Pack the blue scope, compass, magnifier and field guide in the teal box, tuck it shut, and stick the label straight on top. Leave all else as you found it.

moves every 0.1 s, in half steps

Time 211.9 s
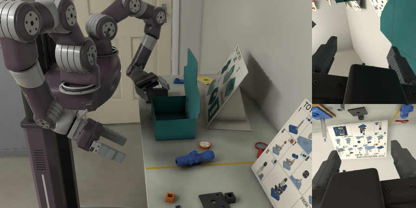C525 R476630452586550499496510599094e420534437 L500631564546508411586472542094e498567637

hold
L498500508507502498500
L493502519516508494500
R499498502 L486504536528514487500
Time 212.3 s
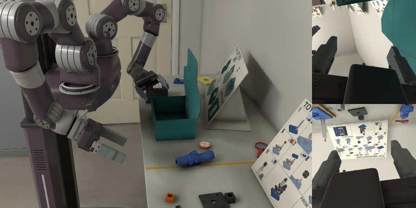C525 R476630452586550499495510599094e421534437 L499631567542513410587466536094e497564639

L482506553542522480500
L479506565549526478500
L478506569554528477500
L479508571556528476500
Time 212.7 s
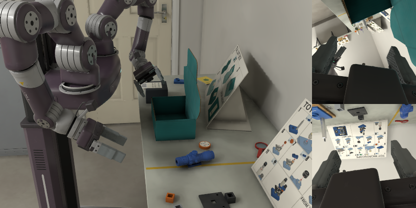C525 R476630452587550499495510599094e420534437 L494633580531540414583444504094e488546644

L479508571556528476500
L479506571556528478500
L481506573556528478500
L482506576556528476500
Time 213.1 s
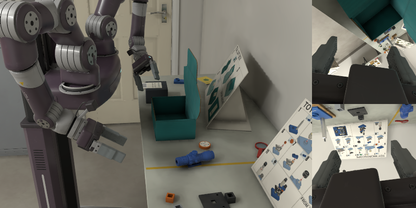C525 R476630452586550499496510599094e420534437 L490635596525567430569437464094e480529641

L482506576556528476500
L483504578556528478500
L483502578556528478500
L483502578556528476500
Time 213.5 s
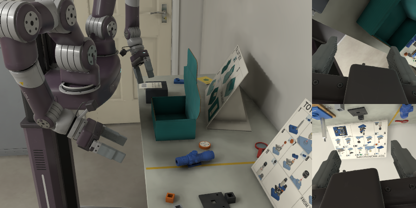C525 R476630452586550499496510599094e420534437 L486636612527586456547448428094e470518635

L483500578556528476500
L483498578556526478500
L485496579556526478500
L486496575556526478500
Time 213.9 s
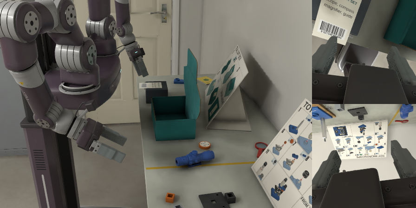C525 R476630452586550499496510599094e420533437 L483636628537592485523476406094e458515626

L487496571553524479500
L489494557541518484500e467514467
L492496539527512491500
L496498522516506496500
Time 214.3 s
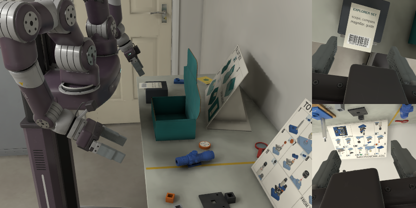C525 R476630452586550499496510599094e420533437 L481636638546588504510499400094e450518618

L499500510
hold
hold
R506500500491494502474
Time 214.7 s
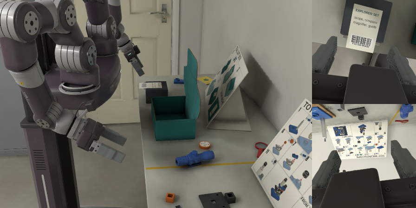C525 R476630452586550499495511599092e420533437 L480636638546588505510500400094e450518617

R513502499481486501500
R519504497468474504500
R526504495457466505500
R532504496450460503500
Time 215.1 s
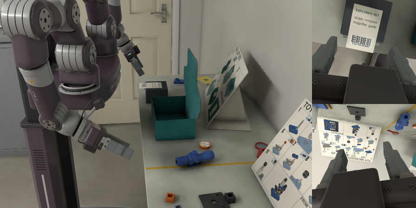C525 R481631451585553503474536590068e428532437 L480636638546588505510500400094e450518617

R533506499448458503500
R533504500448458501500
R535504501448458501500
R534504503450458501500
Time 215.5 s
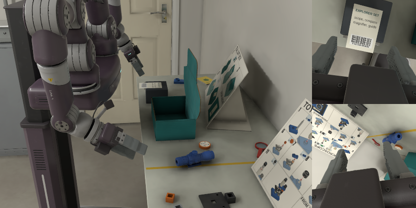C525 R488632451582556509450565557068e439531438 L480636638546588505510500400094e450518617

R536504503451458499500
R536504505451456497500
R537504508449456497500
R539504510450456495500
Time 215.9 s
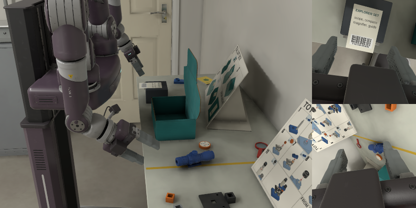C525 R497633452579559514440579511068e449530442 L481636638546588505510500400094e450518617

R538502512452456495500
R538502514452456495500
R539504517452456493500
R538504520455454492500
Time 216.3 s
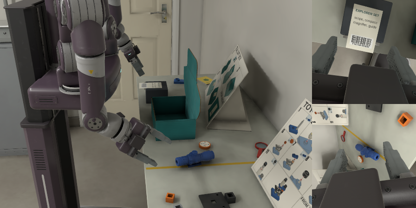C525 R505634455577562519447577463068e458529447 L481636639546588505510500400094e450518617

R538502520453454492500e531500533 Le499500502
R539504523453454492500
R538504527455454490500
R538502529456452488500
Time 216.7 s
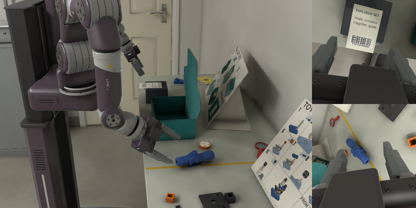C525 R514635461573564524473560425068e465529454 L481636639546589505510500400094e450518617

R538504529456452488500
R537504531456452488500
R538502535456452486500
R535502538456452486500
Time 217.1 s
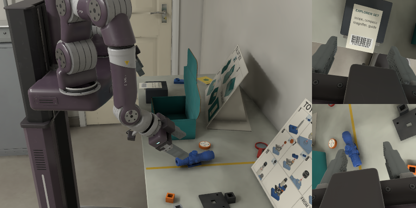C525 R523636468570566528509531405068e471530460 L481636638546588505510500400094e450518617

R535502538458454485500
R531502537462456486500
R526500534468462487500
R517498523478474490500
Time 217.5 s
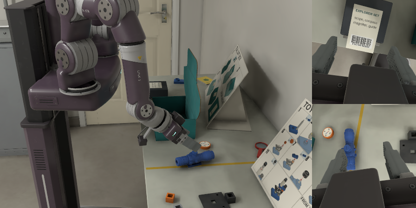C525 R529636476567567531539504408068e475531467 L481636639546589505510500400094e450518617

R509500513487486494500
hold
R500498500500498500500
hold
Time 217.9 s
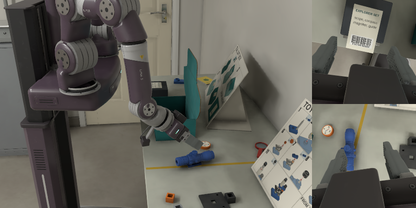C525 R530636477567567532543500410068e476531469 L481636639546588505510500400094e450518617

hold
B500500501
B500496509
B500489523
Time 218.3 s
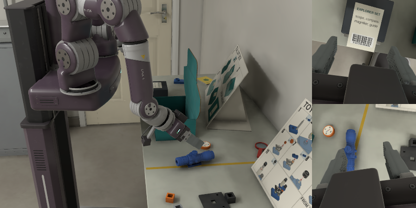C525 R531636478566567533545500411068e477531469 L479636639546589505512500401094e449518617

B500482539
B500476552
B500471562
B501468568
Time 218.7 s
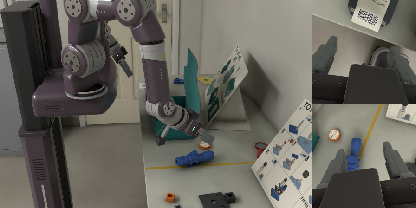C525 R540636484560567544559500419068e487531467 L463636635545588513527500404094e438518610

B501467570
B501469567
B500473559
B500479546
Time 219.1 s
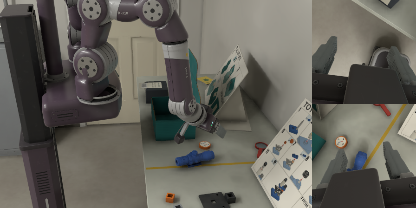C525 R550637494551567554573500431068e501531467 L445635627542588521545500411094e425518598

B500485532
L499500504 B500493516
hold
hold
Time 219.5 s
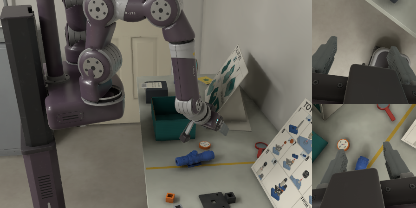C525 R551636497548567556576500435068e505531468 L442635626541588523549500413094e422518594

hold
hold
R501500498
hold
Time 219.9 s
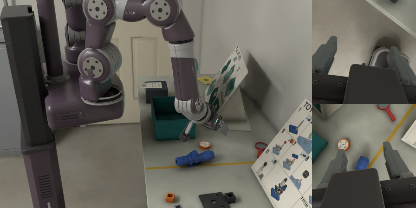C525 R551636497548567556576500435068e505531468 L442635626541588523549500413094e422518594

hold
R517498492492506498510 L496486522507500504500
R540496482484512498500 L493470544517502507500e506484491
R565490472474518497500 L488454567526502511500
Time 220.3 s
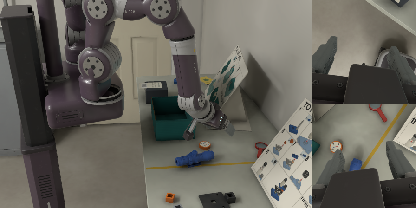C525 R557636494552571548572494431078e505530469 L440632632538588530548509412094e422516593

R582484466468526498500 L483442587533502515500
R586470471467536501500 L481432594535504517500
R580456486469542508500 L480426592534504519500
R555446519477544517500 L476422589534502521500
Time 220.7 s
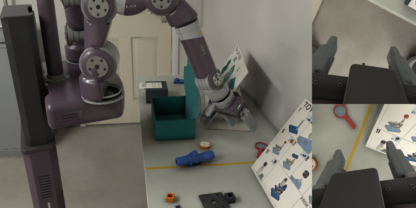C525 R575629490558580516552479417078e503526478 L436617652527583550542537417094e424510589

R526442550489542524500 L475418585533500523500
R495450573501534529500 L475414578530500527500
R477460581507522529500 L476412574525502529500
R466470582511514528500 L485410573520502534500
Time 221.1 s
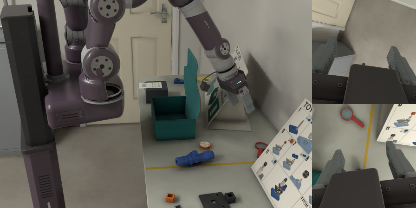C525 R573619506543590506536489407078e503516489 L431600669511575565530560426094e426505586

R464480575514508524500 L494416569513504537500
R481500549510500515500 L522452549496512530500
R504518518505496505500 L548490531479518523500
R520536503501492502500 L564520517470522519500e528482574
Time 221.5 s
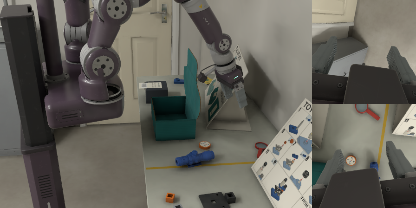C525 R571620514535593511536497407078e506514494 L436592678501580559510559420094e430498592

R533560500502486501500 L578550502462528511500e530514566
R544580497502484501500 L598570482456534501500e533530569
R550586497502482501500 L597574470460532494500e534534567
R550588497502482501500 L586576463465530491500e531538562
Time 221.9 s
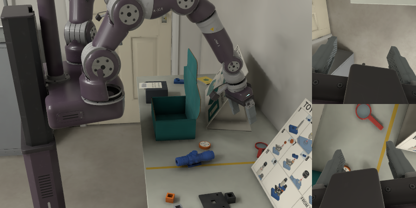C525 R581637515531594516548499412078e517528494 L456606675511594532490533406094e436503606

R547584496502482499500 L581576459466530487500
R540574496502484499500 L580574457466528487500
R530554498502488499500 L579574453469526485500
R519534499501492498500 L575572450473526485500
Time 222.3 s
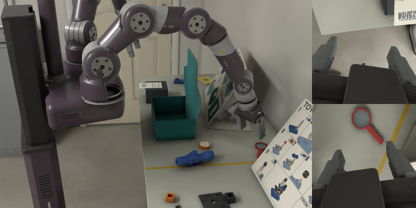C525 R589652515529594520557500418078e526545493 L474622666525597505473512404094e444513618

R509514496501496498500 L572568449474526483500
L566560453476524483500
L547544463481518487500
L528526474488512491500
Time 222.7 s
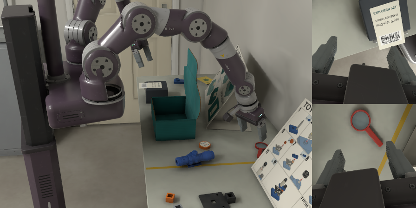C525 R590653515529593520557500418078e527547493 L487632658534593485459500409094e451525626

L510512486495506495500
hold
hold
hold
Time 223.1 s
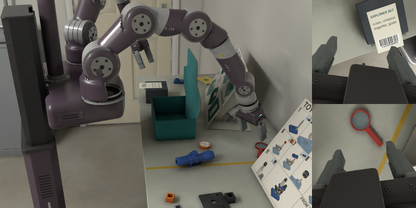C525 R590653515529593520557500418078e527547493 L487633657535592483457500410094e451526627

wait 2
L497496497
R497496497
hold
R499498498
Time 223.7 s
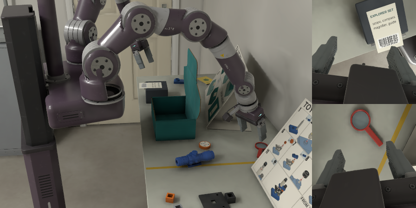C525 R589653515529593520557500418078e526547493 L487633657535592483457500410094e451526627

hold
hold
R501500498500496500500
R504502499500492500500
R512510501500484500500
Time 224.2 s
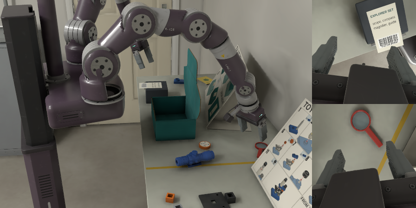C525 R590653515529593521560500420078e527548492 L487633657535592483457500410094e451526627

R520516503500474500500
R525520509500468500500 L499498498
R529524514501470498500
R533532525502480499500
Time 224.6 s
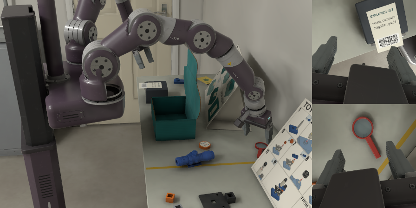C525 R595658517523594526575500434078e531557492 L487633657535592484457500410094e451526627

R536538536
R531540537
R522540527
R514536516
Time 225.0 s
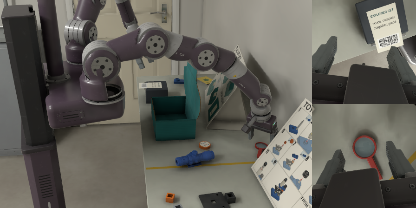C525 R602667524522594528578500437078e534572495 L487633657535592484457500410094e451526626

R509530513501500498500
R506522508
R501514502
hold
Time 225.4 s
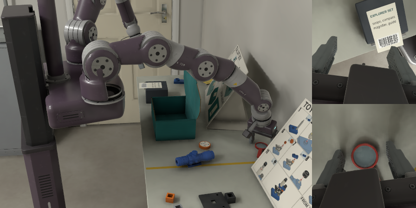C525 R603672526522593528578500437078e534579496 L487633657535592484457500410094e451526627

hold
hold
R498502499500500500460
R498502499500500500460
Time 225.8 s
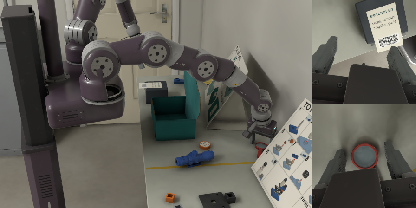C525 R603672526523593528578500437058e534579496 L487633657535592483457500410094e451526627

R499502498500500500460
R499502498500500500490
R499502498500502500490
R499502498500502500490
hold
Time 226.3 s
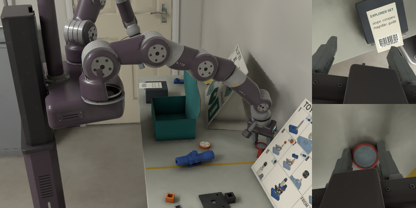C525 R603672526523593527577500436048e534579496 L487633657535592483457500410094e451526627

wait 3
R499484498
R497462497
R495438495
R487430486
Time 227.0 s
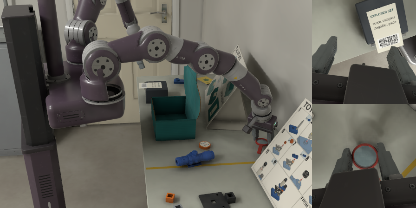C525 R603665526523593527577500436048e534571496 L487633657535592483457500410094e451526627

R475430469500512500500
R464434449500524500500
R455440436499530502500
R449444428499532504500
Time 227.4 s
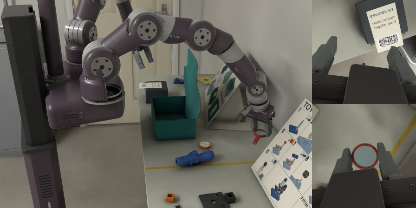C525 R597651516528593524567499426048e529551492 L487633657535592483457500410094e451526627

R447446426499534502500
R447446426499532502500
R449450428499530502500
R453454434499530502500
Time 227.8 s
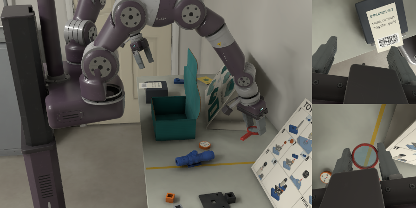C525 R586640501532593517548500412048e521535485 L487633657535592483457500410094e451526627

R464464449499524502500
R476476467499514502500
R488488482499506502500
hold
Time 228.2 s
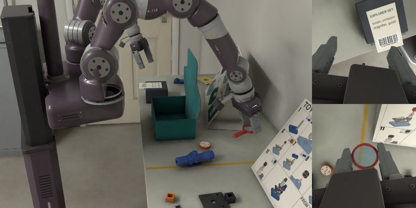C525 R581635494533593513537500407048e516528483 L487633657535592483457500410094e451526627

hold
hold
hold
B499504496
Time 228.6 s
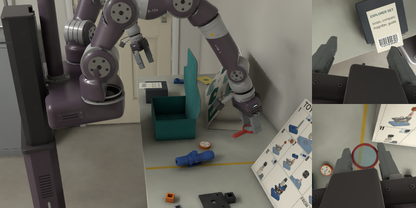C525 R581635494533593513537500407048e516528483 L487633657535592483457500410094e451526627

B498512490
B497522482
B495531475
B494539469
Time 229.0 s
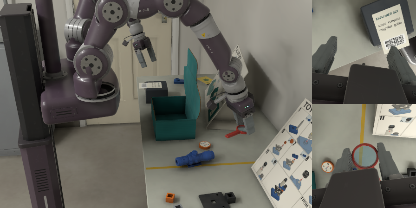C525 R574635494534593511532500405048e510528486 L490633662534592482452500412094e452526633

B494547463
B493553457
B492559451
B492563448
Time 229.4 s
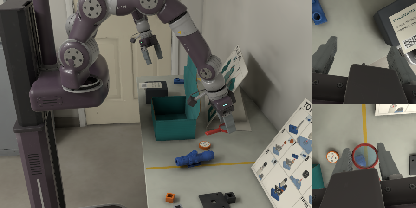C525 R559635496535593507519500402048e496528496 L499633674531592477441500420094e457526649

B492567446
B492569444
B492571442
B491570442
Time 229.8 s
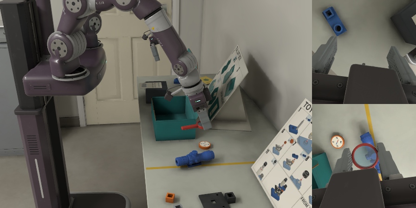C525 R541635502536593501502500400048e479528512 L511633688527592472428500431094e466526670

B491568444
B492566447
B493562450
B493557453
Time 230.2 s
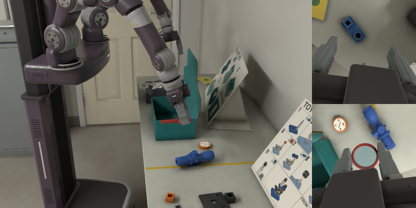C525 R526634510535593495486500401048e465528530 L525633698522592468418500443094e477526687

B493551458
B494544464
B495536471
B496528477
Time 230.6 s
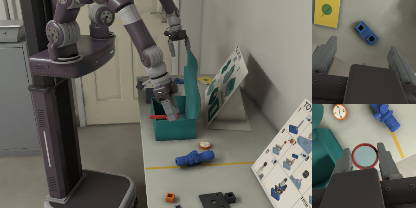C525 R516635516535593491476500403048e457528543 L535633703519592466413500451094e487526698

B497519484
B498509492
hold
hold
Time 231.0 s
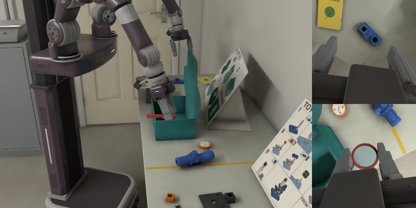C525 R514635517534593491474500403048e455528547 L537633704518592466412500453094e490526701

hold
hold
R498498506 L501500502
R503502519500496500500 L511508505
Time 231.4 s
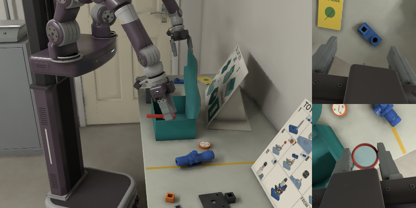C525 R514635518534593491475500403048e455528547 L537634704518592466412500453094e490526701

R512508540500490500500 L523520508
R521514568500484500500 L542534513
R526518588500478500500 L557546519
R530520597501476498500 L564552523
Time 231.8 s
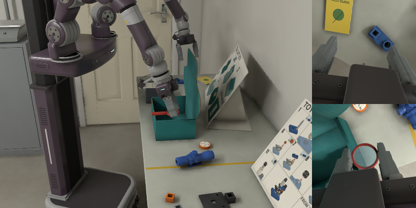C525 R519638533535594495487499401048e459529553 L547642708517592466411499454094e496536703

R530518599502476499500 L566552524
R528518596502476499500 L562550523
R526518590502478499500 L557544519
R519514567502482501500 L544532514499500496500
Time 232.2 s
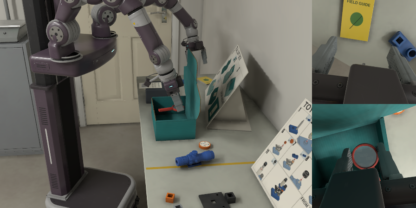C525 R525643553536593501504499400048e463533562 L560652713517592465411499454094e503555706

R513506543500488500500 L527518509
R505502520 L512506503
hold
hold
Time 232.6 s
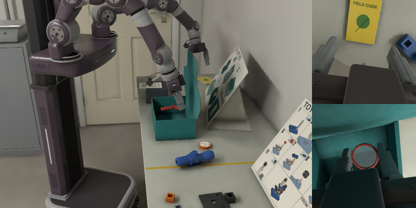C525 R527644557535593502507499400048e465534565 L563654714518592465411500454094e504561706

hold
L498498499
R498498499
hold
hold
L499496498
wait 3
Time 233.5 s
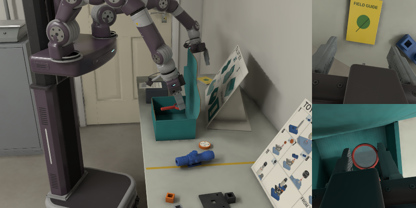C525 R527643557535593502507499400048e465534565 L563654714518592465411500454094e504561706

R500518500501500502500 L507512483
R502540499501500504500 L519528468500498500500
R507558498500500506500 L528540458
R507564498500500508500 L529544454500498500500
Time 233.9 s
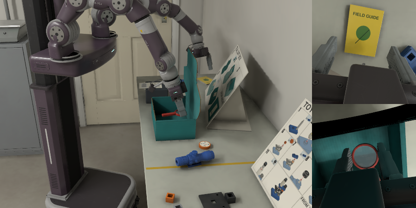C525 R528653557531595503507500400048e469540564 L568661707518592465412500453094e506567703

R504566499499500510500 L521542460
R504562501500500508500 L513538473
R500550500 L507532481
R500536500500500500500 L504528485
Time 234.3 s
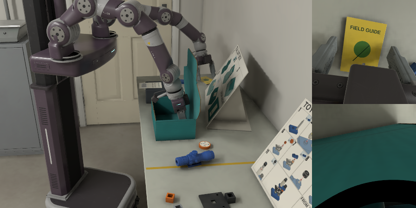C525 R529666557526596502507500400048e475551563 L571670702518592465412499453094e508577699

R498528499 L501518490
R498522499 L499508496
R496512499 L498502499
hold
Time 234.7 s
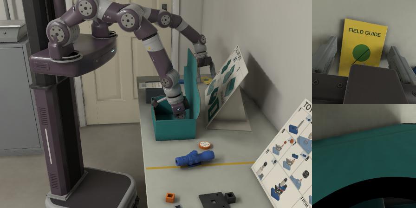C525 R529670557526596502507500400048e476555563 L572672701518592465412499453094e508581698

hold
L498502499501498498460
L498502499501498498460
R498500499 L500502500501500498460
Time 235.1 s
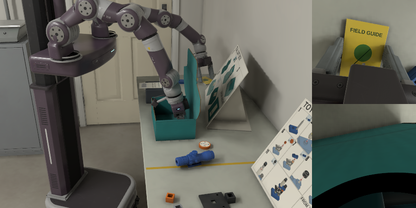C525 R529670557526596502507500400048e476555563 L571672701518592465412499452073e508581698

L500502500501500498490
R498498499500500500515 L498502499501500498490
L498502499501500498490
R498498499
hold
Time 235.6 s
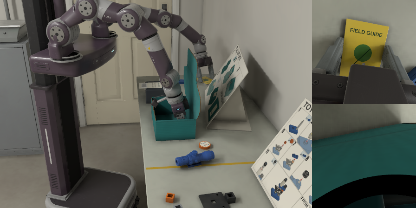C525 R529670557526596502507500400063e476555563 L572672701518592465412499452073e508581698

hold
hold
R496474499 L498480499
R492448498 L497456497
R488426499 L490432491
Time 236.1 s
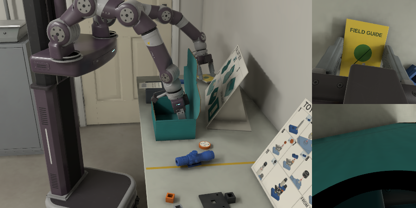C525 R529663557526596502507500400063e475551564 L572666701519592465412500452073e508575699

R483414495500500500504 L479428478500502500500
R480412480501498498500 L461440452499506502500
R479420461502496494500 L440460428499510502500
R476440434505492489500 L429472415501512502500
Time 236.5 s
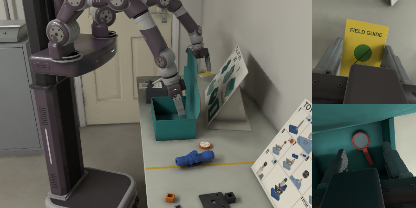C525 R525645552530595503509501400067e468536562 L563656690518592465410501456073e507555695

R474460410507488483500 L428474413499512502500
R478478403508484477500 L428476413499512502500
R487490408507484475500 L428476413499512502500
R497502418507482473500 L428478413499512502500
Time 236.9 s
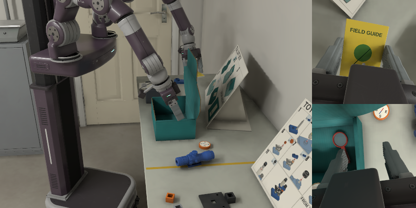C525 R522641532544589513521504402067e456538550 L548651672515592464407501463073e503541685

R505510427508480469500 L428478413498512501500
R511518437507480467500 L428478413498512501500
R516528446507480467500 L428478413499512502500e479460447
R526550464507480467500 L426478412499512502500
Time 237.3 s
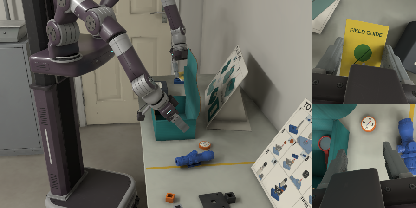C525 R525646519561575527537503407067e452553539 L533646653512592464404501471073e498532674

R535566478508482471500 L428476413498512501500
R529562491506486477500 L428478413498512501500
R520544501502492484500 L430478411498512501500
R509522504500496492500 L435480408498512501500
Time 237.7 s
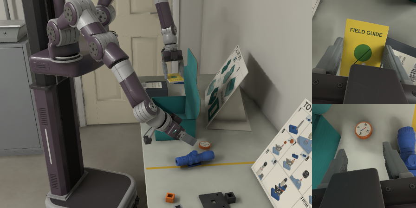C525 R531658517568564536546501411067e454573533 L519642635509592463402501478073e490525662

L443484402498512501500
L457490396498510501500
L473494389498508501500
L490500388496508501500
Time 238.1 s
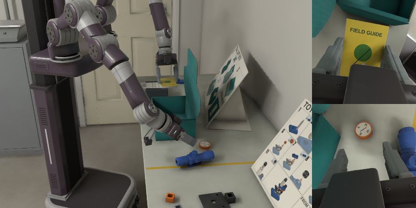C525 R531658517568564536546500411067e454575532 L512641613506593463401500485073e484524648

L501506386
L507506388496506499500
L511506389498506499500
L512506392498506499500
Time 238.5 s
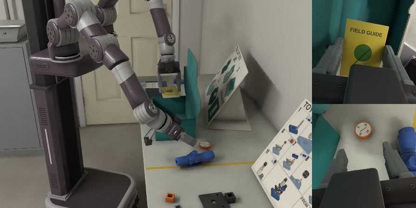C525 R531658517568564535546500411067e454575533 L514643590504593462401500489073e485528633

L511506397496504499500
L506504421496504499500
L505500450
L502498476
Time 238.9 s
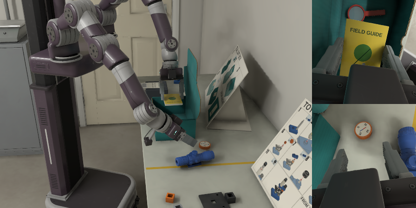C525 R531658517568564536546501411067e454575533 L516645576503592462400500491073e485533623

hold
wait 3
L499498502
R499496504 L499498504
hold
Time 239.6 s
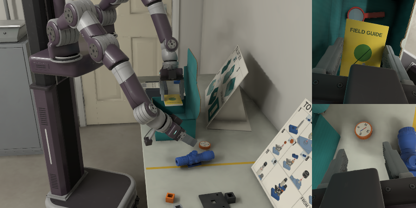C525 R531658517568564536546501411067e454575533 L516645575503592461400500491073e485534623

R499496504 L499498504
hold
hold
R514506510 L493512513500502500500
R529514516500498500500 L486530523e508518500
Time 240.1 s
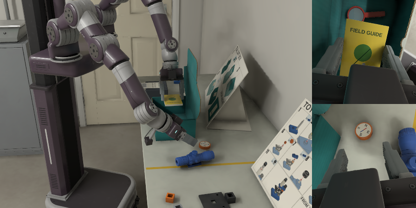C525 R532659518568564536546501411067e455575533 L515646576503592461400500492073e486534623

R540520521500496500500 L489552520e515534491
R542522520 L494566509
R540524521498498499500 L497570503
R535520517499498498500 L498566501
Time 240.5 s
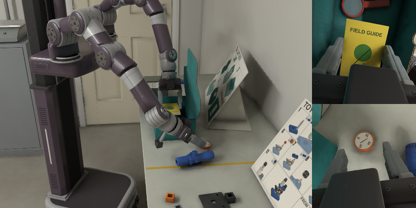C525 R541664522567564538548501413067e460583535 L514659578503592461400500492073e488544621

R529518516e522528504 L497552503e506536493
R523518514 L497540503
R519516513 L499532502
R515514512 L499524502
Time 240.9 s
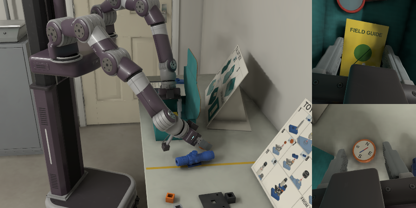C525 R546669525567564538549501413067e463589536 L514669578503592461400500492073e490553619

R512508509 L497512503
R507506506
hold
hold
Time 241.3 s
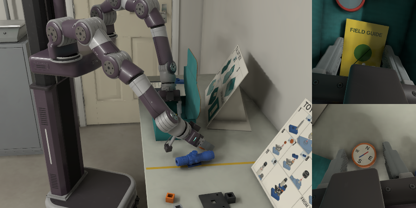C525 R548670526567564538549500413067e464591536 L514670578503592461400500492073e490554619

hold
R499500502499500502460 L499500502500500500513
R499500502499500502460
R499500504502500501460
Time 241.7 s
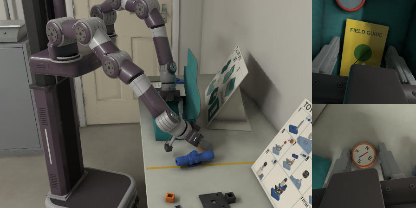C525 R549670526567564537549500413045e464591536 L514670578503592461400500492086e490555619

R497500505502500501490
R497500503500500500490
R497500503500500500490
hold
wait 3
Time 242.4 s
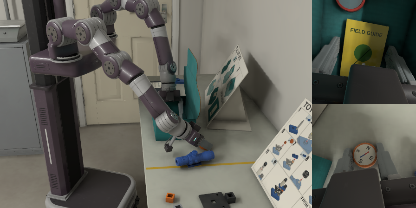C525 R549670526567564538549500413045e464591536 L514670578503592461400500492086e490555619

R486488498 L499474502e492484508
R477476492 L499448502
R472462488e493452488 L498426501e494470507
R468458487 L497416505
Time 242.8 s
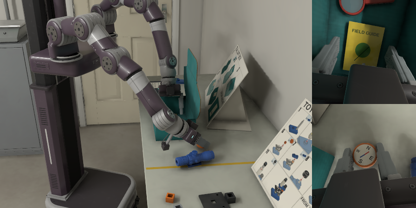C525 R545666524568563538548500413045e463585535 L514662578503592461400500492086e488547622

R463448484 L495410517
R455442482 L493418533
R451434483 L491442566
R449430489 L486466598
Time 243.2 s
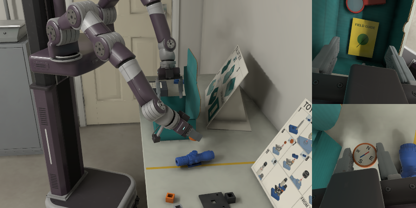C525 R536655520568563537548500412045e458571533 L513645585504592461400500492086e484532629

R447424505 L482480613
R444424524499498502500 L483484618
R447436552499496504500 L488484617502502501500
R453452575498494508500 L496486617
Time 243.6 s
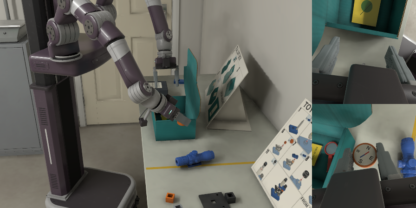C525 R525640524567564537548500412045e450553537 L510641608503592460400500492086e481526645

R459466584498494508500 L507488616504508501500
R466474582498494508500 L517488614504516501500
R475482564498494506500 L527490611502520501500
R483488541499496504500 L529492603502518501500
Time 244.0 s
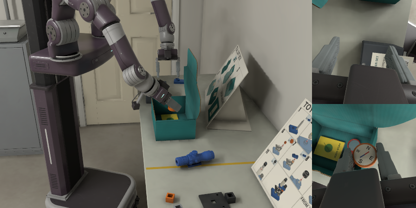C525 R518634540563569537551500414045e446542546 L513638631499592460400500502086e485523659

R490494520 L525494579504514501500
R496496507 L515496552504510501500
L506498524
L502498509
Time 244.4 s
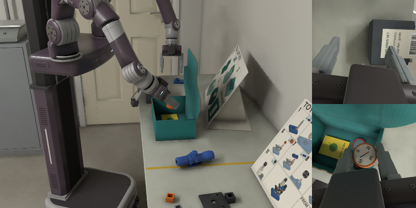C525 R517634542562569538552500414045e445541548 L517638643496592461400499510086e488523666

hold
hold
hold
B499494505
B498483513
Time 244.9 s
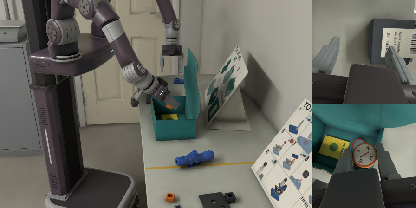C525 R517634543561569538552500415045e445541547 L517638644496592461400499509086e487523666

B496470522
B495459531
L494496492 B495450538
B494443544
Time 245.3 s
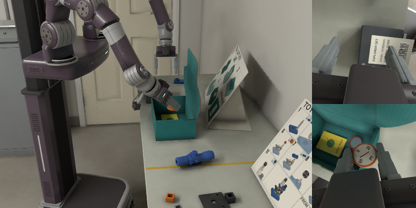C525 R518634537558569543559500419045e446541536 L508637637499592461400499501086e477523658

B494438548
B494435550
B494435549
B494438547
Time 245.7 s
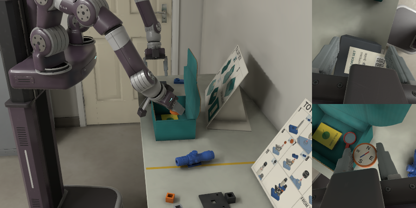C525 R520634528551569551570500429045e449541517 L496638626505592461401499486086e462523642

B494443544
B494450538
B495459531
B497471523
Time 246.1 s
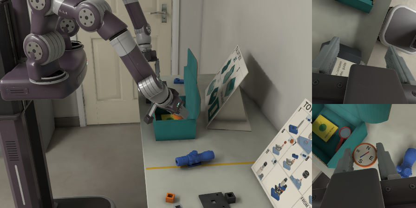C525 R523634521545569557578501437045e454541502 L488637616509592462403500475086e452523628

B498483513
hold
hold
hold
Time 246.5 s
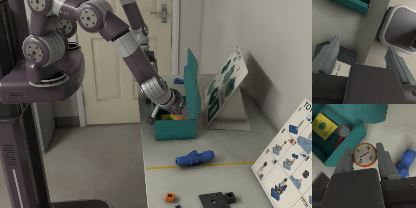C525 R523634520544569558579500439045e455541499 L486638614510592462404499473086e450523625

hold
hold
hold
hold
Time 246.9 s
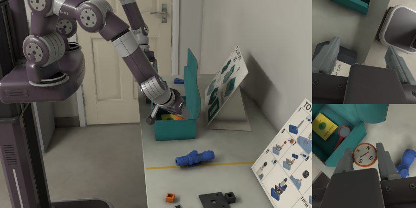C525 R523634520544569558579500439045e455541499 L486638614510592462404499473086e450523625

hold
R494500523500496500500
R490502547498490499500
R486506575498486499500
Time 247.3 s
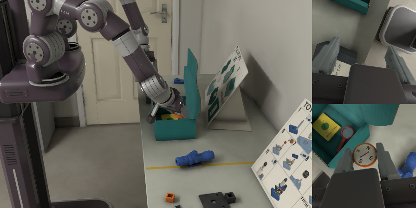C525 R523634525542569559581500442045e455541502 L486638614510592462404499473086e450523625

R483508595498482501500
R481508605498480501500
R480508606498478499500
R482508607500478500500
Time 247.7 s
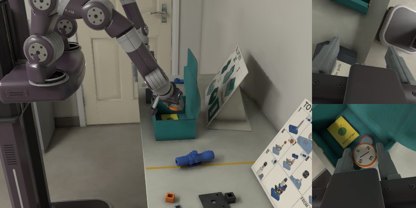C525 R519637547533571562589499454045e456542512 L486638614510592462404499473086e450523625

R484510606499480502500
R489510605498480501500
R495510604498478499500
R502512602500478500500
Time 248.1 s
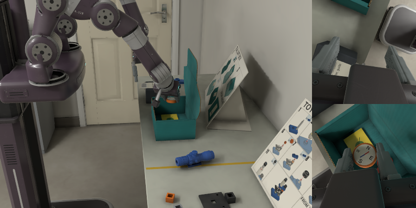C525 R517639570522573565595500468045e459545523 L486638614510592463404499473086e450523625

R508512595500480500500
R508508572500486500500
R504502547500490500500
R501498521
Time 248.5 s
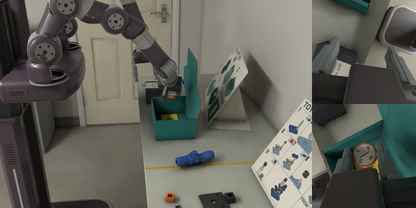C525 R518642586514573567598501479045e464550531 L486638614510592462404499473086e450523625

hold
R499498498501500498500
hold
hold
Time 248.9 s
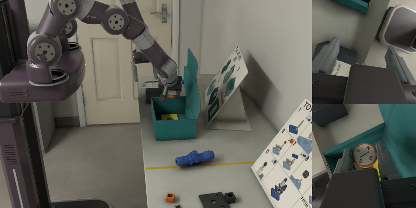C525 R518642586514573567598500480045e464550532 L486638614510592462404499473086e450523625

hold
hold
R499498498
R499498496
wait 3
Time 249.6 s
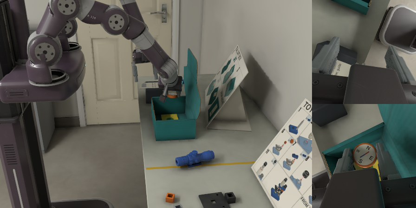C525 R519642586514573567598500480045e464550531 L486638614510592462404499473086e450523625

R500520500
R503542503
R505558503
R506562502
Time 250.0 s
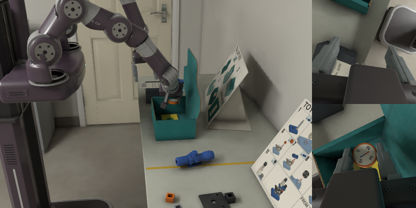C525 R520652587513573567598500481045e466557532 L486638614510592462404499473086e450523625

R504558501
R504550501
R502540501
R500532500
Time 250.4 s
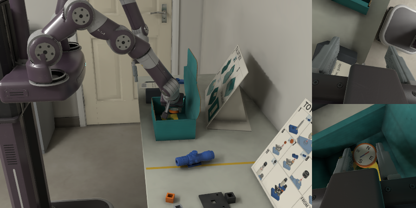C525 R521662587513573567598500480045e468568533 L486638614510592462404499473086e450523625

R500526500
R501522498
R499512498
R499502498500500500514
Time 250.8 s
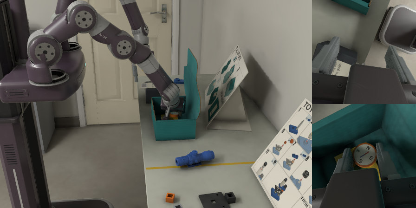C525 R521666587514573567598500480045e469572533 L486638614510592462404499473086e450523625

hold
R498498499
hold
hold
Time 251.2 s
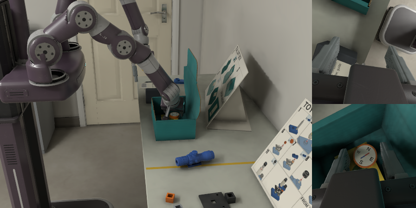C525 R521666587513573567598500480059e469572533 L486638614510592462404499473086e450523625

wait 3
R498476499
R498452499
R498430499
R497420495500502500522e495428497 Le500502500
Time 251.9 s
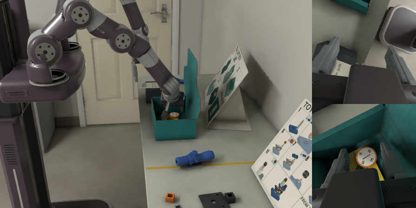C525 R521658587514573567598500480059e468565533 L486638614510592462404499473086e450523625

R496420484499504502500
R494428467497510503500
R491450442495520505500
R487466418492528506500
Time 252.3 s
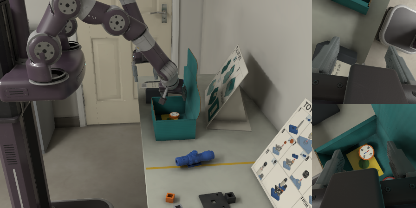C525 R520643581519575564596501471081e464549529 L486638614510592462404499473086e450523625

R483478407491534510500
R484480405491534510500
R486484403489534510500
R487488401489534510500
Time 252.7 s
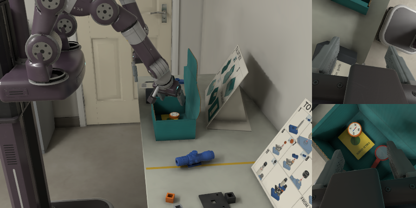C525 R518639560528580553586504448081e457539522 L486638614510592462404499473086e450523625

R489496400489534510500
R494502399490534508500
R499510394490534508500
R502516391490532508500
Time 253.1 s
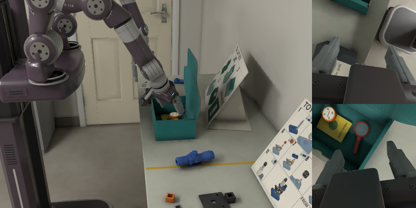C525 R517639539535585540570505429081e454535514 L486638614510592462404499473086e450523625

R506524390490532508500
R508528390492532508500
R510532391492532508500
R510532391490530508500
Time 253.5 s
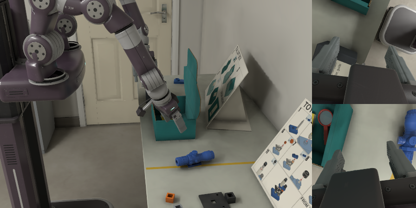C525 R519645516538589527552504414081e457537506 L486638614510592462404499473086e450523625

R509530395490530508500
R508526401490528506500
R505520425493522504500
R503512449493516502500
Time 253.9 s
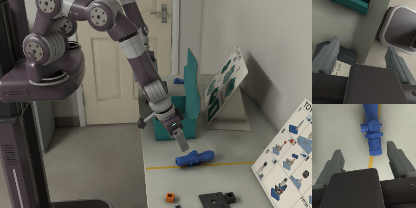C525 R521651496537592515535501406081e462540498 L486638614510592462404499473086e450523625

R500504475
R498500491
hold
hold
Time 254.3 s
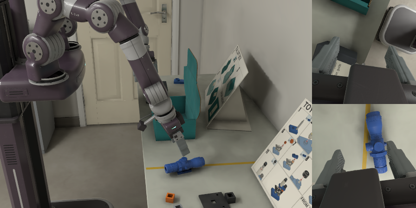C525 R521652493537592512531500405081e463541497 L486638614510592462404499473086e450523625

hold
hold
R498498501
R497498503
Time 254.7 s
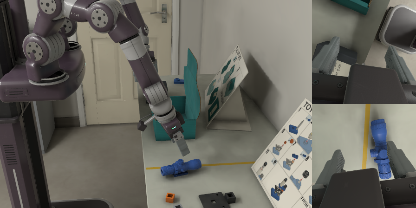C525 R521652493537592512531500405081e463541497 L486638614510592462404499473086e450523625

hold
hold
hold
R486500484500498500500
R472502466500496500500
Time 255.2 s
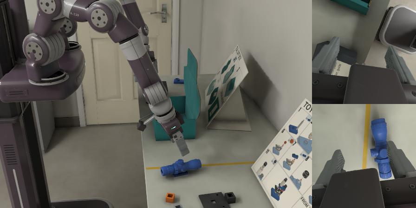C525 R520652492537592512532500405081e462541496 L486638614510592462404499473086e450523625

R459502452500494500500e482498466 Le498500499
R456506447500492500500
R473516455500494500500
R497526472500494500500
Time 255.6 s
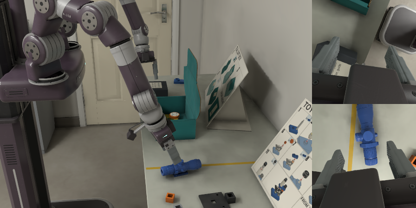C525 R513654482537592514536500407081e458542489 L486637614510592462404499473086e450523625

R524534496
R538538512
R535536516
R526532511
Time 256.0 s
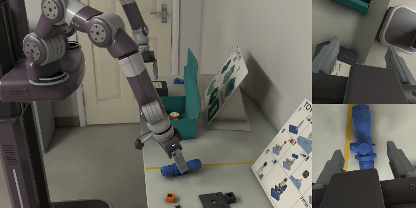C525 R519663482536592515538500408081e464550488 L486638614510592462404499473086e450523625

R516528508
R511524505
R505518503
R501510502
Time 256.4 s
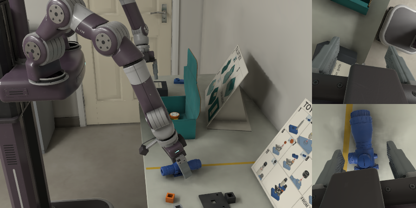C525 R522668483536592515538500407081e467556489 L486638614510592462404499473086e450523625

hold
hold
hold
R498500501500500500460
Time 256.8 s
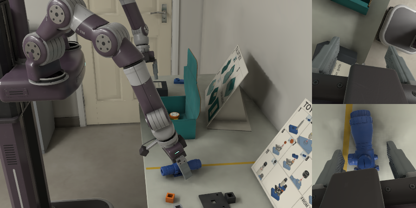C525 R522669484536592515538500407078e467557489 L486638614510592462404499473086e450523625

R499500502500500500460
R499498502500500500460
R498498499500500500490
R498498499500500500490
R498498499500500500490
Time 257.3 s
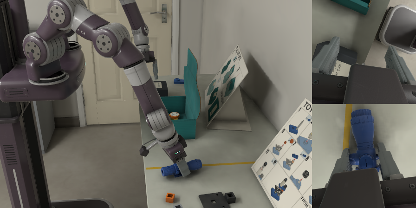C525 R523669484536592515538500407049e467557489 L486638614510592462404499473086e450523625

hold
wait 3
R498474501
R497448503
R497430510500496500500
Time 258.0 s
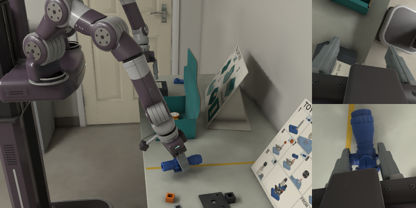C525 R522662484536592514538500407049e466552490 L486638614510592462404499473086e450523625

R496422524500488500500
R493420550500470500500
R490424576502452501500
R487436594501442502500
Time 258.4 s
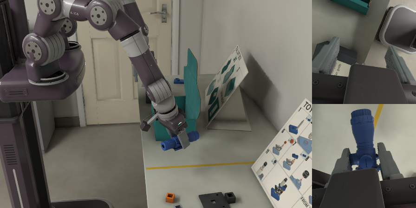C525 R521646496532592523560499420049e463539494 L486638614510592462404499473086e450523625

R487450602501440502500
R485468610502438501500
R484484616502438501500
R483492618502440501500
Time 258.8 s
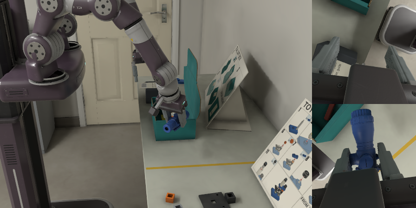C525 R518641519518592534589500454049e464534504 L486638614510592462404499473086e450523625

R485496618502440501500
R486496616502440499500
R484498616502440499500
R484498616502440501500
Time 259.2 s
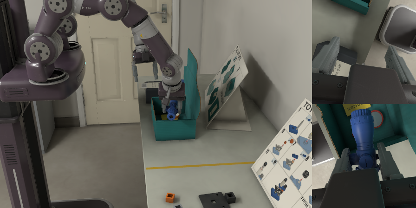C525 R515641544502592538600500496049e467536516 L486638614510592463404499473086e450523625

R482498615502440501500
R483496611502442501500
R484496606502446499500
R489498582502458499500
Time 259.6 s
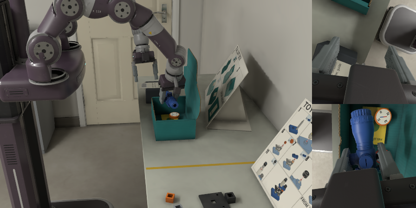C525 R512641567486592536593500536049e470541530 L486638614510592462404499473086e450523625

R492498552502472501500
R495498526502486501500
hold
hold
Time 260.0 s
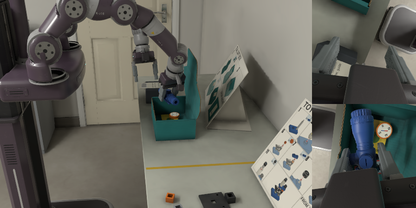C525 R511641572483592535590500544049e471543534 L486638614510592462404499473086e450523625

hold
hold
R499518498499500498500
R499538496497500497500
R499554496496498499500
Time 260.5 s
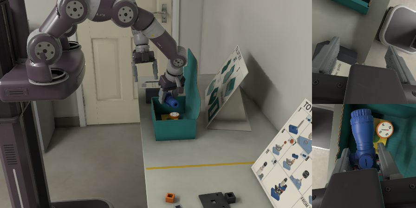C525 R511645572483593534590500544049e472546535 L486638614510592462404499473086e450523625

R501562496495498497500
R501560496
R499550496497500497500
R499540498
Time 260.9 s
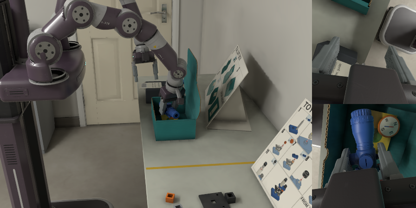C525 R512658571484594531589500546049e474555536 L486638614510592462404499473086e450523625

R498532499
R498528499
R499522498
R499512498
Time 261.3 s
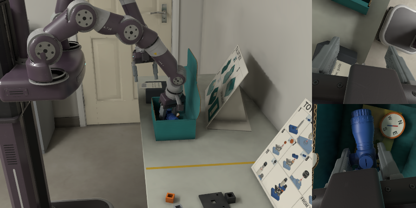C525 R512664571484594530589500546049e475561537 L486638614510592462404499473086e450523625

R499502498501500498513
R498498499
hold
hold
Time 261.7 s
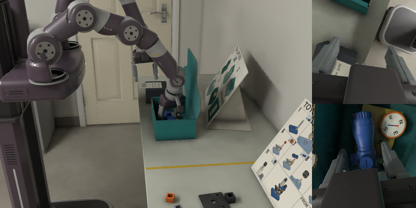C525 R512665571485594531589499546062e475561537 L486638614510592462404499473086e450523625

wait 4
R499498498
hold
R499498498
hold
hold
R498494499e506492502 L498494499
R498480499e506478502 L498480499
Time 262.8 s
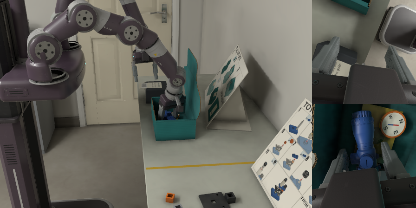C525 R512665571485594531589500546062e475560537 L486637614510592462404499473086e450523625

R499464498 L499464498
R497452497e500458500 L497452497e499458498
R496446499e502450501 L497446497e502450501
R498448499e502454501 L498450499e506452502
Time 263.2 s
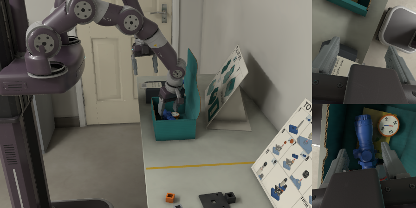C525 R512655571485594531589499545062e475550537 L486628614510592462404500473086e449514625

R498464499e502468501 L498464499e508464502
R501480498e504482501 L498480499e508480502
hold
hold
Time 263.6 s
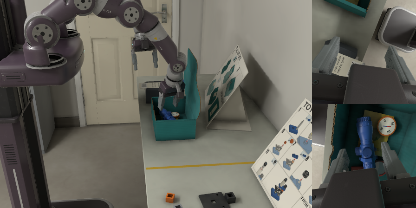C525 R512651571485594531589500546062e476546537 L486623614510592462404499473086e451509625

hold
L499496498
R496496499500500500483 L499498498500500500460
R499482496500502500500 L511492497502502499460
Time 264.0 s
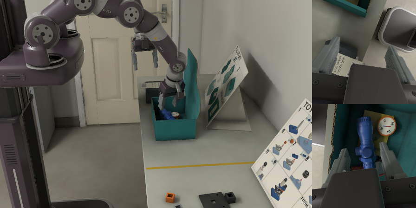C525 R512651571485594531589500546045e476546537 L486623614510592462404499473084e450509625

R500462492 L528484495507504496461
R509446467497508495500 L550474492513508491500
R516438438496514493500 L569464489518514488500
R522434419496518491500 L582456487520516487500
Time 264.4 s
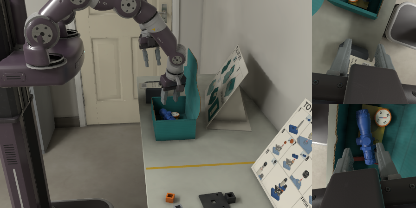C525 R514641564490595530592497540045e474535533 L496619614513594470402506479045e452506621

R523434413494520490500 L588456486520514487500
R524434411492520490500 L588464488518512488500
R523434413492520490500 L586476494515510490500
R525434414494520490500 L581492499508506492500
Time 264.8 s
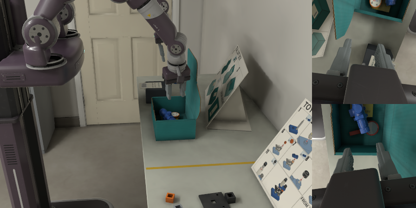C525 R520627546502596527596491526045e469522522 L515612612517597481402516490045e457507615

R525434414494522490500 L574508503
R530436417492522490500 L559512503
R539442421492520490500 L540510504
R555464442494514492500 L520504503
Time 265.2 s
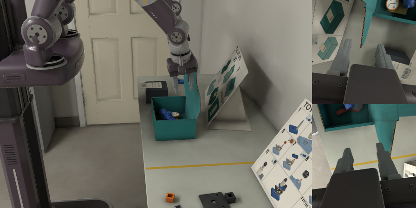C525 R527613528513597522598484512045e465513514 L529614613518597482402517492045e465515616

R570492471
R568508493 L500500500
R551510501
R528506503
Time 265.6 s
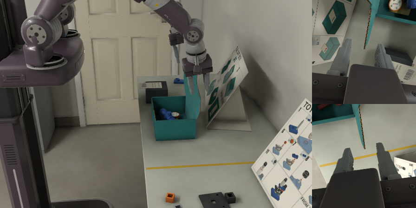C525 R540614525514597520598483509045e472520513 L530614613519597482402517491045e465515616

hold
hold
hold
R498510501501502504500 L497510497500500506500
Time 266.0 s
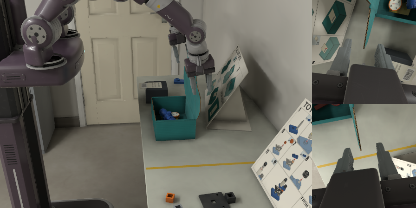C525 R541614525515597520598483509045e473521513 L530614613519597482402518491045e465515616

R497524505499502510500 L499524498499500510500
R494536509498500516500 L499538496500500516500
R493542511499500520500 L498544493499500520500
R493546511499500518500 L498548491497500518500
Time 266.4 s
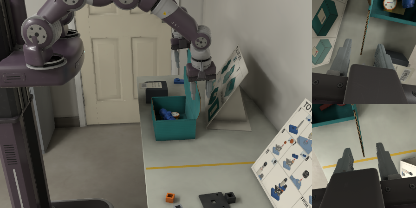C525 R541621527504598519599494509045e478529514 L530621612507598482401506491045e471523615

R493544511499500512500 L498544493499500512500
R494534509498500506500 L496536493
R492524506499500502460 L495526495500500500460
R495512503501500498460 L497512497500500500460
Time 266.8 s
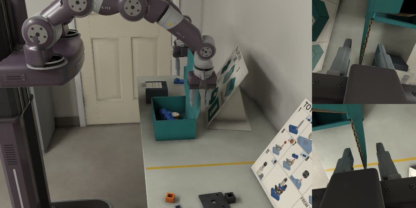C525 R540629529498598519600501509033e481536516 L530630610502598481400500492043e474531615

R498504501501500498467 L498502499500500500460
R498500499500500500500 L498498499500500500488
hold
hold
R496500499500502500500 L498498499499498498500
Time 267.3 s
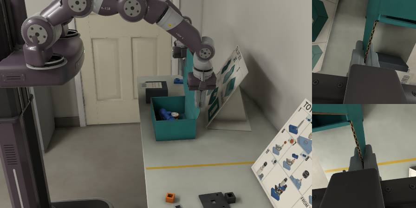C525 R540630529498598519600500509007e481537516 L530630610501598481400499492006e474532615

R492500500500510500500 L494498498499490498500
R488500499500518500500 L490498499499482498500
R484500500499528502500 L485498496498472499500
R479498501499534502500 L483498495498466499500
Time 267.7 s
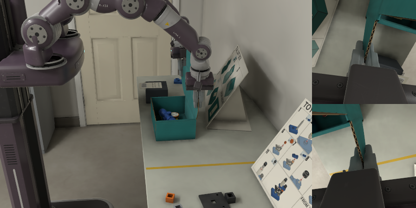C525 R538630529501598519600499496007e480534515 L528630610504598482402500479006e473529615

R477498502499538502500 L481498495498464499500
R479498503499538502500 L481498493498462499500
R478498505499538502500 L482498491498462499500
R480498507499538502500 L482498491498464499500
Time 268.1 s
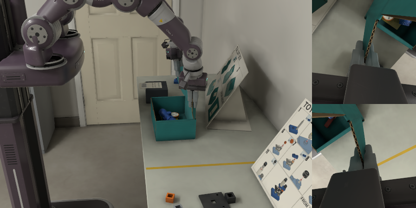C525 R534630529507598518595499469007e476529516 L524630609509598483412500453006e470525614

R480498507499538502500 L482498489500464500500
R479498509499536502500 L483498487500462500500
R481498509499536502500 L483498485498462499500
R480498511499536502500 L485496486498464499500
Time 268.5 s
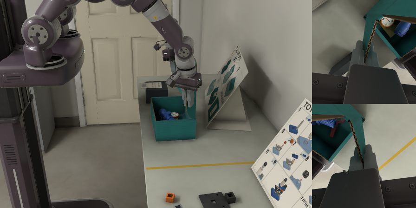C525 R530630531512598516583499444007e473525518 L521630606513598486429500430006e468521611

R482498514499536502500 L486496484498464499500
R484498514499536502500 L488498484499464498500
R484498514499536502500 L491498481499464498500
R483498516499536502500 L491496481498464499500
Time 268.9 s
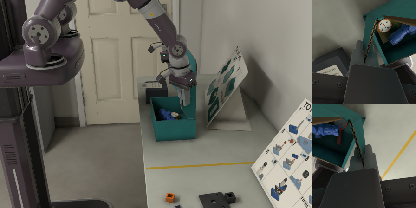C525 R527630534516598512563500423007e471522521 L518630603516598491451500413006e467519608

R485498517499536502500 L491496479498464499500
R489498518499536502500 L491498479499464498500
R490498520499536502500 L494498478499466498500
R489498520499534502500 L496498476498466499500
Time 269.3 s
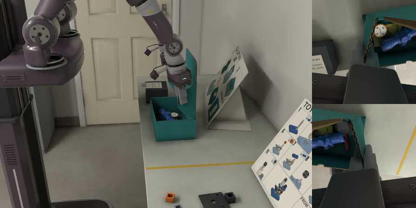C525 R525630537518598507539500408007e470520525 L516630600518598496477500403006e466517604

R490498520500534500500 L498496477498466499500
R494498521500534500500 L498496477499466498500
R494498521500534500500 L498498477499466498500
R494498521500534500500 L500498475498466499500
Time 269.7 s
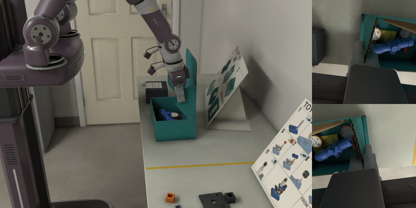C525 R524630541519598502512500401007e469520528 L516630596519598501506500400006e466517599

R496498522500534500500 L500498475498466499500
R500498523500532500500 L502498476498468499500
R501498521500526500500 L501498480498472499500
R500498516500520500500 L502498484498480499500
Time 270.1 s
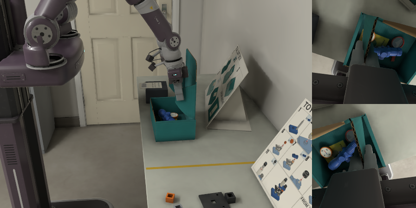C525 R524630545519598497485500401007e468521532 L517630592518598506532500405006e466518595

R499498510500510500500 L501498488500492500500
R498498506 L500498492500500500500
hold
R499498504500494500500
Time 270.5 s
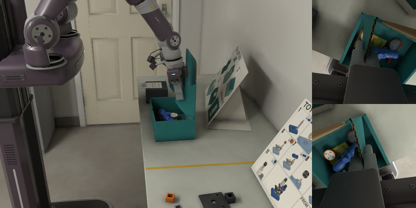C525 R524630545519598497479501402007e468521533 L517630591517598507537501407007e466519594

R498498499498488499500 L498498501501512498500
R497498495498480499500 L497498505501522498500
R496498491500472500500 L497496510500532500500
R497498489500468500500 L496496514502536501500
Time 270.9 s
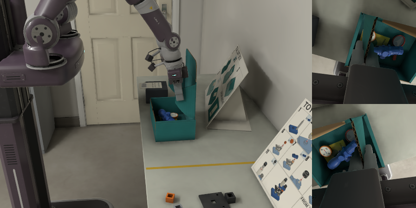C525 R524630544519598500493501400007e468521531 L516630593518598504522500402007e466518596

R499498487498466499500 L498496516502538499500
R499498487498464499540 L500496516502540499500
R501498488498464499540 L501496519502540499500
R502498486498468499540 L501498519502538499500
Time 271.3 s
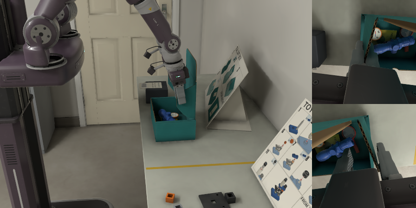C525 R524630541519598503517500402048e469520528 L516630597519598499494500400006e466517600

R500498485500474500514 L499498520501536498500
R501498490500478500500 L501498521502534501500
R500498494 L503498519502534501500
R499494498 L503498519502536499500
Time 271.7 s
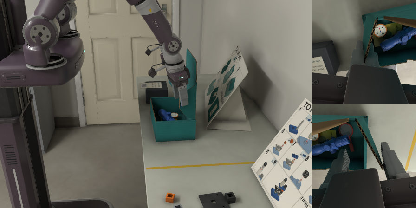C525 R524630539518598506529500404061e469520526 L517630600518598494468500405006e467517604

R494476498 L505498520502536499500
R490454497 L506498518502534499500
R488426499500498500500 L504498516502528499500
R487406501501492498500 L501498511501522498510
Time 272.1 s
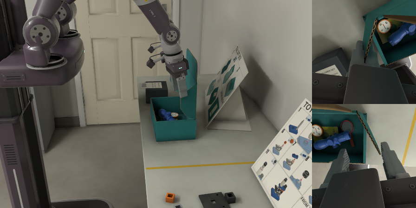C525 R523618539519598506531500405061e465513525 L519630603516598489447500415006e467519608

R499402510499472489500 L500498506500512500509
R509408519497452479460
R517414529496442474460 L500498500501500496500
R524420535496440474460 L500498500498500491500
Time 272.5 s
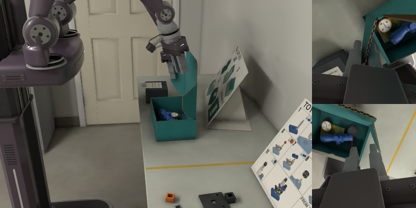C525 R525599543531594513561491421021e455501524 L519630604517598488444500417015e467519609

R526432548496440474478 L501498498493500488500
R529442562497440472500 L500500500488500484500
R531458577497440472500 L500500500487500480500
R535468588497440472500e519504522 L499500502487500480500
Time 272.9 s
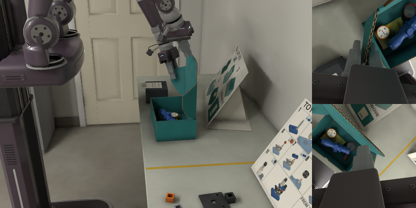C525 R532588558540588527586474455000e452499525 L520631603529593480444500417015e464520611

R535476594499440473500e526510526 L500498500487500480500e481512509
R535482596499440473500 L500498500485500477500
R529490593499444473500e515520514 L501498498485500477500e445542512
R518500588500452477500 L501496498485500479500
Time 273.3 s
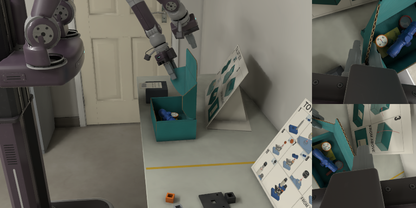C525 R539585578542580542590457493000e458503531 L521631603544585471444500417015e456525614

R506518580500466484500 L497498497488500484500
R500530570501478490500 L499498498493500488500
R498532553502488494500 L498500499496502493500
R497524536501492496500 L497500497495502495485
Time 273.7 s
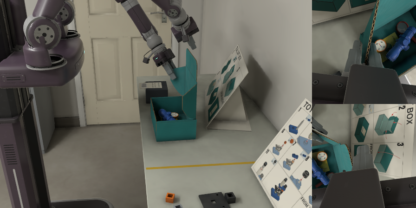C525 R540591591540578548587451507000e462510537 L521631603550579466444500417013e450530615

R495512517
hold
hold
L498498499
hold
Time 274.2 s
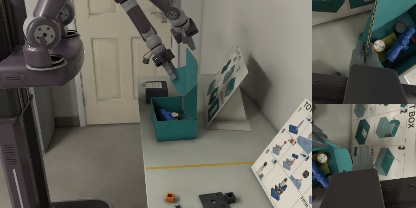C525 R539592593540578549587451508000e462511539 L521631603551579465444500417006e449531616

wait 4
R498498499 L499498498
hold
hold
L497498497
hold
R496500499
R486510505 L499498498
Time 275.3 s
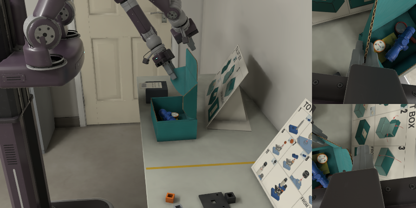C525 R539593593540578549587451508000e462512539 L521631603551579465444500417006e449531615

R475520508
R459520506501500502500
R449514499500500506500
R445520498499500510500
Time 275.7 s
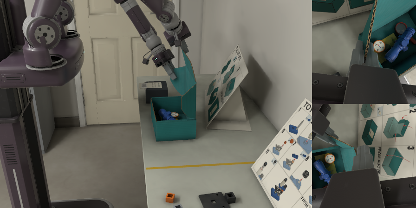C525 R531596594538578549588452508000e458511539 L520631603551578465444500417006e449531616

R447524498498500514500
R449532497498498516500
R451540497499498518500
R459546497499500518500
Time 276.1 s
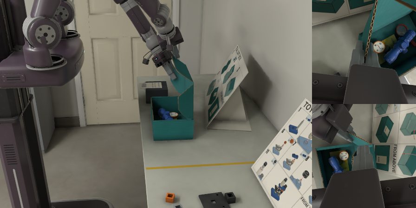C525 R522602593530582548592462508000e457510539 L520631603552578465443500418006e449531616

R468550496498500516500
R476554496498498514500
R486554498499498512500
R496554499500500508500
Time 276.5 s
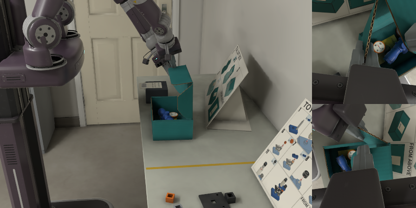C525 R519613593523585548595470509000e460516541 L520631603551578465443500418006e449531615

R504552499
R511544499
R513536499
R509524498
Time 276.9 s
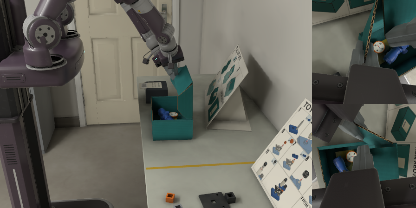C525 R522621593522585548595471509000e464523542 L521631603551579465444500417006e449531615

hold
hold
hold
hold
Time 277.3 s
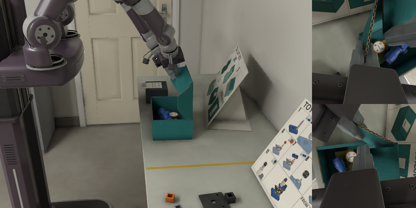C525 R522622593522585548595470509000e464524542 L521631603551579465444500417006e449531615

R495498497
R484488492
R473474485
R462458478
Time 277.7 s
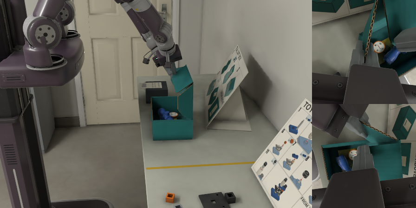C525 R518618592522585548595471509000e462521541 L521631603551579465443500418006e449531615

R460444473 L496498499500498500534
R469428469499500496500
R482420466500504492500 L496494499
R499436458502520501500 L488480507
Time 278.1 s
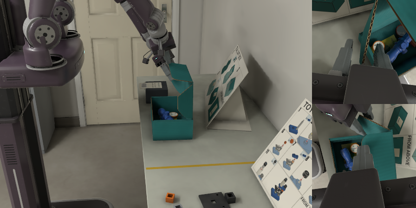C525 R514603585527584547594467505000e453509535 L520630603551579466444500417040e449530615

R514460448505538514500 L475460516
R524482440505550522500 L462438527
R529494437505556528500 L456426534499498502500
R530498435507560529500 L475444531496484514500
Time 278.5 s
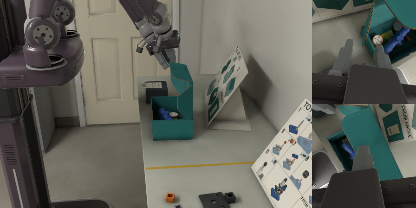C525 R519600573528587541594484469000e454503531 L513617609551579467446499416040e441520617

R530500435505560528500 L501472521491468527500
R533500436505560528500 L519490513489458532500
R533500436505558528500 L526494511489456534460
R530498435505558528500 L524492511489456534500
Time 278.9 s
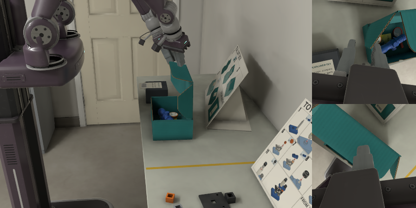C525 R526600559525591532573504432000e459502527 L517615612539588474476482405016e450511618

R527498437505558526500 L522492512489454534500
R527498437505560526500 L522490512489454532500
R527502437505558526500 L522492510489456532500
R523510438507558529500 L524492511489456532500
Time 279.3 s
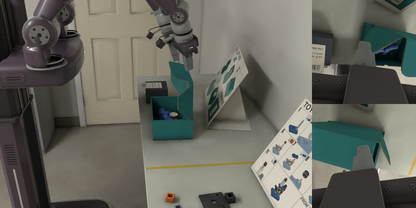C525 R532600546519594527535519408000e465504522 L521614615523594477513474404000e460509618

R519520437507558529500 L523496508491456533500
R514538431505558526500 L517514498493464527500
R509554426504554526500 L512532487493476517500
R505566433505546522500 L505536483
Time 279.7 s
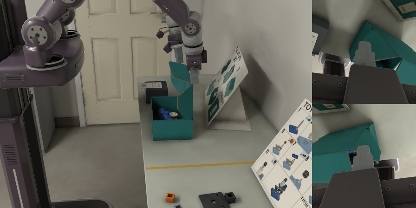C525 R536610531510596525491526404000e473512516 L525618614512597477539474412000e467516619

R502568447504536516500 L500532484
R498556470502522509500 L498518491
R498538491 L497504497500500500500
R498518501
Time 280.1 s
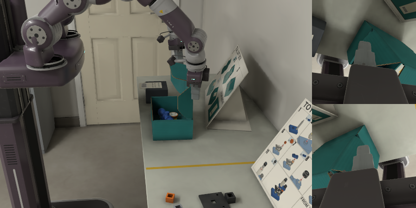C525 R536621525507596526476526407000e478520512 L525621612512597477539474412000e468519618

R498504501
hold
hold
R490514508499502502500 L497518489499500502500
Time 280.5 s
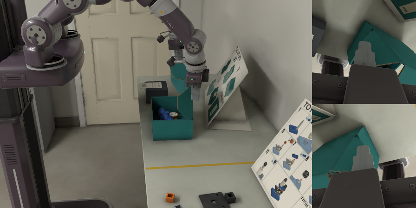C525 R536622525507596525476526407000e478521512 L525622612512597477539474412000e468519618

R479532517499504504500 L493536480499502504500
R474540526499504504500 L493542471499504504500
R477534531499502504500 L495534465499504502500
R481520534 L492520461499502502500
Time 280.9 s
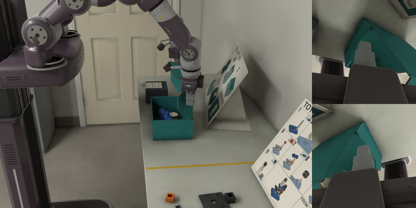C525 R532630531505597524473525407000e479524515 L525630606508597476538475411000e471524615

R484506537501500502500 L492504461499500504500
R486498536501502504500 L489498462501500504500
R487498534500500508500 L490500466500500506500
R483506524499500510500 L484510473497500510500
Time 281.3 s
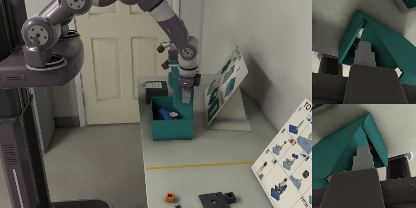C525 R529630539500597524472523407000e479524519 L523630598504597476539477411000e472525610

R477516517499500510500 L477518484497500510500
R469522508499500510500 L468524489499500510500
R462522502499500510500 L462524494499500510500
R457518499500500508500 L457520497500500508500
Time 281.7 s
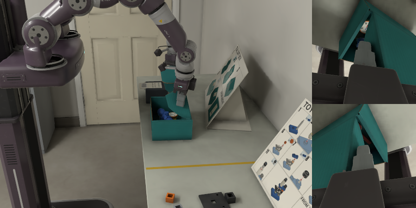C525 R522635540493597523470520407000e480527521 L516635597497597476541479411000e473527609

R453516498500500506500 L455516498500500506500
R453514498501500504500 L451518497500500506500
R455516496501500504500 L453520498
R457518497 L457522499499500504500
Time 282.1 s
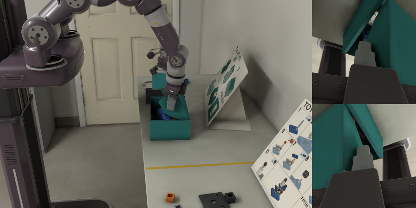C525 R513639539490597524469520407000e478526521 L507638596494597476541480411000e471526609

R458520495 L458526501501500502500
R458522487494500500500 L456530509506500502500
R458526479488498499500 L454532517512500503500
R457530474482498499500 L455534523518502503500
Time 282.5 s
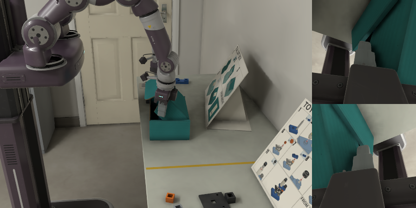C525 R504644536490598518470514406000e477526521 L498645598493598481541485410000e471527609

R460532473478498498500 L456534524522502502500
R462536480480498499500 L460538516520500501500
R464542486486498498500 L463544509515500500500
R471540492492500500500 L470542502508502500500
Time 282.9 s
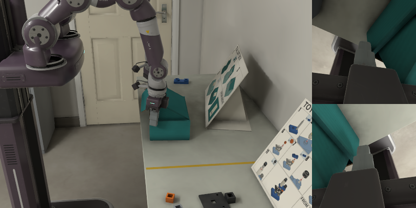C525 R496653532491599506471503404000e478529524 L490653602492599493540497408000e471530606

R480528497 L477532500
R494496498500500500500 L494498500500500500500
R505468497502498499500 L503470503498500499500
R511456497507494496500 L511456505495508497500
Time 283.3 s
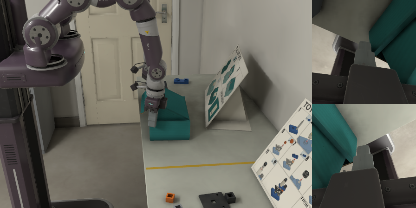C525 R496651531491599506472504404000e477529524 L490652602492599493539496408000e471530606

R513460497510486494500 L513458506491516494500
R513466499513478491500 L515464506488522491500
R515472500515472490500 L513472506487526488500
R515474498517472490500 L513474506487528488500
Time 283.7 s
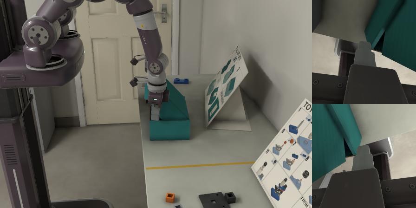C525 R500644531496599515489515402000e474523520 L493645603498599484522485404000e468525610

R511476497517474490500 L511476505487528488500
R509482498512478493500 L510480503490522491500
R504488499507486496500 L504486501493514494500
R502492501505492497500 L503492503495508497500
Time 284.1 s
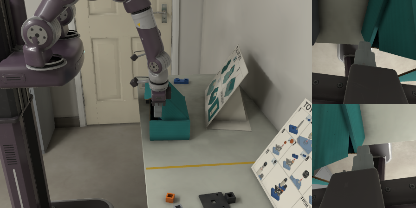C525 R502641531498597523504523403000e472522516 L495641603501597477507477403000e465523613

R500494500505494497500 L499494502497506497500
hold
L498498499
hold
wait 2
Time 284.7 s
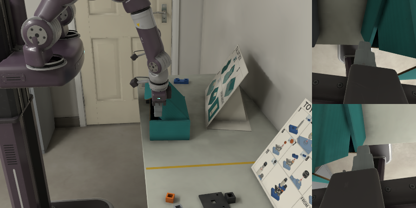C525 R502641531499597525506525403000e472522515 L495641603502597476505476403000e465523614

hold
R498498501
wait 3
R510480503504500501500 L488482499497500497500
R523460506510502503500 L476462496491502494500
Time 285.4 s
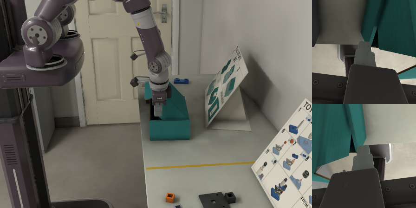C525 R503639531498597526506526403000e472521515 L495640603503597475505475403000e464521614

R537438510515504504500 L463440492486504490500
R545424518519504505500 L455428482480506489500
R547426539521504508500 L457436453480506489500
R543442565523504508500 L466454425480506489500
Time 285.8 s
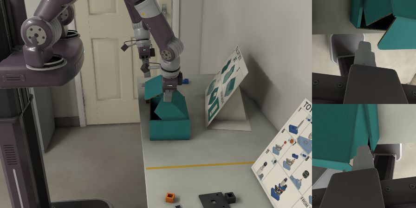C525 R512625536495593537502538407000e472516513 L487627598510592463500463407000e451511615

R530468589521504506500 L477474407482506491500e476488465
R518488604520502503500e511510522 L485490399484506492500e487502457
R509500606514502502500e512510524 L491500400489504495500e490512452
R501504598 L494504407
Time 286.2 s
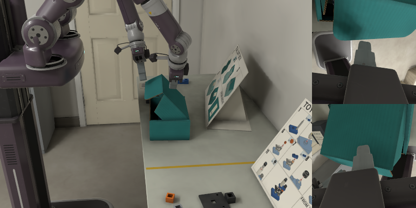C525 R517621556493587549498549413000e474519521 L484624578515588454494455411000e447511606

R497504574502500501500 L494502430
R495504548 L495504455498500499500
R486510523 L500508477
R476516506 L502518492
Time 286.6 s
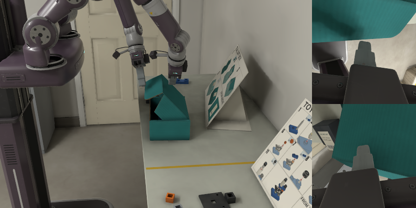C525 R516623567492587550498550413000e475521528 L484626568515587454494454411000e446513599

R473520501 L498530499
R475520500 L498536499
R482512499 L502534501
R490504499 L510528501
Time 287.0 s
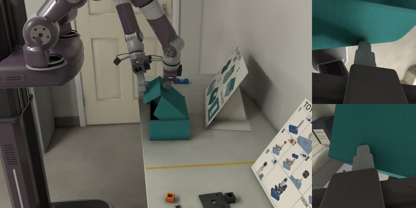C525 R511626567493586550498550413000e474521528 L484633568514587453494454412000e449519599

L514522502
R496502499 L516520500
R496502499 L518518501
R496502499 L518516501
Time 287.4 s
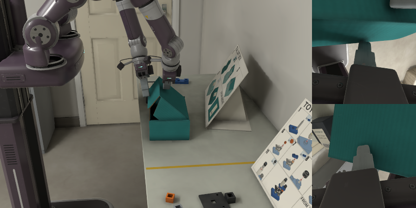C525 R511627567493586550498550413000e474521528 L488638568514587453494453412000e453524599

L520514501
R494502500 L520514501
R490508499 L512516501
R485512500 L500518500
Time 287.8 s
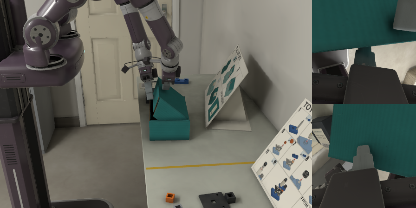C525 R510628567493586550498550413000e474522528 L492641568514587453494453412000e456528599

R484514500 L494516500
R484516500 L494516500
R485518500 L496512499
R485518500 L496508499
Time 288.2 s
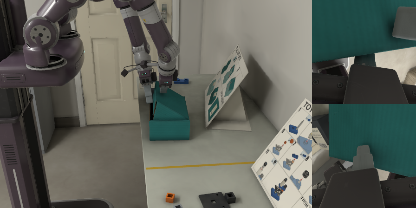C525 R507632567493586550498550413000e474524529 L491645568514587453494454412000e456531599

R488516499 L496502501
R488514499 L494502500
R492508500
hold
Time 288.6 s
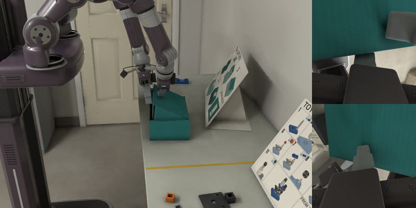C525 R505635567493586550498550413000e474525529 L490646568515587453494454412000e456532599

hold
L480488505
R496500499 L463478515
R493506502 L462468544
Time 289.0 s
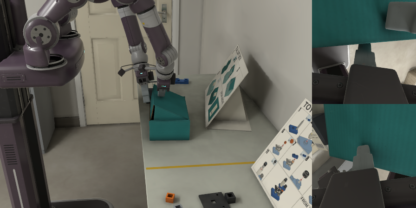C525 R505635567493586550498550413000e474525529 L487644569515587453494454412000e453529600

R491514504 L468464572500500500540
R489522503 L477466595502500501540
R489526501 L481476609506504502540
R489530501 L481496617518512501510
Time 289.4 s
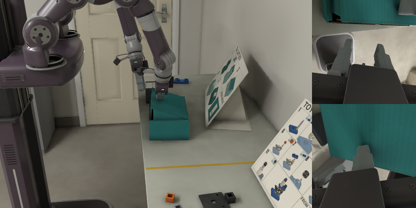C525 R503639567493586550498550413000e475529530 L482637587515587454493455411043e449522612

R490532499e498528499 L478514620532522498500e512484547
R492528498 L478524620540528498500e516490541
R494526498 L478526620540528498500
R494522498 L482524622540528496500
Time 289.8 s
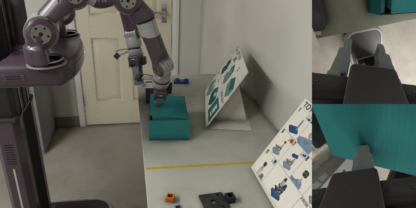C525 R502646568493586550498550414000e475534530 L477641613510596473475476406044e450520622

R496520499 L482522623541530494500
R496516499 L482516623541532494500
R498514499 L480514623540534496500
R499510498 L480514623541536494500
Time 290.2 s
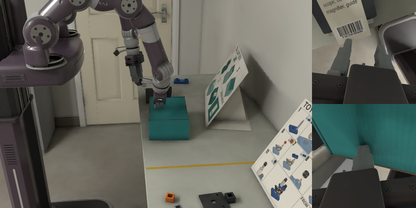C525 R502649568493586550498550413000e476537530 L474645638511599497453502412044e450521631

R499508498 L478514620539540494500
L477514616539544492500
L482516605536548489500
L487512573528540489500
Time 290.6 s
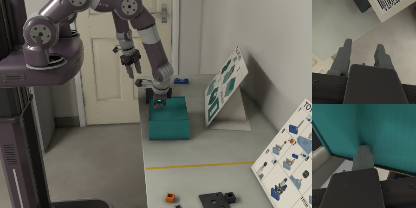C525 R502650568493586550498550413000e476538530 L470649663520596517429526435044e440528638

L489508541519530491500
L491510527513526491500
L492512529511528490500
L495514526512534485500
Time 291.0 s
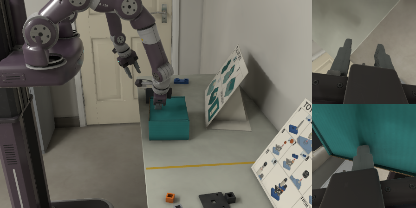C525 R502650568493586550498550414000e476538530 L469652670531593521419537455044e436532643

L497516512513546474500
L497516487510552463500
L498508462504552455500
L493498440499548450500
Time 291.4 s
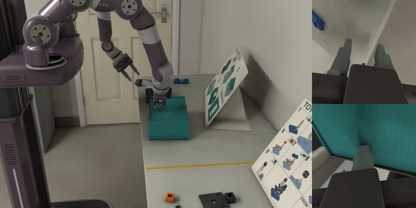C525 R502650568493586550498550413000e476538530 L469655669559580511421559487044e429541653

L488484422493544447500
L480468412491538442500
L472452412487530439500
L469450421486522444500
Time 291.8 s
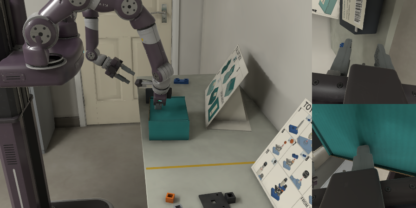C525 R502650568493586550498550413000e476538530 L466649652586550487450587501044e416552660

L474460443488514460500
L484474467494508476500
L494488484497504489500
L498496493499502496500
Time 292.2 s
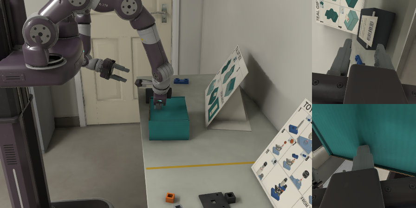C525 R502650568493586550498550414000e476538530 L463643644593530479469595498044e410557661

hold
hold
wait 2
L501500498
hold
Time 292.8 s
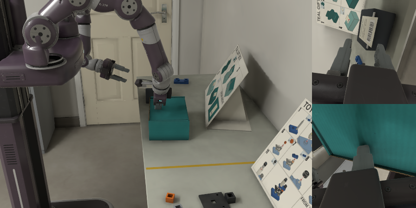C525 R502650568493586550498550414000e476538530 L463643644593530479469595498044e409558661

hold
hold
R497488495 L514506495
R499470489 L531516492
R510452470499500498500 L542524490
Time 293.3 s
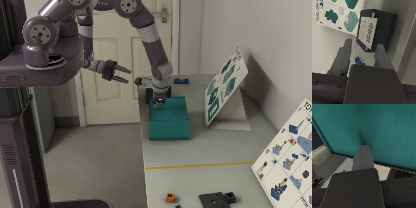C525 R502648567493586550498550413000e475536529 L466645644593530479469595498044e413560661

R523446446495500495500 L544528489
R546458429491500487500 L542526488
R567474420488500482500 L536522489
R577484419487500480500 L529518491
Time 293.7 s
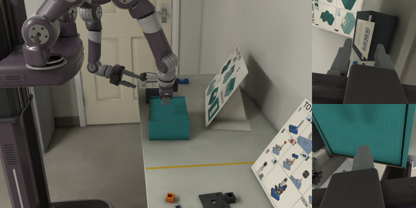C525 R511639553501589545502545411000e475528522 L476651642593530479469595499044e423565658

R576484423487500480500 L525516492
R557488441490500483500 L520514493
R537490460493500488500 L516510494
R518494480 L509504496
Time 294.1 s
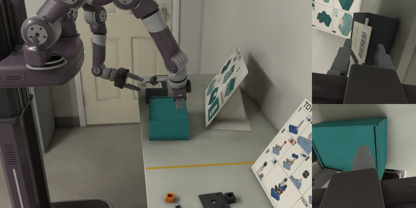C525 R524637541511591539507538408000e476528516 L481654641593530479469595499044e427569655

hold
R499500498498502499500
L496498499500500500460
L498498499500500500460
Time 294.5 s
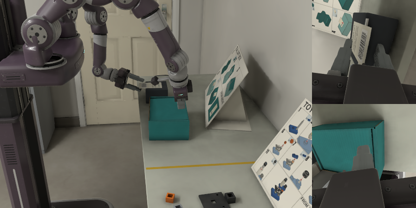C525 R525637540512592538506537407000e476527516 L481654641593530479469595499029e428569655

L498498499500500500471
hold
hold
hold
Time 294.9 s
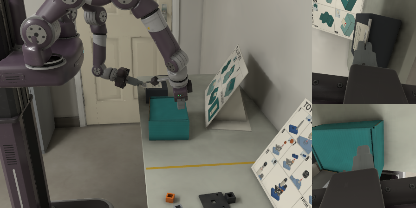C525 R525637540512592538506537407000e477528516 L481653641594528479471596499001e428569655

hold
hold
hold
L494500498
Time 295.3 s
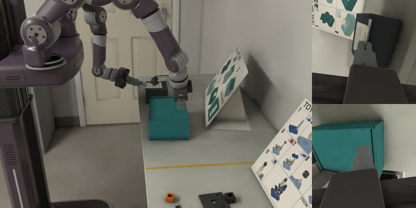C525 R525637540512592538506537407000e477528516 L481653641594528479471596499000e428569655

L490488499
L484476500
L480464499
L478456498
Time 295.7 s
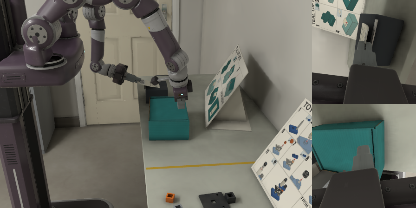C525 R525637540512592538506537407000e476527516 L478648641593530479469595498000e426563656

R499498498 L480450497
L482442497
L484436492499500502500
Re498500499 L498446462e515446490
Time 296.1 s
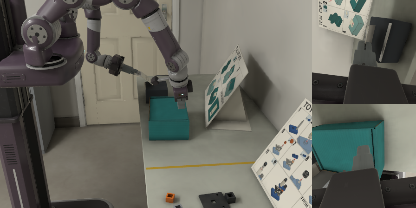C525 R525637540512592538506537407000e476527516 L475635639593532480467594498000e422551656

L518460430500502500500
L532478409
L539488399498502499500
L539490392498502501500
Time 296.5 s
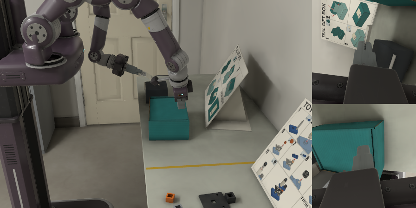C525 R525637540512592538506537407000e476528516 L482632620592533479466594498000e436546645

L535492391
L535492391498502499500
L535492391498502499500
L537490392500502500500
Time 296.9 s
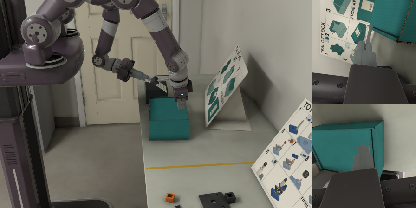C525 R525637540512592538506537407000e476527516 L490631599591535478464593499000e450544617

L535490391499502502500
L535490391498502501500
L535490393498502501500
L534492397
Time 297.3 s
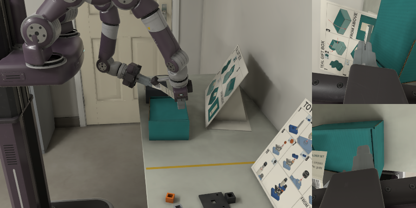C525 R525637540512592538506537407000e476527516 L498629577591535477463593499000e450541591

L529492406499502502500
L521494429
L514496454499502502500
L506496479
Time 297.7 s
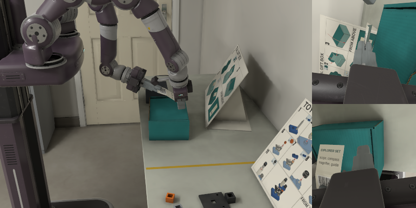C525 R525637540512592538506537407000e476527516 L503629564590536476463593499000e447540579

hold
Le525496490
Le527498491
hold
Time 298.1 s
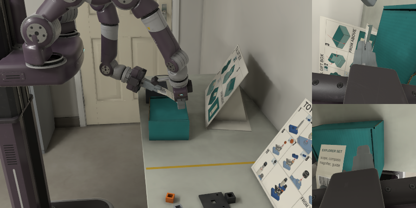C525 R525637540512592538506537407000e476527516 L503628563590536476462593500000e449539577

hold
L497516503500502500500
R498498506 L495532503
R500500523 L495540503500502500500
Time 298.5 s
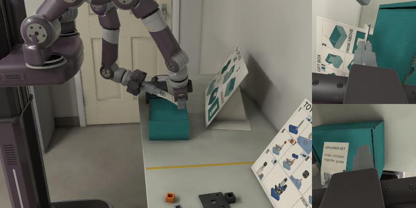C525 R525637541512592538506537407000e476528516 L503633564590537475462593500000e450542577

R500502539 L493542502500502500500
R500502554 L491540502500502500500
R500504564500502500500 L489532501
R500510564 L489528501
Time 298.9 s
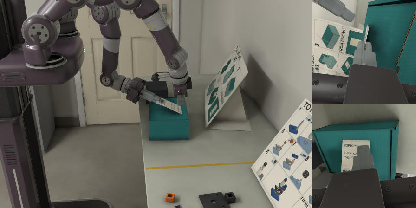C525 R525638553512592537506537407000e477529523 L502641564590536474463593500000e451551577

R501518558501502498500 L489526501
R501526552 L489524501
R498530545 L491520502
R498530537 L494512500
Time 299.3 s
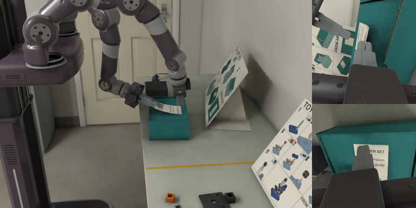C525 R525644563513592537505537407000e477534530 L500646564589536474462593500000e451557576

R499528529
R498526516
R497522505 L498498501
R498512499
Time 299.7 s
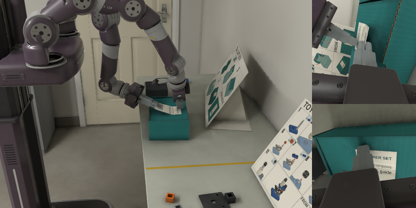C525 R525649566513592538505537407000e478540533 L500646564589536474462593500000e451557576

hold
hold
R499504498 L498498501500500500513
R499506498
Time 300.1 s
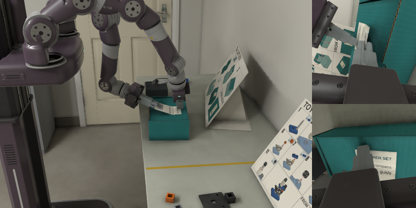C525 R525649566513592538505538407000e478540533 L500646564589537474462593501013e451557576

L498496499
L496496499
L485492502
L474488512
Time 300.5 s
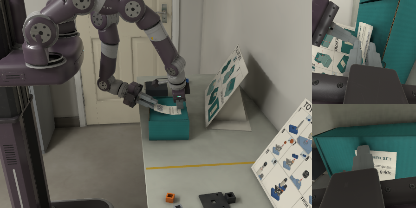C525 R525649566513592538505538408000e478541533 L498645564589537474462593501013e450556576

L475484531
R498504499 L486482552500500500537
R494492498 L496480571
R486480496 L501476581501500498500
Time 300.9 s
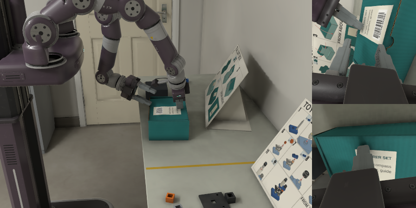C525 R525648566513592538505538407000e478540533 L495642576589537474461592501050e453553584

R467478493 L504470588
R451486489 L500464593
R455502490 L500458595
R472514495 L502458594
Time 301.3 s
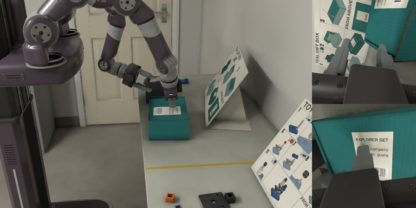C525 R517647564513592538505537407000e474535532 L495634595589537474462593500050e456547608

R486520498 L503462590502498499500
R494518498 L503464583
R497510497 L502472563
R497502497 L500482539
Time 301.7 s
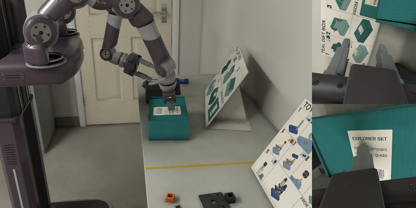C525 R516650564513592538505537407000e474537532 L495627610590536474463593500050e452539627

R492492498e498502499 L502490517e500492523
R484480498
R468478498 L499498498500500500500
R451488497
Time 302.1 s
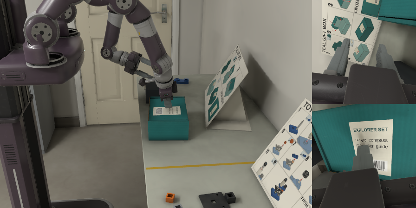C525 R511647564513592538505537407000e471534532 L496627611590536474462593500050e452538630

R457502499
R473514499
R487518501 L500500500
R494518498
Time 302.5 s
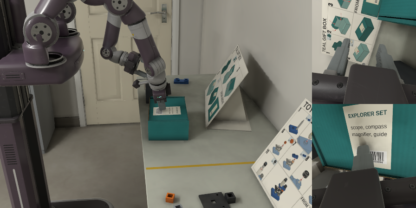C525 R507650564513592538505537407000e468535532 L496627612590536474462593500050e452538630

R496512499
R497502497
R497488497
R497472497499500502540
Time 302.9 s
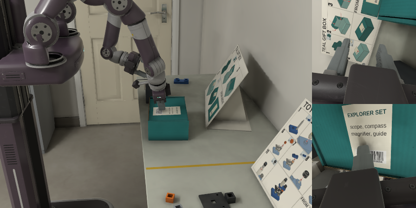C525 R506649564513592538505537407000e467535532 L496627612590536474462593500050e452538630

R497458489500500500540
R492454475500500500540
R486450453500500500513
R481448433
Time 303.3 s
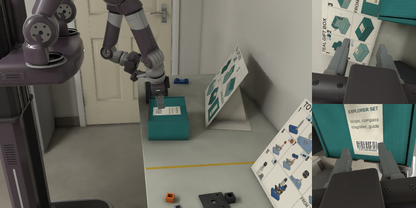C525 R505639557513592538505537407051e465526528 L496627612590536474463593500050e452538630

R477448422e488442451 L499498498e499500502
R478448420
R479450422
R480454428
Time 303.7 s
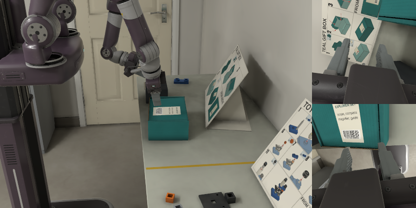C525 R501628540513592538505538408051e461514517 L496627611590536474463593500050e452538630

R483464446
R488478466
R496490484
R497496495
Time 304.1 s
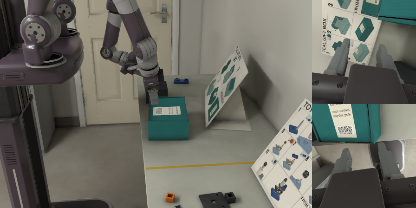C525 R499624534513592538505537407051e458510512 L496627611590536474462593500050e452538630

hold
hold
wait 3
L498498501
hold
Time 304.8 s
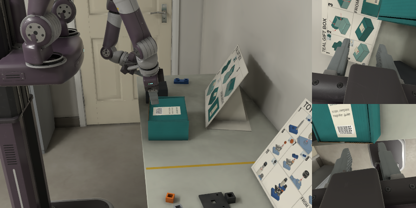C525 R499624534513592538505537407051e458509512 L496627612590536474462593500050e452538630

hold
hold
hold
hold
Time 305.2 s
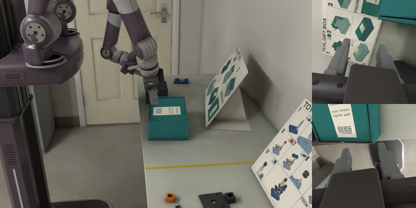C525 R499624534513592537505537407051e458509512 L496627612590536474462593500050e452538630

hold
hold
hold
hold
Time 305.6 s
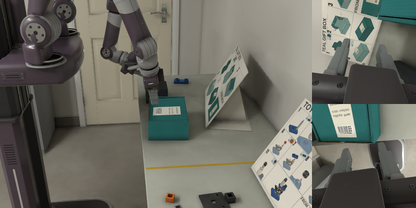C525 R499624534513592537505537407051e458509512 L496627612590536474462593500050e452538630

done
